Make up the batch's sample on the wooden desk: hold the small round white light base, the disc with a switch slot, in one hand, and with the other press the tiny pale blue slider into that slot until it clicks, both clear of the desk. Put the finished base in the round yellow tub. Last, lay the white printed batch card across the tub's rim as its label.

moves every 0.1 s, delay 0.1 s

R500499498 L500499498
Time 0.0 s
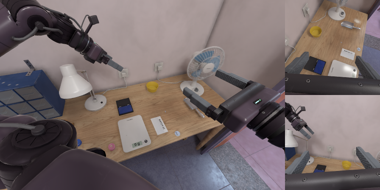C546 R537546308452507587586487549110e610591208 L467563361559573534555495417110e382537280

Le500505505
Le501511510
Le501514512
Le502515513
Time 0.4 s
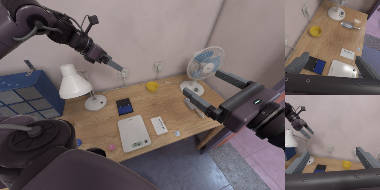C546 R537546308452507587586487549110e610591208 L466563361559573534555494417110e382541283

Le502515513
Le502514512
Le504512512
R502500498500500501460 L505501498500501500460
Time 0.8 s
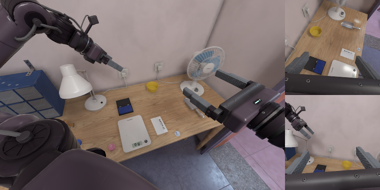C546 R537546307452507587586487549110e610591208 L467563360559573534555494417110e383548287

R507501498498499502460 L515508495499505501460
R512503498495498504460 L527515491497509502460e506495516
R518505498492497507500 L540515489497512502500
R518505498492496507460 L542512488497512503460
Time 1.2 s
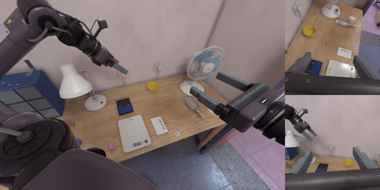C546 R542547307449510585585496552080e611590205 L478569358561575524545492411085e386547295

R513504499494497505460 L529505492499508503466
R506501498497499503468 L515500495501504503500
R503500497498499501500 L509498496501502503500
R503500497498499501500 L509498495501502502500
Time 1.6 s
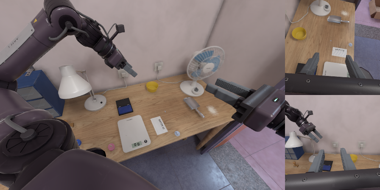C546 R545548307445513583584505555034e611590203 L487570356559579519537494407050e392549305

R505501499498500502500 L511499496501502502500
R506501499498500502500 L512499497501502503500e513501516
R506501499497499502500e501498498 L512499497501502503500e512495514
R505501498e501499501 L512499496501502503500e510490510
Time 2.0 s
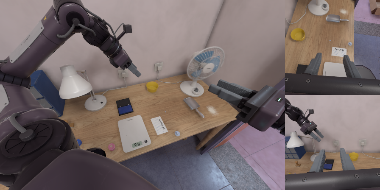C546 R548549307444515582583509555034e611589201 L492571355557580518535496406051e396549311

R505501498497499502500 L515496496501503505500e513484513
R511503498494498504500 L529491494502506509500e528468524
R518505499491497507500 L544486493503508513500e544449530
R523507500489497508500 L551485491504509515500e552441525
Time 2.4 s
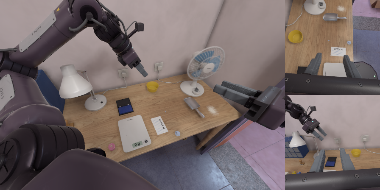C546 R553550307441518579580519556034e613588201 L504567353549586515527502404051e408537319

R523508500489497507500 L549488490503510514500e554444515
R518507500489497507500 L542493489502511513500e554448505
R515507501489497507500 L537497490502511513500e555454499
R516507502489498506500 L533505490501511512500
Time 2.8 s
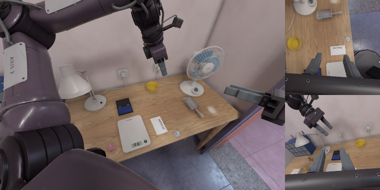C546 R561554308435524572575538555034e613585202 L523564349531594512510509401051e430513323

R517508504488498506500 L532514490500510510500
R516509505488498506500 L531526489499506505500
R516509506488498506500e506485509 L528537488498503500500
R515508506488498505500e507481507 L520544488498501498500
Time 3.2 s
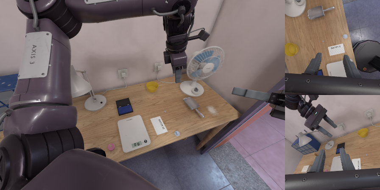C546 R569558311430530565568555548034e614580205 L537576345523597507499508400051e447512325

R514508506488499505500e507479508 L512547488499501498500
R514509506487499505500e506478510 L507548488499501498500
R515510507487499504500e505478513 L506549489498501498500
R515510509488499504500e504477515 L506550490498501498500
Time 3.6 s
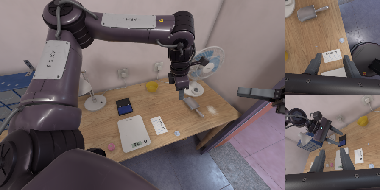C546 R576562314426537556563568538034e617571209 L542597340525597505497506400051e450521330

R514511510488499504500e502478517 L506549490498501498500
R513511509487500504500e501478519 L506548490499501498500
R512511510487500504500e499477522 L505550489499501498500
R512511510487500503500e498474525 L505549489499501498500
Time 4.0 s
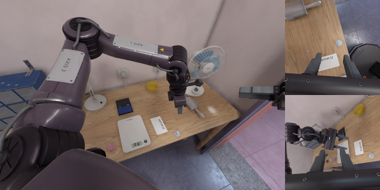C546 R582568319423542548557578524034e618561215 L545620336527596502496503400051e454531334

R512511511487500503500e494472527 L505549490498501498500
R512511512487500503500e491470532 L506549490
R511512512487500503500e486469536 L506548491499501499500
R509511510488500502500e481467537 L506545491499501498500
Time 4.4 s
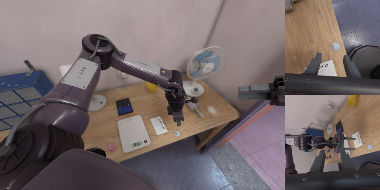C546 R588573324420546538553585507034e614549228 L548642331529596499495501400051e461542336

R508509509489500501500e478466538 L506541493499501498500
R506507507492501501500e475472534 L506534495
R505504505494501500500e478480527 L505527497
R502502501 L504515498
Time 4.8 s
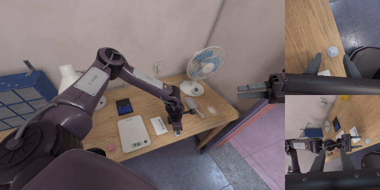C546 R593577328419550532551586496034e605537240 L551659329530595498494500400051e467551335

hold
hold
hold
hold
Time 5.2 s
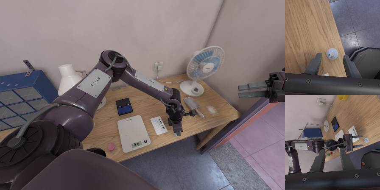C546 R593576328420550532551586495034e604536241 L552659329530595498494500400051e467552336

hold
hold
R495500497 L498499500
hold
R496500497
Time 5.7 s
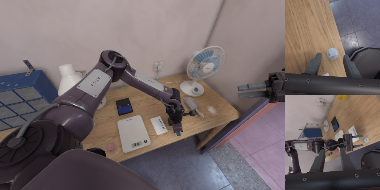C546 R593577328420550532551586495034e605537241 L551659329530595498494500400051e467552335

hold
hold
L503508498500502500497
L507518497500504500500
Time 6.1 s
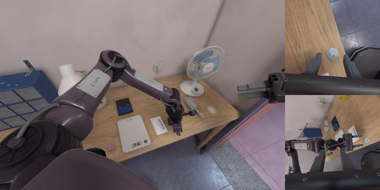C546 R592577328420550532551586495034e605537241 L552660329530595498493500400051e468553335

L507519497500504500500
L505515498500503500500
L502512499
L500509499
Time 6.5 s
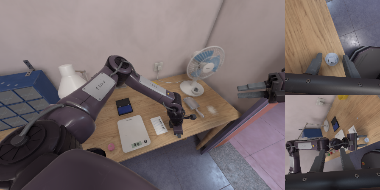C546 R592577328420550532551586495034e605537241 L555668328530595496488500401048e472558334

L499504499
L499501499
L499501499500500500460
L499501499500500500460
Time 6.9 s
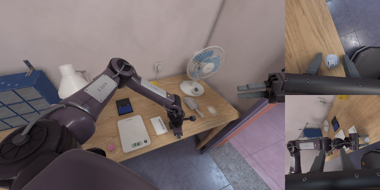C546 R592577328420550532551586495034e605537241 L555669329530595496488500401048e473558334

L499501499500500500460
hold
L499501498500500500460
hold
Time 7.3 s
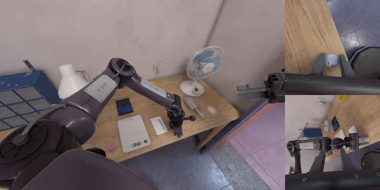C546 R592577328420550532551586495034e605537241 L555669329530595496488500401033e473558334

hold
hold
R496502502 L499486499500503497500
R494504507 L500471499500505495500
R492505510e492501510 L502457501500506492500
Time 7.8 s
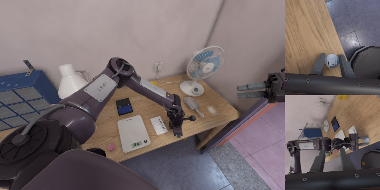C546 R592577329420550532551586495034e604537242 L555665328533594496485501401033e469555335

R493505511e494501508 L503451501499507491500
R492506512e493503510 L508448504499508491500
R492508513e490505513 L512450508500508491500
R491509513e488507515 L515452512500507490500
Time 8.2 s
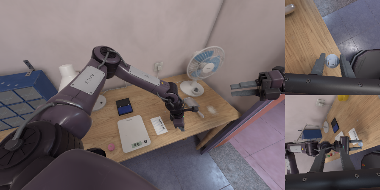C546 R590580335420550532551586495034e602538246 L558644330544589491475503403033e460545336

R491508512e489507514 L517452514500507490500
R490506509 L517452514501507490500
R490506506 L517451513501507490500
R490506504 L517451513501507490500
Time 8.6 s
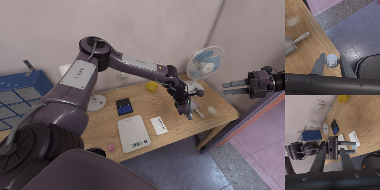C546 R586584341420550532551586495034e599541249 L565623336556582486465509407033e455539335

R490505504 L517452514502507490500e500489498
R489506504 L517453514502506490500e503487497
R488507503 L516454513502506490500e503492498
R488506502 L513462510502505491500e503496499
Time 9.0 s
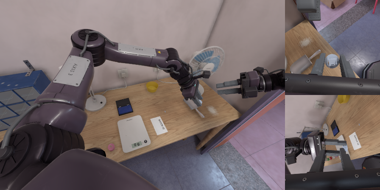C546 R582587344420550532551586495034e597543251 L573602343566573482457517411033e454534335

R488505501 L509472507501503494500
R487506501 L505484503501502497500
R488506501
R488506501 L500499499500500499500
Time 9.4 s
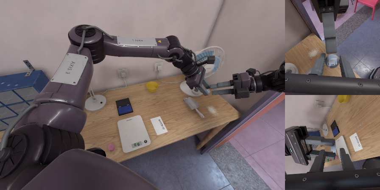C546 R577590345420550532551586495034e597546252 L577592346571568480455522414033e454532334

R488505501 L499500499
R490505501e497505503
R492504500e498503501
R494502497e500503501
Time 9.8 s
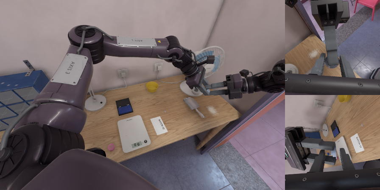C546 R573592347420550532552586495034e598548251 L577592346571567480455522413033e454533334

R495501495e500503499
Re499502501
hold
hold
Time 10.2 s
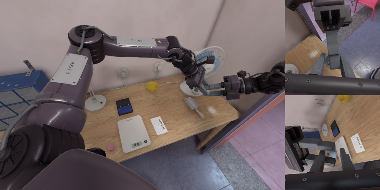C546 R572593347420550532551586495034e599549250 L576592346571567480455522413033e454533334

R498499498500500500466
hold
R498499497
hold
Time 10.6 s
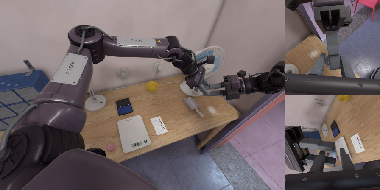C546 R572593347420550532552586495034e599549250 L576592346571567480455522413033e454533334

hold
hold
hold
hold
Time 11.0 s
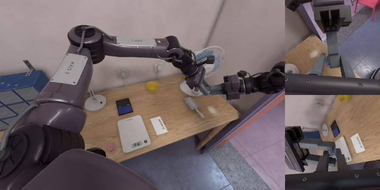C546 R572593347420550532551586495016e599549250 L576592346571567480455522413033e453533334

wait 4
R499499496 L501499498
L501499497
hold
hold
hold
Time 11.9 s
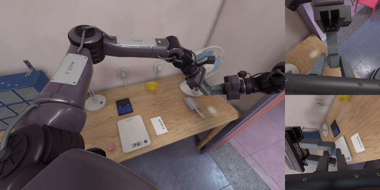C546 R572593346420550532551586494016e599549250 L577592345571567480455522413033e454533334

L500500499499500501515
hold
R498499497 L500499499500500500500
hold
R499500497500500500500
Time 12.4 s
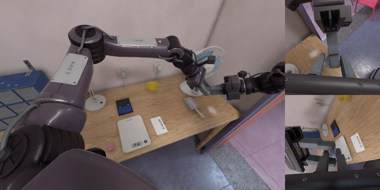C546 R572593346420550532551586495016e599549250 L577592346571567481455522413048e454533334

L499500498
L494495500
L483485503
L475479506499499501476
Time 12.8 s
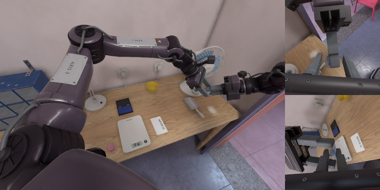C546 R572593346420550532551586495016e599549250 L575590346571568480455522413048e450532334

L471483508497497503500
L475494507494494505500
L484508507492490508500
L491518505490488510500
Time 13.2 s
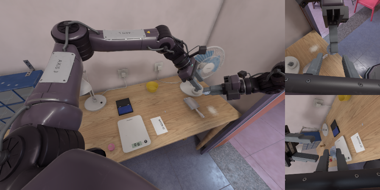C546 R572593346420550532551586495016e599549250 L564585350569570481461514409031e445530333

L494521504490487510500
R499499497502499499500 L493522504491486509500
R498499497505497498500 L492522504491486509500
R498500496509494497500 L492522504492486509500
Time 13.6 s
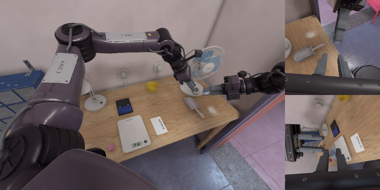C546 R572593346420550532552585497016e599549250 L561595352562577483480495402024e447532334

R499500496512492495500 L492521505492486509500
R500501497514492495500 L492522505492486509500
R500501497515492495500 L493522504493485509500
R500501497514491494500 L493522504493485509500
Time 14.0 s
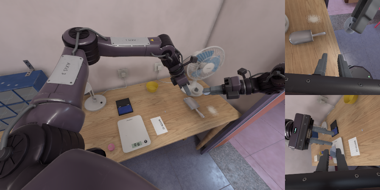C546 R572594346419550532557580519016e601549248 L557605355554583485503481402024e450535335

R499500497514491494500 L492522504493485509500
R498500497514491495500 L492521505493485508500e514505501
R499501497514492495500 L492522505494485508500
R500500497514492494500 L492521505495484508500
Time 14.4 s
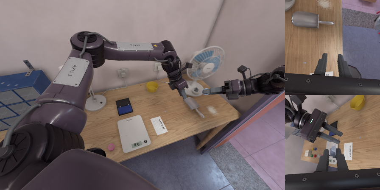C546 R572594345419550531559568544016e603548246 L554615358546588487529472408024e454538335

R500501497514492494500 L492521504495484508500
R499500497515491495500 L492521504495484508500
R499500497514491495500 L492522504495484508500
R500501497514491494500 L492522505496483508500
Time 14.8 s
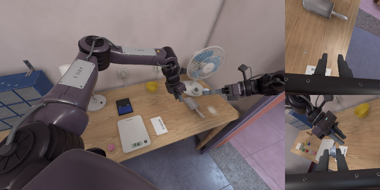C546 R572595345419550532557550565016e604547244 L551626360537592490554470421024e458542336

R500501497514492494500 L492521505496483508500
R500500498512493496500 L492521505497483508500
R500500498509494497500 L493521504497484507500
R499499498506496498500 L492521504497483507500
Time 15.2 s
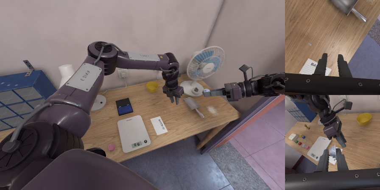C546 R573595345419550532551532580016e605547243 L547636363528596493576473440024e463547336

L492521505498483507500
R499500498501500499500 L492522504498483507500
L492522504499483507500
L493521504499483507500
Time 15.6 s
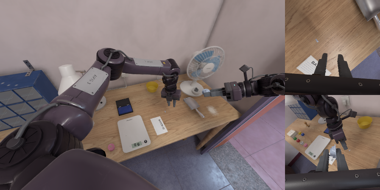C546 R572595345420550532550528582016e605546243 L544646365519598495591480464024e469552335

L494521504500482507500
L494522503500482507500
L494521502500483506500
L494521502501483506500
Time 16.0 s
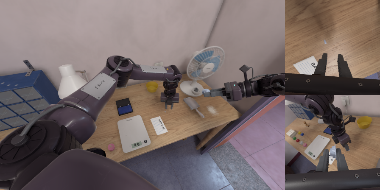C546 R572595345420550532550528582016e605546243 L542656367510599498599490490024e476559333

L494521502501482506500
L495519501501484505500
L496514501502488504500
L496509500501492503500
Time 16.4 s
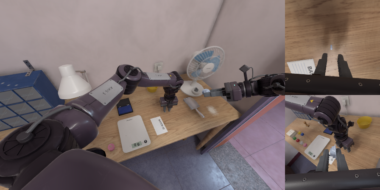C546 R572595345420550532550528582016e605546243 L540665369502600501599498515024e483565329

hold
L498500498501499501500
hold
L499499498500500500500
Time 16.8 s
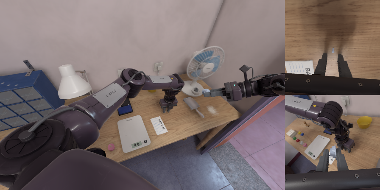C546 R572595345420550532550528582016e605546243 L539667369499600502598501520024e484566328

hold
hold
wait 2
R499499499 L497498498
R500499500
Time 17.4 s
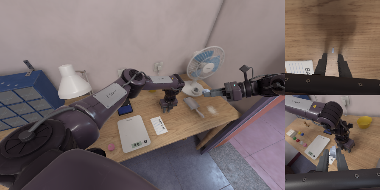C546 R572595345420550532550528582016e605546243 L539667369499600501598501520024e484566328

hold
hold
hold
L499500498500500500493
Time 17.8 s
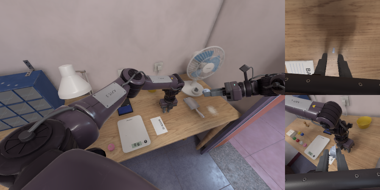C546 R573595345420550532550528582016e605546243 L539667369499600501598500520024e484566328

L499502498
R499499498 L498504498500501500500
L498505498
L499505498
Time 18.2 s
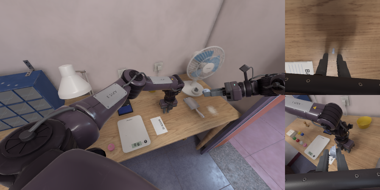C546 R573595345420550532550528582016e605546243 L539669369499600501598500519017e485567328

L498505498
L498504498
L498504498
L498498498
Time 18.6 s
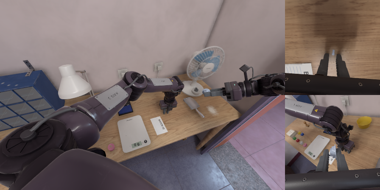C546 R573595345420550532550528582016e605546243 L539670369499600501598500519017e486568327

hold
L499499499
hold
hold
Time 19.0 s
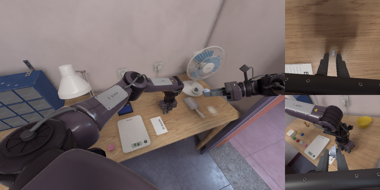C546 R573595345420550532550528582016e605546243 L539670369499600501598501519017e486568327

hold
L499499498500501500483
L499500498
hold
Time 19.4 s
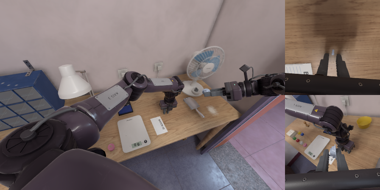C546 R573595345420550532550528582016e605546243 L540670369499600501598501518017e486568327

hold
hold
hold
hold
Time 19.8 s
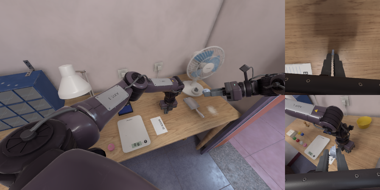C546 R573595345420550532550528582016e605546243 L540670369499600501598500518005e486568327

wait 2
L498486498498502498500
L499471497496504497500
L500458496494506496500
L502452493492507495500
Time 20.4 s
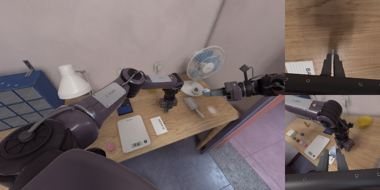C546 R573595345420550532550528582016e605546243 L540662368502600497599498514005e481562330

L505450489491507494500
L510451484491508494500e500476501
L513453481492508494500e503471500
L514454480493507494500e504471497
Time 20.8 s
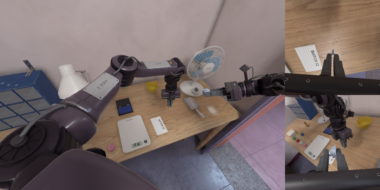C546 R573595345420550532550528582016e605546243 L544640364510598484599490503005e477549332

L514454479493507493500e505472495
L514455479492507493500e505475495
L515455479492507493500e507475493
L515455479493508493500
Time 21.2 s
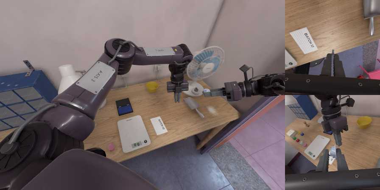C546 R573595345420550532550528582016e605546243 L551620356518594472598479494005e476537331

L515454479493507492500
L515454479493507492500e507481492
L515455479494507492500e509480490
L516456479494506492500
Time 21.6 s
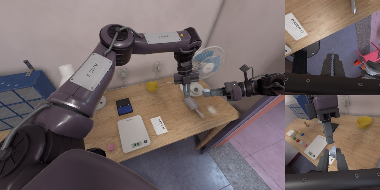C546 R573595345420550532550528582016e605546243 L558600347525588460593467486005e477528328

L518464481494506493500
L520475485495505494500
L520492491497503496500
L516505496
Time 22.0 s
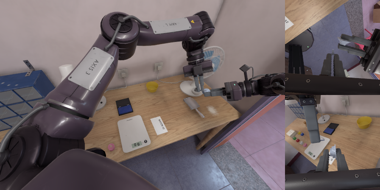C546 R573595345420550532550528582016e605546243 L567586341530582451588457481005e484525324

L509506498
hold
L497500499
hold
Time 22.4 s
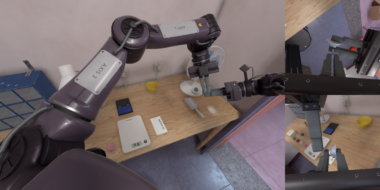C546 R573595345420550532550528582016e604546243 L571588340530582451588456481005e486526323

hold
hold
L499501498
L499501498
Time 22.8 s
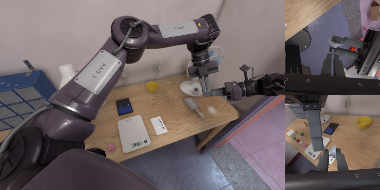C546 R573595345420550532550528582016e605546243 L570588340530582451588456481005e486526323

hold
hold
L500502500
L501504501
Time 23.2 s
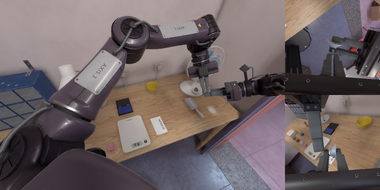C546 R573595345420550532550528582016e605546243 L571589341530582451588456481005e487526323

L501503500
L500502499500500499500
L500501499
L500501500
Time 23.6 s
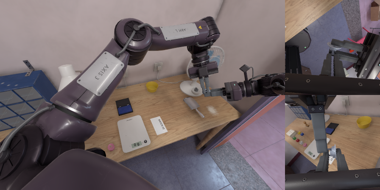C546 R573595345420550532550528582016e605546243 L572590341531581451588456481005e488527323

hold
hold
hold
hold
L498500498
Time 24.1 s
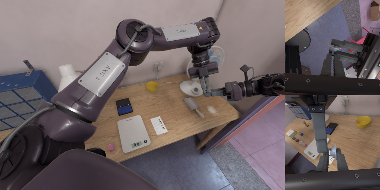C546 R573595345420550533551528582016e605546243 L572590342531581451588456481005e489527322

L498499497
L499498497
L500499497501502498500
L500500497504506495500
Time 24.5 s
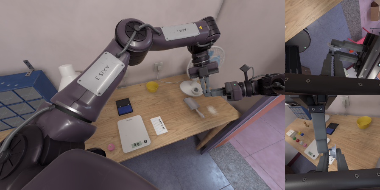C546 R573595345420550532550528582016e605546243 L572590341531582451587455480005e488527323

L498501498506510492500
L497502499506510492500
L496502501504507495500
L497501500502503498500
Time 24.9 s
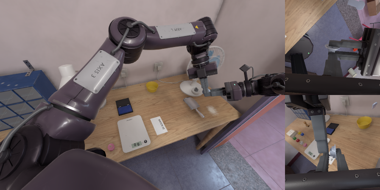C546 R573595345420550532550528582016e605546243 L572590342533582453579449465000e485526325

L498500499501501499500
hold
hold
hold
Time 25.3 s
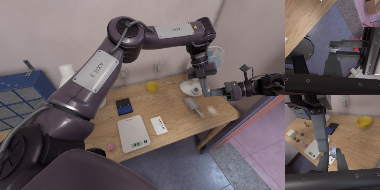C546 R573595345420550532550528582016e605546243 L571591342533582454578449464000e484526325

hold
hold
hold
hold
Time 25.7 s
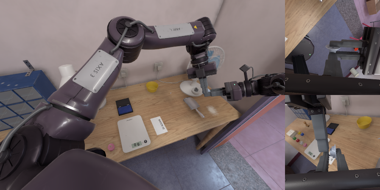C546 R573595345420550532550528582016e605546243 L571591342533582454578449464000e484526325

hold
R499500499 L498501498
R498505499e496507505 L498506498e506508498
R498513498e497515504 L498513498e506516498
R499519498e497521504 L499519499e506521498
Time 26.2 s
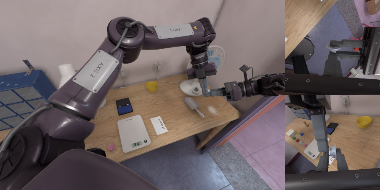C546 R573596345420550532550528582016e605546243 L571591342533582454578449464000e484527325

R499523499e496523505 L499523499e505524499
R499524499e496523505 L499524498e505524499
R499521499e497522504 L498521498e505523499
R498519498e497522504 L498520498e505523498
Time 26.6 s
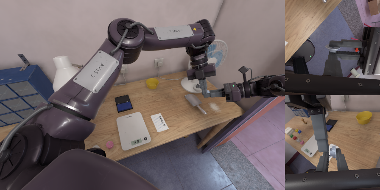C546 R573597345420550532550528582016e605547243 L571592342533582454578449464000e484527325

R498519498e497522505 L498520498e505523498
R499519498e496521505 L498520498e506523498
R499519499e496520505 L499519499e506521498
R499518499e497520505 L499518499e505520498
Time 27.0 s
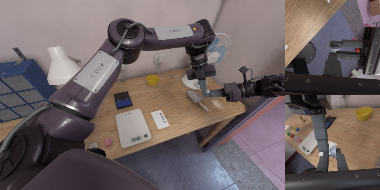C546 R573597345420550532550528582016e605547244 L572593342533582454578449464000e484528325

R499518499e497520504 L498518498e505521498
R499518498e497521504 L498519498e505522498
R498519498e497521504 L499519498e506522498
R499517499e497520504 L499517499e506521498
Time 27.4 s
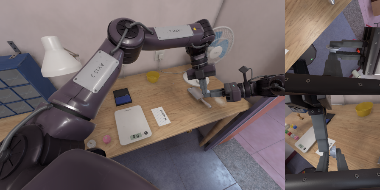C546 R573597345420550532550528582016e605547243 L572592342533582454578449464000e484527325

R499512499e497517504 L499513499e506518497
R499505499e497510504 L498506498e505511497
hold
hold
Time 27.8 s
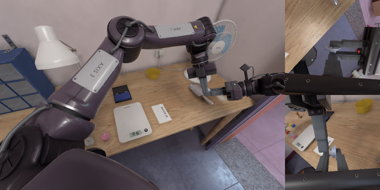C546 R573594345420550532550528582016e605546243 L571590342533582454578449464000e484526325

hold
R499501499 L499501499
hold
L489498501
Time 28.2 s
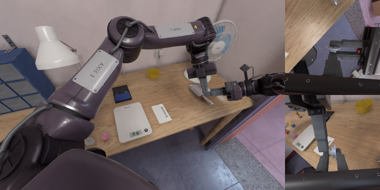C546 R573595345420550532550528582016e605546243 L572590342533582454578449464000e484526325

L476496506500500500524
L473501519505500499500
L478510533512499497500
L485516542515498497500
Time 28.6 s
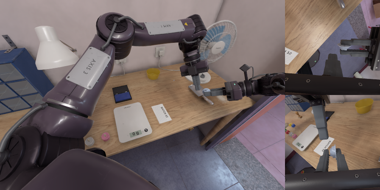C546 R573595345420550532550528582016e605546243 L562592351535585462577451460000e475525328

L489518546516498497500
L490519548518499497500
L490519549518499497500
L490518549518498498500
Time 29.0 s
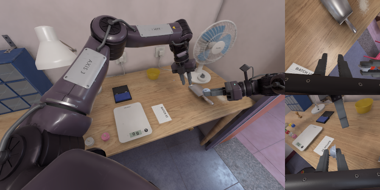C546 R573595345420550532550528582016e605546243 L558600373539591485576459450024e471528330

L490518549518498498500
L491519548517499498500
L492519548517499499500
L495521547517498499500
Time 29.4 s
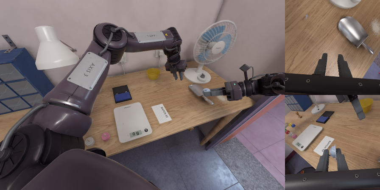C546 R573595345420550532550528582016e605546243 L554609395541591509577471442024e472533332

L498523545518498499500
L501523539518498499500e515532501
L504522532516498500500e517533500
L506523527515498500500
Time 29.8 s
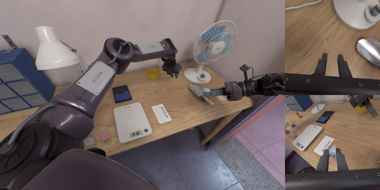C546 R573595345420550532550528582016e605546243 L554620413541585532578486439024e476544333

L510523523515499500500
L510522519514498501500
L510519515511498501500
L507511508507499500500
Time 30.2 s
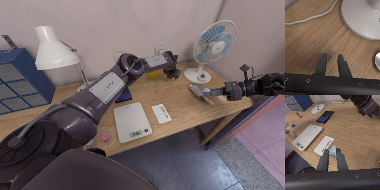C546 R573595345420550532550528582016e605546243 L558630423538578549580499440024e486556329

L503503500
hold
hold
hold
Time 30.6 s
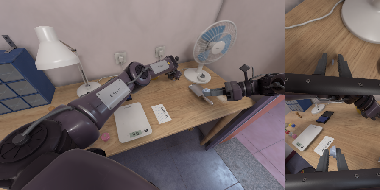C546 R573595345420550532550528582016e605546243 L559631424539577551580500440024e489559327

hold
L498500496500500500493
L498502496500501500500
L498503495500502500500
L497504495
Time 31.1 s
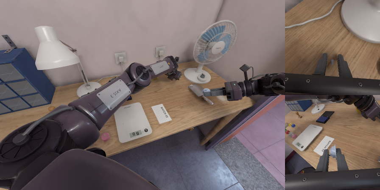C546 R573595345420550532550528582016e605546243 L560632424539577551579500439022e489560327

L497504496500501500500
L497504496
L498504496
L498505495
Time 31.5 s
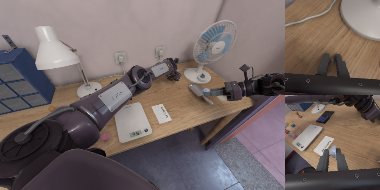C546 R573595345420550532550528582016e605546243 L560634424540577550578500438017e491563326

L498498496
hold
hold
hold
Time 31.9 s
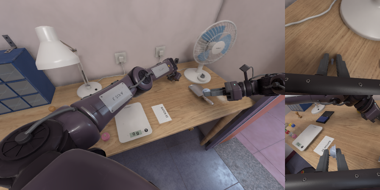C546 R573595345420550532550528582016e605546243 L560634424540577550578500438017e490562326

hold
hold
L495499494
L495498492
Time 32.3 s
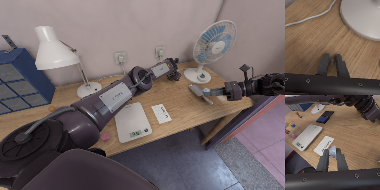C546 R573595345420550532550528582016e605546243 L559634424540577550578500438017e489561327

L495499493
hold
hold
hold
hold
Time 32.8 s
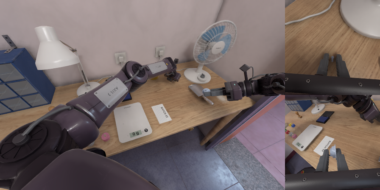C546 R573595345420550532550528582016e605546243 L559634423540577550578500438017e486559329

hold
L498498495
hold
hold
hold
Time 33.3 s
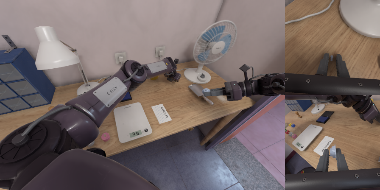C546 R573595345420550532550528582016e605546243 L559634422540577550578500438017e485558329

L498498500
L499497501e513513490
Le511512491
L498500497
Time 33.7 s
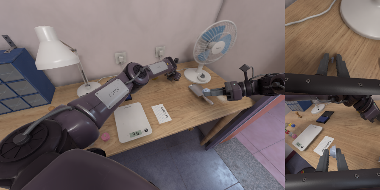C546 R573595345420550532550528582016e605546243 L559633423540577550578500438017e488561328

hold
hold
hold
L498498496501500500497
hold
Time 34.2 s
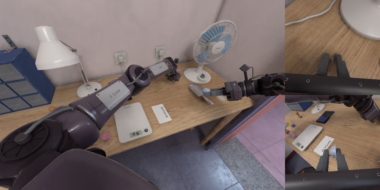C546 R573595345420550532550528582016e605546243 L559634423540577550578500438017e488561327

L497498497500500500497
L497499496
hold
L497498496500500500497
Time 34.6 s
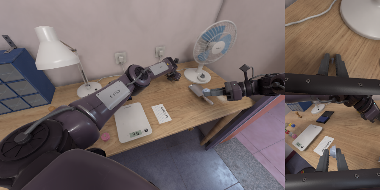C546 R573595345420550532550528582016e605546243 L559634423540577550578500438014e488561327

hold
L497499496500500500497
hold
L497498496500500499497
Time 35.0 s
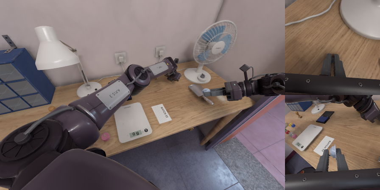C546 R573595345420550532550528582016e605546243 L559634423540577550578500438006e488561327

hold
hold
L498498497
hold
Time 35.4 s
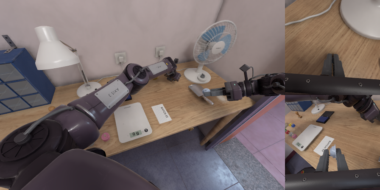C546 R573595345420550532550528582016e605546243 L559634423540577550578500438003e488561328

L498499496501500500506
hold
L497498496500500500500
hold
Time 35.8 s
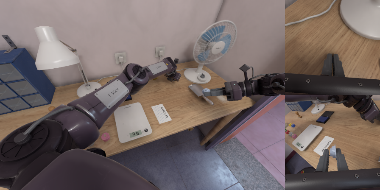C546 R573595345420550532550528582016e605546243 L559634423540576551578500438003e487561328

hold
hold
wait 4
L496490491498503504500
L493482484497507507500
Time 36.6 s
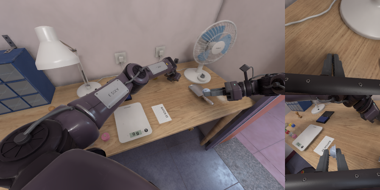C546 R573595345420550532550528582016e605546243 L559632422539578549577501436003e487559328

L490483472496510509500
L486491461494512511500
L485496456493512511500
L486499455493513511500
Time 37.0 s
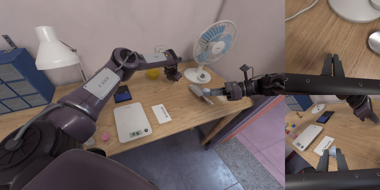C546 R573595345420550532550528582016e605546243 L555627408534586537564507424003e476546333

L486501455493513510500
L486501455492513510500
L486501455492514510500
L486501455492514509500
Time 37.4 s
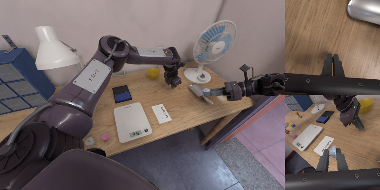C546 R573595345420550532550528582016e605546243 L549628389527594521546506412003e470538334

L487502457492513508500
L488502462493512507500
L491505472495509505500
L494507482497505502500
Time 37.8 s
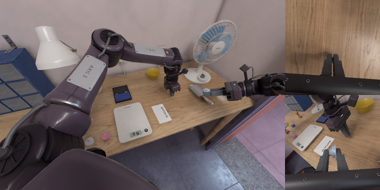C546 R573595345420550532550528582016e605546244 L544629373520598508530502405003e467535334

L496510488498502501500
L498510492499501500521
L499506495500500500500
hold
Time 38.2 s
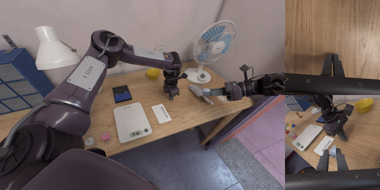C546 R573595345420550532550528582016e605546243 L543633369519598506528500404003e467536334

hold
hold
hold
L499499500500499501500
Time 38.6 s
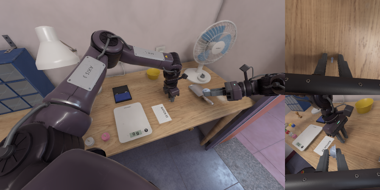C546 R573595345420550532550528582016e605546243 L543633370519598506528500404024e467536334

L500496500498496505500
L501494500496493510500
L502495499495492513500
L501498498496489513500
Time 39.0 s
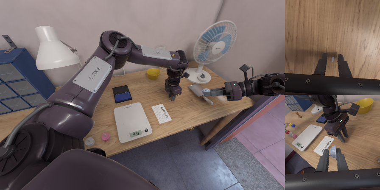C546 R573595345420550532550528582016e605546243 L544631370506600501537499407024e479537331

L501498498498474507500
L500498499500459502500
L497500499500453501500
L497500499501452500500
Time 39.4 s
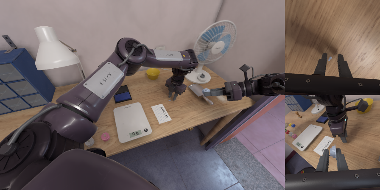C546 R573595345420550532550528582016e605546243 L544631370499600500579501439024e485541329

L498500498501451500500
L499499499501451500500e507505497
L499499499501451501500
L499498498501452500500e507503497
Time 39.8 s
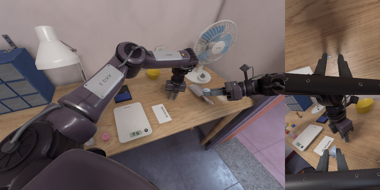C546 R573595345420550532550528582016e605546243 L544631370498600500599502510024e485543329

L498500498501452500500e505501498
L498499499501451500500
L499500498501451500500e508502496
L498500498501451500500
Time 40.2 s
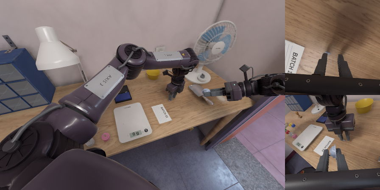C546 R573595345420550532550528582016e605546243 L544632370498600500566501575024e485543329

L499498498501451500500e508503496
L498499499500451500500e508501496
L499499498501452500500
L499499498501455500500e505504498
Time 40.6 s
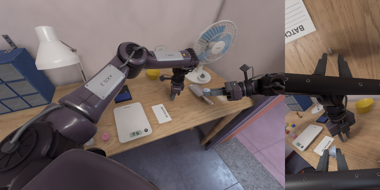C546 R573595345420550532550528582016e605546243 L544631370498600500497500600024e485543329

L498500499500472500500
L498499498500491500500
hold
hold
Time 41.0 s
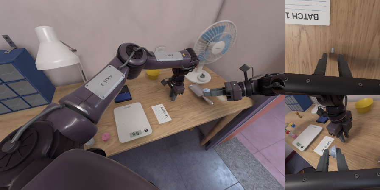C546 R573595345420550532550528582016e605546243 L544631370498600499473500596024e485544329

hold
hold
L499500500
L500500501
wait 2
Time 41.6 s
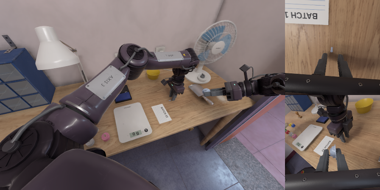C546 R573595345420550532550528582016e605546243 L544631371498600499473500596024e486544328

hold
L498500498500500500493
L498502497
L498505497
L498505497500499499500
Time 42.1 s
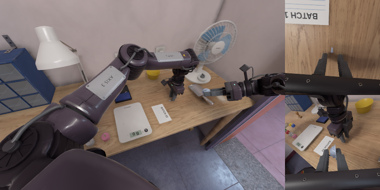C546 R573595345420550532550528582016e605546243 L544633370498600499473500596024e486545329

L498504497
L498504497
L499504498
L499504498
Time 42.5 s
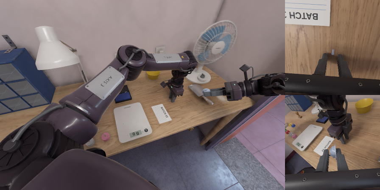C546 R573595345420550532550528582016e605546243 L544635370499600499472500596017e485546329

L499504498
L498504498
L499499499
hold
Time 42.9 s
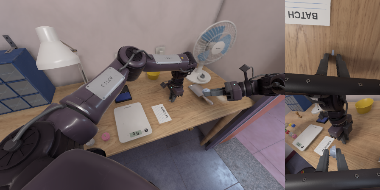C546 R573595345420550532550528582016e605546244 L544635370499600499472500596017e485546329

hold
L498499498
hold
L498499498
L498499498
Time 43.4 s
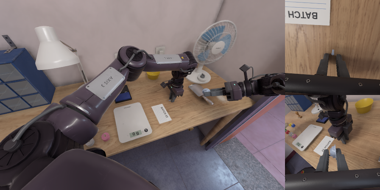C546 R573595345420550532550528582016e605546243 L544635370499600499472500596017e485546329

L498499498
L497499498
hold
L499500498
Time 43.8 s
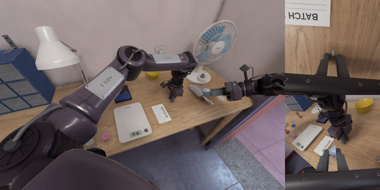C546 R573595345420550532550528582016e605546243 L544635370499600499472500596017e484546330

hold
L499500498
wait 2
L499499498
L499499498500500500483
hold
L499500499
hold
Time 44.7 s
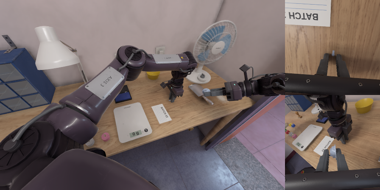C546 R573595345420550532550528582016e605546243 L544635369499600499472500596017e485546329

hold
hold
hold
L499500498
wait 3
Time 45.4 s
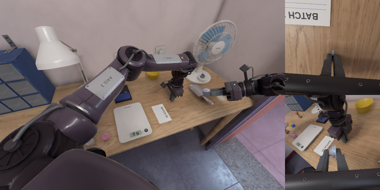C546 R573595345420550532550528582016e605546243 L544635370499600499472500596005e485546329

L499495498499505499500
L499489498497511498500
L499484498497514497500
L499482497496517497500
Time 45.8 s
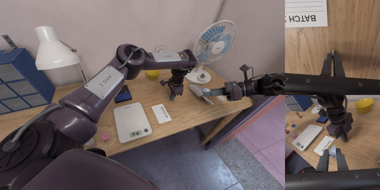C546 R573595345420550532550528582016e605546243 L544631369501600496485504599005e484543330

L499481497496518497500
L500480497496518496500
L500481497496518495500
L500482496497517495500
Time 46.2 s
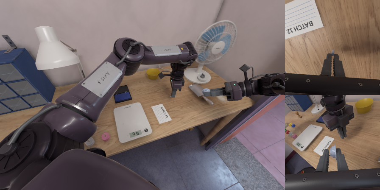C546 R573595345420550532550528582016e605546243 L545623369505599489514510598005e483539329

L501482495497517495500
L502482493497518495500
L503483492497518494500
L503484491497517494500
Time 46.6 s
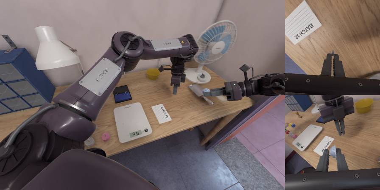C546 R573595345420550532550528582016e605546243 L546615367510598483541512590005e483535328

L503485490498517494500
L505485489498517494500
L506486488498517493500
L507486487498517492500e503491496
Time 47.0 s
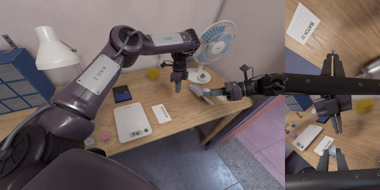C546 R573595345420550532550528582016e605546243 L549609363514596477565509576005e482531327

L506486486498517492500
L506486486499517492500
L507486487499517492500
L507486487498517492500
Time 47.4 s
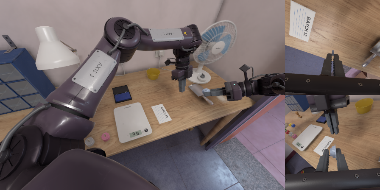C546 R573595345420550532550528582016e605546243 L552603357518594470583501556005e481526327

L507486486499516491500
L507486486499516491500
L506486487499516491500
L507486487500516491500
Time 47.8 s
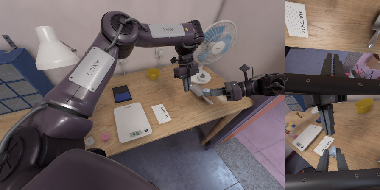C546 R573595345420550532550528582016e605546243 L556597352522590464594490533005e480523326

L507486486500516490500
L508486486500516490500
L509485486500515489500
L510485485500515489500
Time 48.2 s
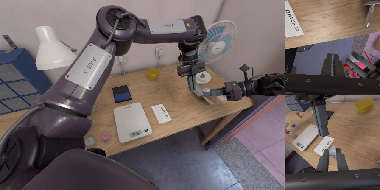C546 R573595345420550532550528582016e605546243 L560591347527587458596475509005e478521325

L509488487500515489500
L509491489501515489500
L509493491501514490500
L509496493501511491500
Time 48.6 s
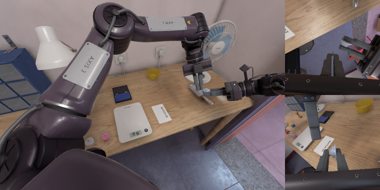C546 R573595345420550532550528582016e605546243 L565586342530583452591460487005e478520325

L513503495500506495500
L516508496
L511507497
hold
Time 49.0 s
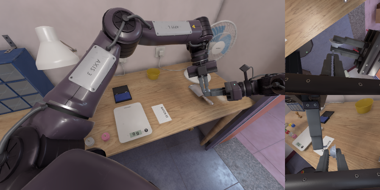C546 R573595345420550532550528582016e604546243 L570589341531581451588456482005e482523324

hold
hold
hold
hold
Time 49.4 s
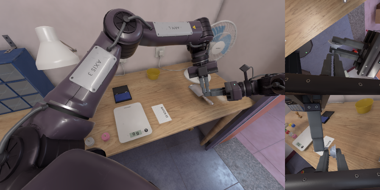C546 R573595345420550532550528582016e605546243 L571588341531581451588456482005e482523324

L500500499
hold
L499500499
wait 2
L500501501500499501500
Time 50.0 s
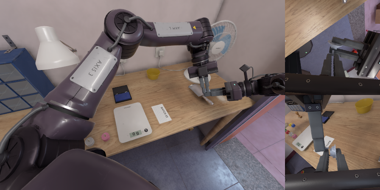C546 R573595345420550532550528582016e605546243 L571589341531581451588456482005e483523324

L501502502500498501500
L502502500499498501500
L501501500
L500501501
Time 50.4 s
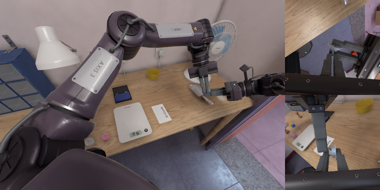C546 R573595345420550532550528582016e605546243 L572590342531581451589457485005e485524324

L500501501
hold
hold
hold
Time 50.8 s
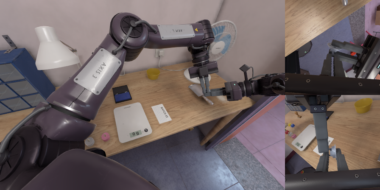C546 R573595345420550533551528582016e605546243 L572590342531581450589457485005e486524323

L499499499
L499499498
L500498498501501499500
L500499498502502498500
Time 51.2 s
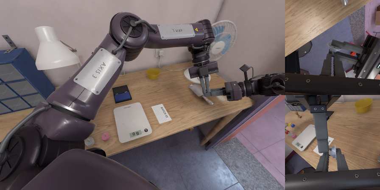C546 R573595345420550532550528582016e605546243 L572590342531581451589457485005e485524323

L499500499504506495500
L498501499506509492500
L497501500506509493500
L497501501504507495500
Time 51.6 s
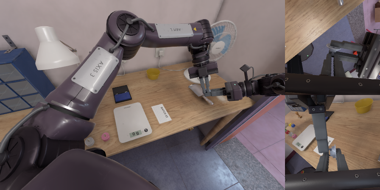C546 R573595345420550532550528582016e605546243 L572590342532582453583452473005e482523324

L498501500502504497500
hold
hold
L499500499
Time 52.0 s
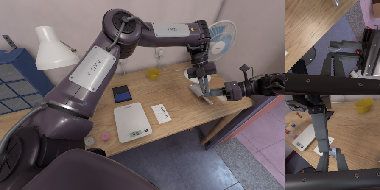C546 R573595345420550532550528582016e605546243 L572590343533582454580450467005e481523325

hold
L499500500
L500500501
L500501502
L500501503
hold
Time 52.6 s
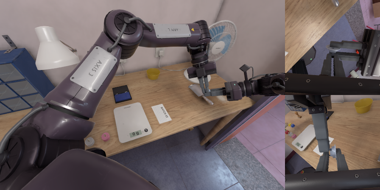C546 R573595345420550532550528582016e605546244 L572591344533582453580450467005e483523324

hold
hold
L499500500
L500501502
L501501504
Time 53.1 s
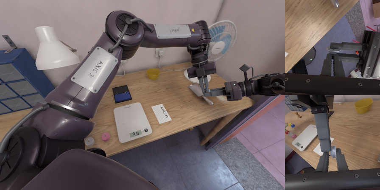C546 R573595346420550533551528582016e605546243 L572591344533582453580449467005e483524324

L502501505
L502501506
L502502508
L503503509
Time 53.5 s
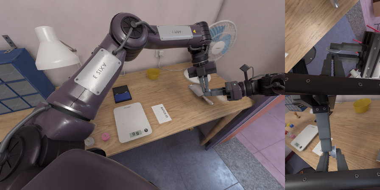C546 R574596346421551534552527581016e605546244 L573591345532581451580449467005e486525323

L503503510
hold
L501502509504497499500
hold
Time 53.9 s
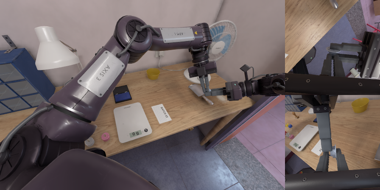C546 R575596347421551534553527580016e604546244 L574592345531581451579449467005e488526323

hold
L499501506
L497500503
L496500501
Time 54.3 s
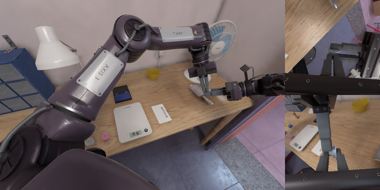C546 R574596346421551534552528581016e604546244 L573591345532582452580449467005e486525323

L497499500502498499510
L498500501502499500508
hold
hold
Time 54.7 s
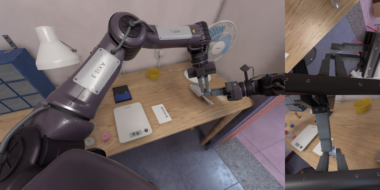C546 R574595346420550533551528581016e605546243 L573591345532582453580450467014e484524324

L500499500
L497496499
L494493497501499499500
R497499498497501501500 L495491499501502496500
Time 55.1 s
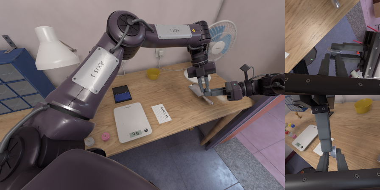C546 R573595345420550532550528582016e605546243 L572590344533582454580450467013e482523324

R500499499494504503500 L496493500501507493500
R501499500492505505500 L496495501501510491500
R501499500491506505500 L497496501501512489500
R500498500490507505500 L497496502501513487500
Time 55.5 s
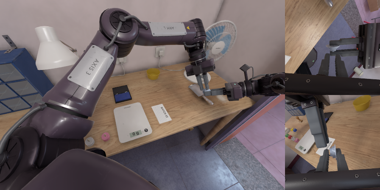C546 R573595346419549532554540574016e604547244 L571588345537579450567441455013e479523326

R501498500489507506500 L497495502502512487500
R501498500489507507500 L498495503502512486500
R501499500488507507500 L499496503502512486500
R500499500488507506500 L500496504503511486500
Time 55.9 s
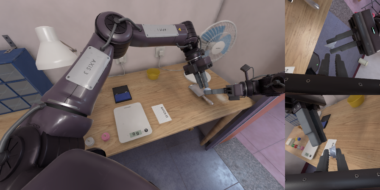C546 R574594346418546533556558559016e603548246 L570586347542572445543431443013e475525328

R500498500488507506500 L500496504503510486534
R501498500487507507500 L500497504503510486500
R501498500487507507500 L501497505504510486500
R501498500487508507500 L502497505505509485500
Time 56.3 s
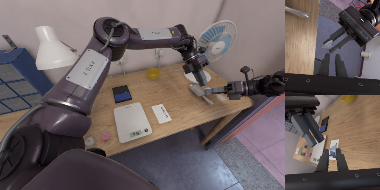C546 R575594347417544533555573540016e601549248 L571585349548565441518427434014e473528330

R501498500486508508500 L502498504505509485500
R500498500486507508500 L502499504506508486500
R500499500486507508500 L503500505506508487500
R501499499486507508500 L503500504506507487500
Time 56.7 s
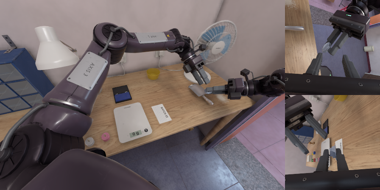C546 R576593348415541533548586517016e598550251 L572585352554559440493432427047e471532332

R501498499486507508500e487503512 L504500503507507487500
R501498499486507507500 L504501503508506488500
R500498500486507507500 L504501502508506489500
R500498499486507508500 L503502501509506489500
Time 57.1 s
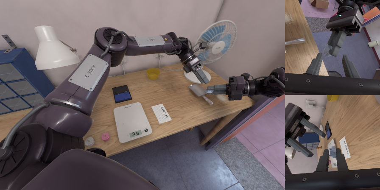C546 R577593349414539534538592492016e594550255 L574585354558556441474444421047e470534332

R501498499486507508500 L504503500509506490500
R501498499485507508500 L504503499509505491500
R500498499485506508500 L503503498510505492500
R500498499488505507500 L502502498510505493500
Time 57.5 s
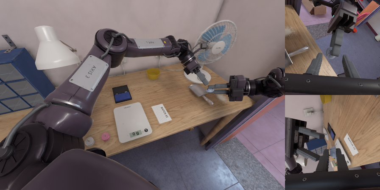C546 R578592350413536534525591467016e591551257 L576587354561556444460461417047e470535333

R500498499490505505500 L503502496508504495500
R500499498494503503500 L506506492504503497500
L510509489501501499500
L512510488
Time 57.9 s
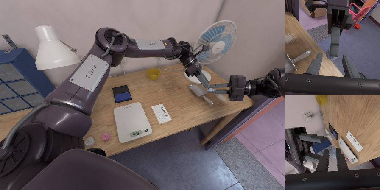C546 R579592350413535534518589457016e590552258 L579590352562557446454470416047e471535332

L510509489
L506506492
L503503495
hold
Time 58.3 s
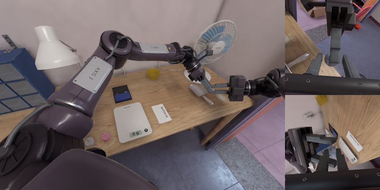C546 R578592350413535534518589458016e590552258 L582593349562557446455469416047e474536332

hold
L499499499500500500460
L499499499500500500460
L500499498500500500460
hold
L499499499500500500463
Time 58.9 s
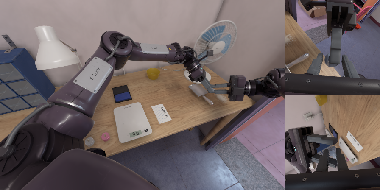C546 R578592350413534534518589458016e590552258 L583593349562557446455469416034e474536332

L499499498
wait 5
R499499497500500500516 L499499498500500500504
hold
hold
hold
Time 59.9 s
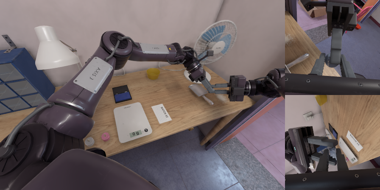C546 R578592350413535534518589458017e590552258 L583593349562557446455469416034e474536332

R498499498
Re495503504
R504497495 L493502503
R515493490 L481506509
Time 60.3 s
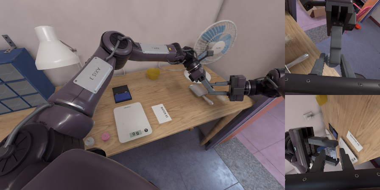C546 R579592350413535534518589458032e589552259 L582593349562557445455469416034e473537332

R524488483 L474509518501496503500
R528485475e515492487 L475509526502491508500
R526483466e520487480 L478508531503487511500
R519484459e525485474 L480508533504486511500
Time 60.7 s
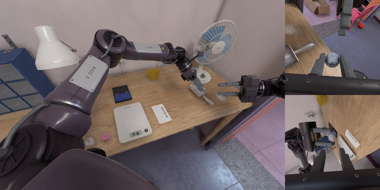C546 R590587342413535534518589458032e598547251 L572597358562562452465467412034e468534333

R512488461e524489471 L480507534504486510500
R508491469e521494473 L480507535503485510500e503502501
R503494480 L480507536503484510500e504506501
R499497491 L479509535503484509500e506505500
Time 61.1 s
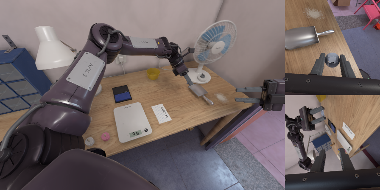C546 R596582328413534535518589458032e607543240 L564601375560574470491468406034e466533333

R497499497 L478508535504484508500e506506500
L477507535504484508500e507507500
L477507534504484508500e509508500
L477507533504484507500e508509501
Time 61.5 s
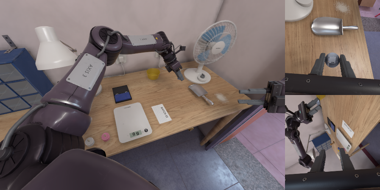C546 R596582327413535534518589458032e607543239 L554605391556582488519473405034e467534333

L477507532504483506500e506508501
L476506532505483505500e505510501
L475506531505483505500e506511501
L475506530505483504500e506513501
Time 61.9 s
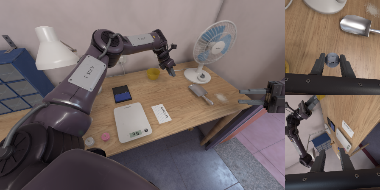C546 R596582327413535534518589458032e607543239 L544608406549587507544482412034e467537334

L475506530505483504500e505510502
L473507530505483503500e505508500
L473505531506483502500e505512501
L471506531506483502500
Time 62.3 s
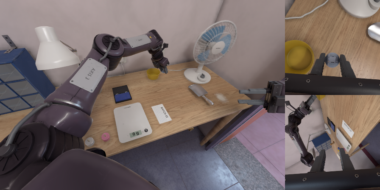C546 R596582327413535534518589458032e607543239 L533611420540588525566491426034e466540335

L471508530507483502500
L473509529507483501500
L478511523506486500500
L487515512504491500500
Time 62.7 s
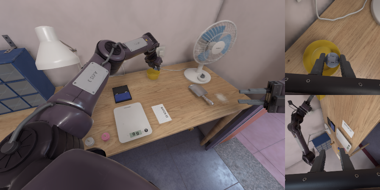C546 R596582327413535534518589458032e607543239 L521616434530586542583498445034e468546335

L494512504502496500500
L498504499501499500500
hold
hold
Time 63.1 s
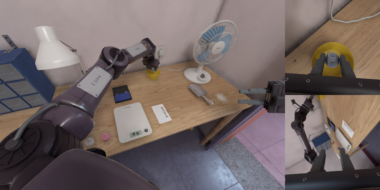C546 R596582327413535534518589458032e607543239 L518620437527585546586500450034e468549335

hold
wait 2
L499499495
L499499494
hold
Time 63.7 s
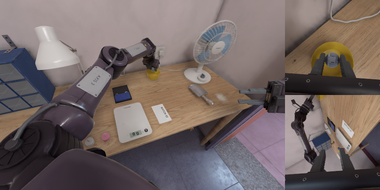C546 R596582327413535534518589458032e607543239 L519620437527585546586500449034e467548335

hold
hold
L499510497
L499520497
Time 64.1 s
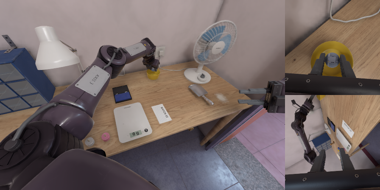C546 R596582327413535534518589458032e607543239 L518620437527585546586500450034e468549335

L500521497
L500517497
R499499498 L499515496
L498514497501500500510
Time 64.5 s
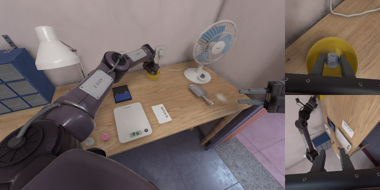C546 R596582327413535534518589457032e607543239 L519630436527585546586500449034e470555335

L498508497500500500506
hold
L499499496
hold
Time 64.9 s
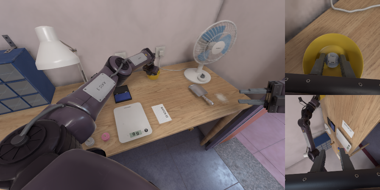C546 R596582327413535534518589458032e607543239 L519633437527585546586500449036e471557334

hold
hold
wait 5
L498484496
L498467495
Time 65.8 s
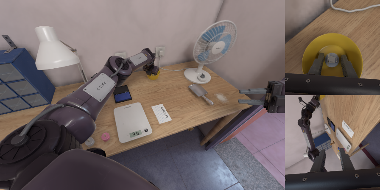C546 R596582327413535534518589457032e607543239 L519631436527585545586500449040e470555335

L500455492
L504455487500498500540
L511469478499491500540
L517486469498485501540
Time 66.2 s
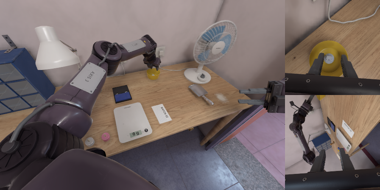C546 R596582327413535534518589458032e608543239 L521614432525585547589499455040e463542336

L522497462497483501540
L523502459498482501537
L523503457499481501500e522496495
L521503457499481501500
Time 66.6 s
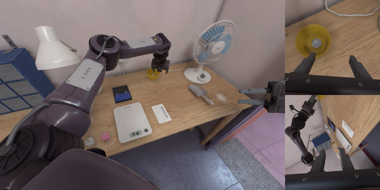C546 R596582327413535534518589458032e607543239 L531614414510586549598499481088e466538334

L517503457500482501500
L513503456500482501500
L507503454500484500500
L503503452501487500500
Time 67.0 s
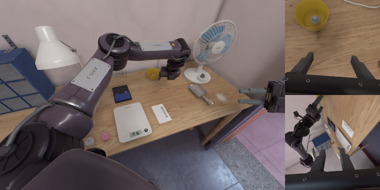C546 R596582327413534534518589458032e607542239 L537615395496586550600500507088e473538333

L497503449501489500500e509489495
L492504447500491500500e507480493
L486503448500493500500e505476492
L482504449500493501500e505475490
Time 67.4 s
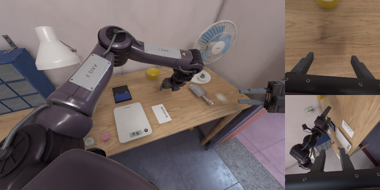C546 R596582327413534534518589458032e607543239 L535617373489585551598500521088e474530330

L479505450500493501500e508476488
L479508451500494501500e511478486
L481514457500495500500e511490491
L484521465500496500500e513499494
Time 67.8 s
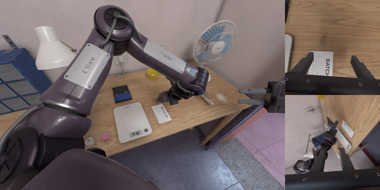C546 R596582327413534534518589458032e607543240 L527621352485584551596499530088e478521326

L488525477e516503495
L492524488e513507498
L496515494499499500500
hold
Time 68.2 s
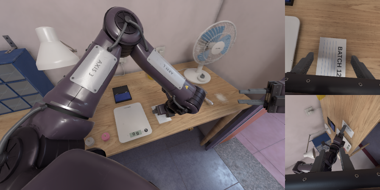C546 R596582327413534534518589458032e607543240 L523631345483585551595500532088e482523324

hold
hold
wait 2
L500500502
L500500503
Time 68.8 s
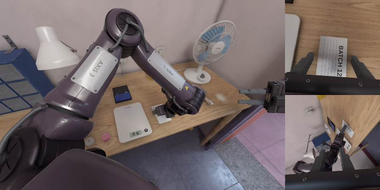C546 R596582327413534534518589458032e607543240 L523630345483585550595500532088e482523324

hold
hold
hold
L499501500
L498503500
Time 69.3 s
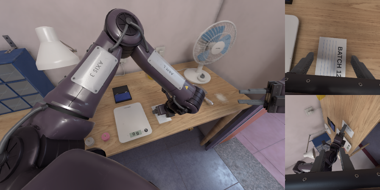C546 R596582327413534534518589458032e607543240 L524631346483585550595500532088e482523325

L498505500
L498505500500501500500
L498504500
L499504499
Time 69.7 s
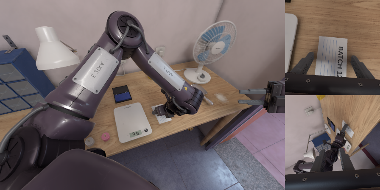C546 R596582327413534534518589458032e607543240 L523633346483585550595500531088e483524325

L499504499
L499504500
L499499500
hold
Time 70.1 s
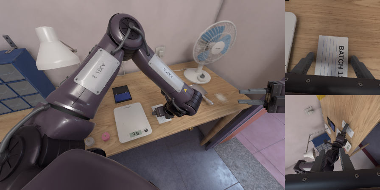C546 R596582327413534534518589458032e607543240 L523634346483585551595500531088e483525325

hold
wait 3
L499500499500500500488
hold
hold
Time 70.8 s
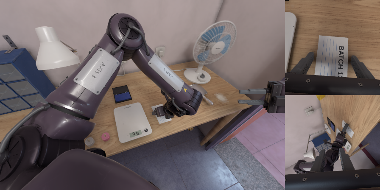C546 R596582327413534534518589458032e607543240 L523634346483585550595500531088e483525325

hold
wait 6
L498500500
L498501500500500500504
hold
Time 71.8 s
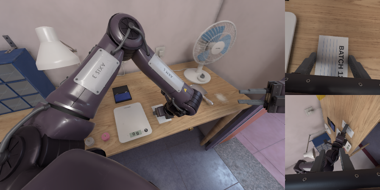C546 R596582327413534534518589458032e607543240 L523634346483585550595500531076e483525325

hold
hold
hold
hold
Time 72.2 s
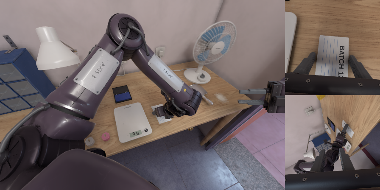C546 R596582327413534534518589458032e607543240 L523634346483585551595500531080e483525326

hold
L499500500
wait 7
L499499500500500500503
hold
hold
hold
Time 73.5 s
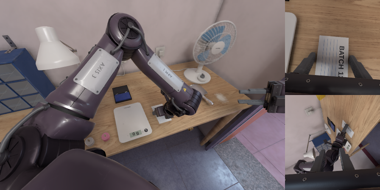C546 R596582327413534534518589458032e607543240 L523634346483585550595500531082e483525325

hold
L499500499
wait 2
L499501499
L500503499500500500504
hold
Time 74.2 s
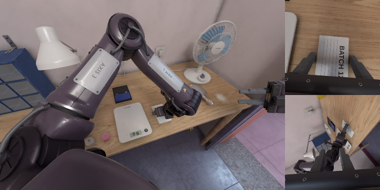C546 R596582327413534534518589458032e607543240 L523634346483584551595500531083e483525325

hold
L500503500
hold
hold
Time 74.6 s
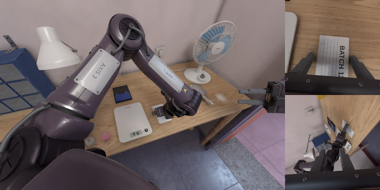C546 R596582327413534534518589458032e607543240 L523634346483585551595500531086e483525326

hold
hold
L500502500
hold
hold
L500501500
hold
hold
L500501500500500500490
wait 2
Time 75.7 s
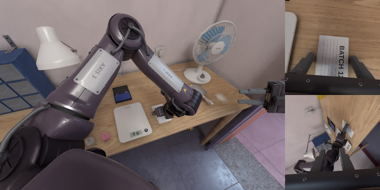C546 R596582327413534534518589458032e607543240 L523634346483585551595500531087e483525325

hold
hold
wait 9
L498502499
L498503499500500500504
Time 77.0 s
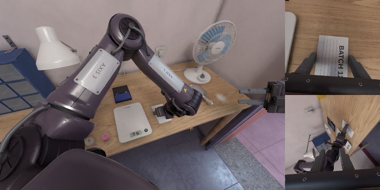C546 R596582327413534534518589458032e607543240 L523634346483584551595500531076e483525325

hold
hold
hold
hold
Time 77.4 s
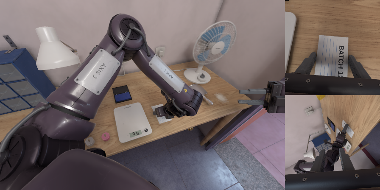C546 R596582327413534534518589458032e607543240 L524634346484584551595500531080e483525325

hold
hold
hold
L497501500
L497500500
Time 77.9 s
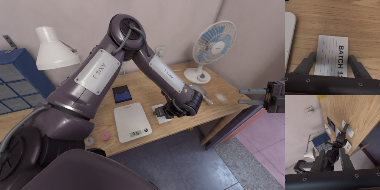C546 R596582327413534534518589458032e607543240 L524634346483584551595500531080e483525325

hold
hold
L498499500
hold
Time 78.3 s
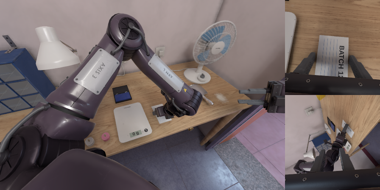C546 R596582327413534534518589458032e607543240 L523634346483585551595500531080e483525325

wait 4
L500499499
hold
hold
hold
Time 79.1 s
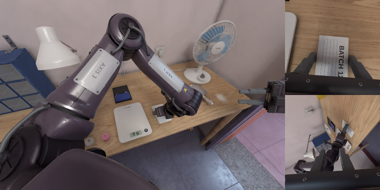C546 R596582327413534534518589458032e607543240 L523634346483585551595500531080e483525325

L499500500500500500529
hold
L499499499
L499499499
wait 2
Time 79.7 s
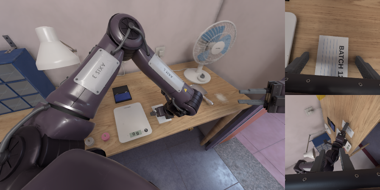C546 R596582327413534534518589458032e607543240 L523634346483585551595500531109e483525325

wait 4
L499499499500500500472
hold
hold
L499500500
hold
hold
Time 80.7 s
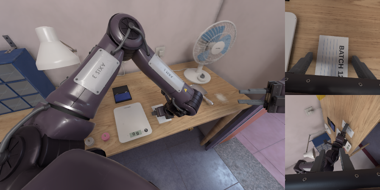C546 R596582327413534534518589458032e607543240 L523634346483585551595500531081e483525325

hold
hold
hold
hold
L499500499500500500529
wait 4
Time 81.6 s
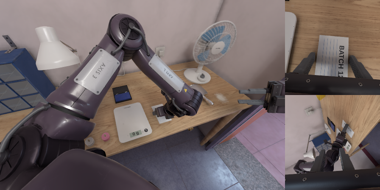C546 R596582327413534534518589458032e607543240 L523634346483585551595500531094e483525325

hold
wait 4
L499499500500500500472
hold
hold
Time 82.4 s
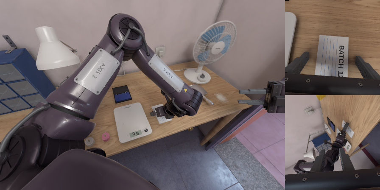C546 R596582327413534534518589458032e607543240 L523634346483585551595500531110e483525325

hold
hold
hold
hold
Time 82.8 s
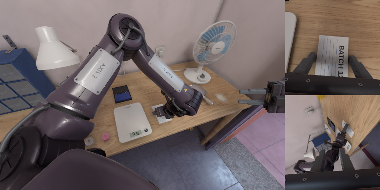C546 R596582327413534534518589458032e607543240 L523634346483585551595500531082e483525325

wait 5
L499496500
L498493500500499499500
L498494500
L499497500500500500497
L500498500500500500496
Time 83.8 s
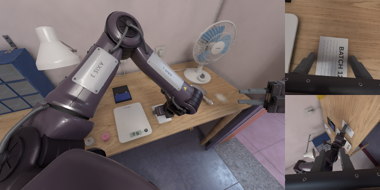C546 R596582327413534534518589458032e607543240 L523632346483585550595500532082e482524325

hold
L499498499
hold
L499498499500500500497
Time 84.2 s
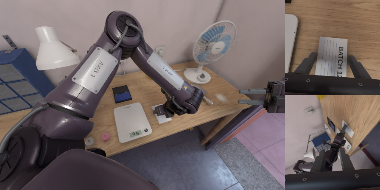C546 R596582327413534534518589458032e607543240 L523632346483585550595500532078e482524325

L499498500500500500510
L499499500
L499501499
hold
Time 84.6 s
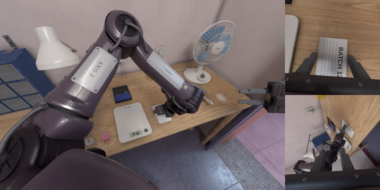C546 R596582327413534534518589458032e607543240 L523631346483585550595500532075e482524325

L499501500
hold
hold
hold
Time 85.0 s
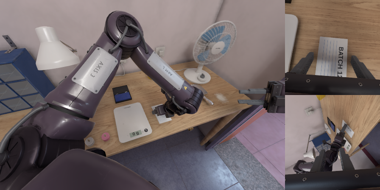C546 R596582327413534534518589458032e607543240 L523632346483585550595500532088e482524325

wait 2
L499499499500500500497
L499498499500500500496
hold
L499498499
L499497499
L499497500500500500497
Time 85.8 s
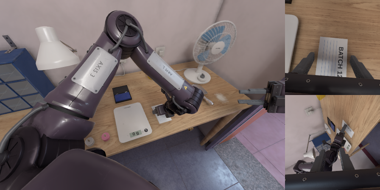C546 R596582327413534534518589458032e607543240 L523631346483585550595500532084e482523325

L499498500
L499498499500500500515
L499500499
L499502500
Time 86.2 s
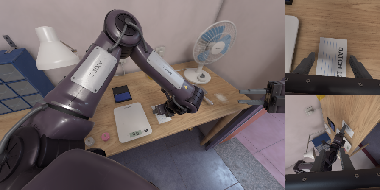C546 R596582327413534534518589458032e607543240 L523630346483585550595500532081e482523325

L499503500
L499503499
hold
hold
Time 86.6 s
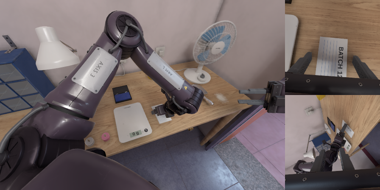C546 R596582327413534534518589458032e607543240 L523632346483585550595500532096e482524325

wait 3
L499501500500500500488
L499503500
L499503499
L499503499
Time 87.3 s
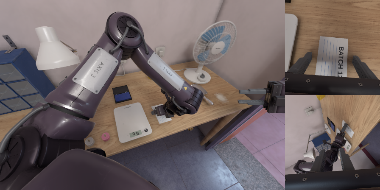C546 R596582327413534534518589458032e607543240 L523633346483585550595500532096e482525325

hold
L499502500
hold
L499501499
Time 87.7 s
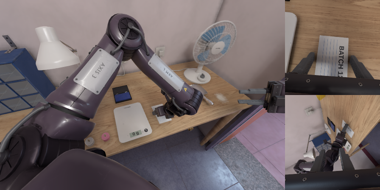C546 R596582327413534534518589458032e607543240 L523634346483585550595500532084e483526326

hold
L499501499
hold
hold
L499499500500500500500
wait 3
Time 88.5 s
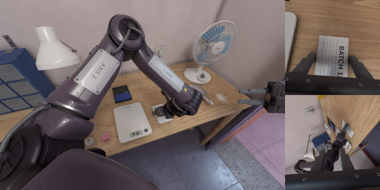C546 R596582327413534534518589458032e607543240 L523634346483584551595500532084e483526326

L499500499500500500504
hold
hold
hold
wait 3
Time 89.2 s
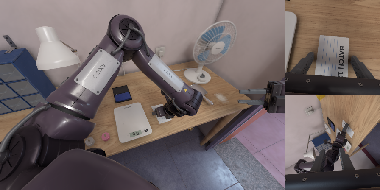C546 R596582327413534534518589458032e607543240 L523634346483584551595500532088e483526326

L499501500
L500502500499501500504
hold
L498502499
L498502499500500500500
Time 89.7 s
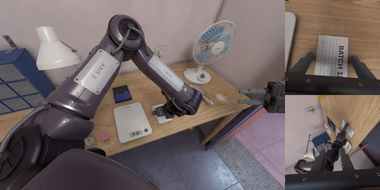C546 R596582327413534534518589458032e607543240 L524634347484585550595500531092e483526326

hold
hold
L498502499499500500489
hold
hold
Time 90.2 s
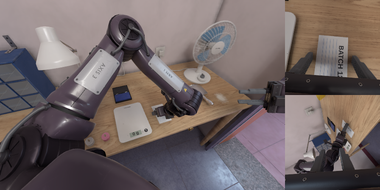C546 R596582327413534534518589458032e607543240 L524634346484585550595500531092e483526326

L498502499500500500500
hold
hold
hold
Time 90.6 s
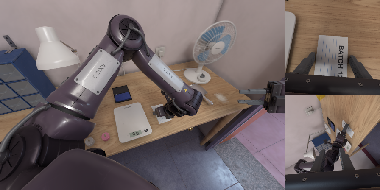C546 R596582327413534534518589458032e607543240 L524634346483585551595500531081e483526326

L498501500
L498500500
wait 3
L498499500
L498499500500500500495
hold
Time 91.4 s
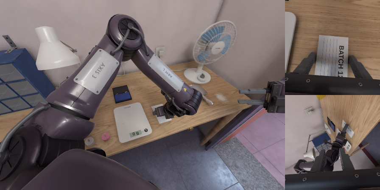C546 R596582327413534534518589458032e607543240 L523634346484585550595500531081e482526326

hold
hold
hold
hold
L501485503
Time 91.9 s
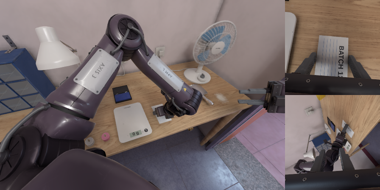C546 R596582327413534534518589458032e607543240 L523634346484585550595500531076e482526326

L503469509
L506460517500501500500
L509460525500502500500
L512470536499502500500e495490497
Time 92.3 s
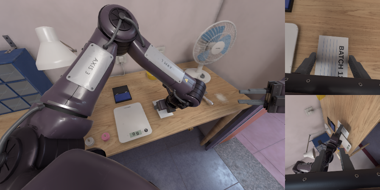C546 R596582327413534534518589458032e607543240 L526621352484585551595500530076e477518324

L515482545499502500500e503499498
L516492549500502500500e509508500
L515497550500502499500e514514502
L512498552501502499500e512520505
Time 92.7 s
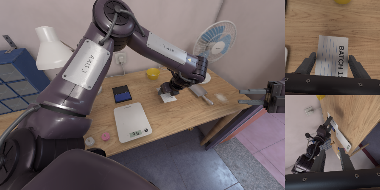C546 R596582327413534534518589458032e607543239 L532614372485585550596501527076e479519324

L507498552501503500500e510527508
L501499549500507500500e501527511
L497499545499511499500e492525513
L492500542499515499500e485522513
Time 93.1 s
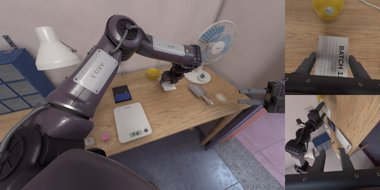C546 R596582327413534534518589458032e607543239 L535613395489586550598501520076e479530328

L488500540500518499500e480520513
L485499539500518499500e480516510
L482499538500518499500
L482499538501519499500
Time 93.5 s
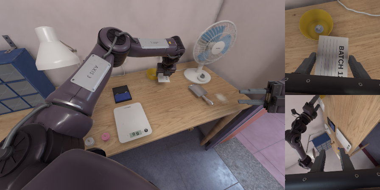C546 R596582327413535534518589458032e607543239 L530613413503587550600500494076e470535333

L481499537502519499500e490516506
L481500535503518499500e496521506
L482504532502515500500e507523502
L485510525501509500500e518525500
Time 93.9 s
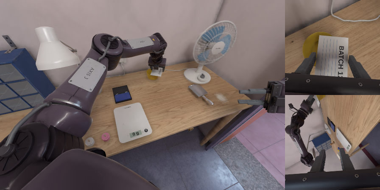C546 R596582327413535534518589458032e607543239 L522614430518585549594500467076e467542335

L490512517e524526497
L494507508e519518497
Le511509498
hold
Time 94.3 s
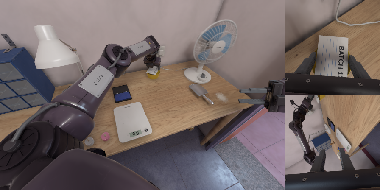C546 R596581327413535534518589457032e607542239 L518617437520585548592500462076e472547334

L498499496501500500500
L498500497
hold
hold
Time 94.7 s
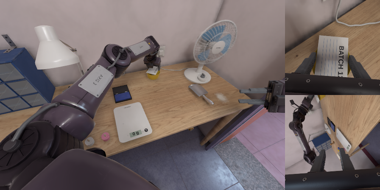C546 R596581327413535534518589458032e607542239 L518617437520585549592500462076e471547334

hold
L498503496
L498507495
L498508496
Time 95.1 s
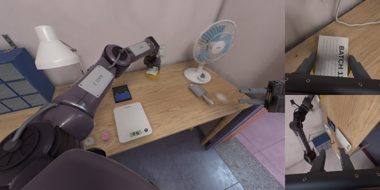C546 R596581327413535534518589458032e607542239 L518619437520585549592500462076e471547334

L499506497500500500509
L499503496
hold
hold
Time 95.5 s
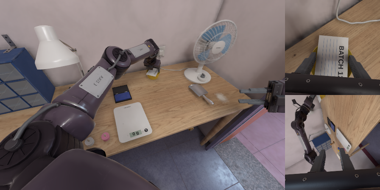C546 R596581327413535534518589458032e607542239 L518621437520585549592500462076e471548334

hold
hold
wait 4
L498499495
hold
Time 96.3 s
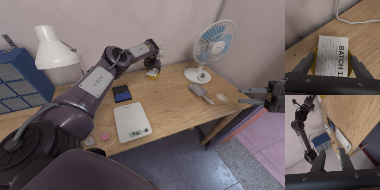C546 R596581327413535534518589458032e607542239 L518621437520585549592500462085e470548335

L498499496
hold
hold
L498484497
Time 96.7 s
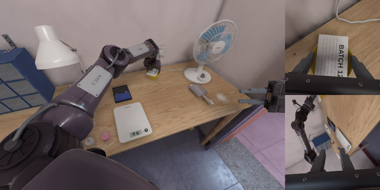C546 R596581327413535534518589458032e607542239 L518621436520585549592500462085e469548335

L500469495500500500525
L510464484
L521468472
L527474465
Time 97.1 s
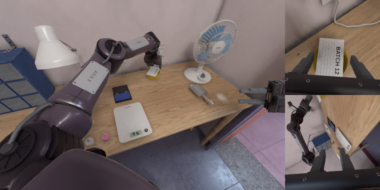C546 R596581327413535534518589458032e607542239 L522609432520585549592500461089e465538334

L530479462
L531481462
L530482464
L525485470
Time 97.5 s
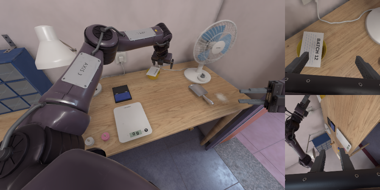C546 R596581327413535534518589458032e607542239 L535600416520585549592500462110e465530333

L518489478
L508494488
hold
L499499498
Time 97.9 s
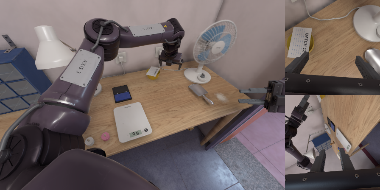C546 R596581327413534534518589458032e607542239 L542596409520585549592500462110e466528332

hold
hold
hold
hold
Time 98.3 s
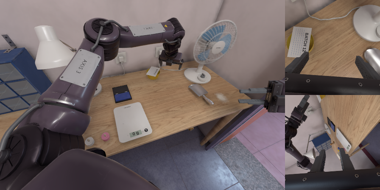C546 R596581327413535534518589458032e607542239 L542596409520585549592500462110e466528332

hold
hold
hold
hold
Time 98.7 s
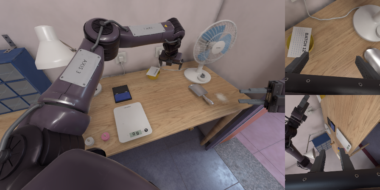C546 R596581327413535534518589458032e607542239 L542596409520585549592500462110e466528332

done
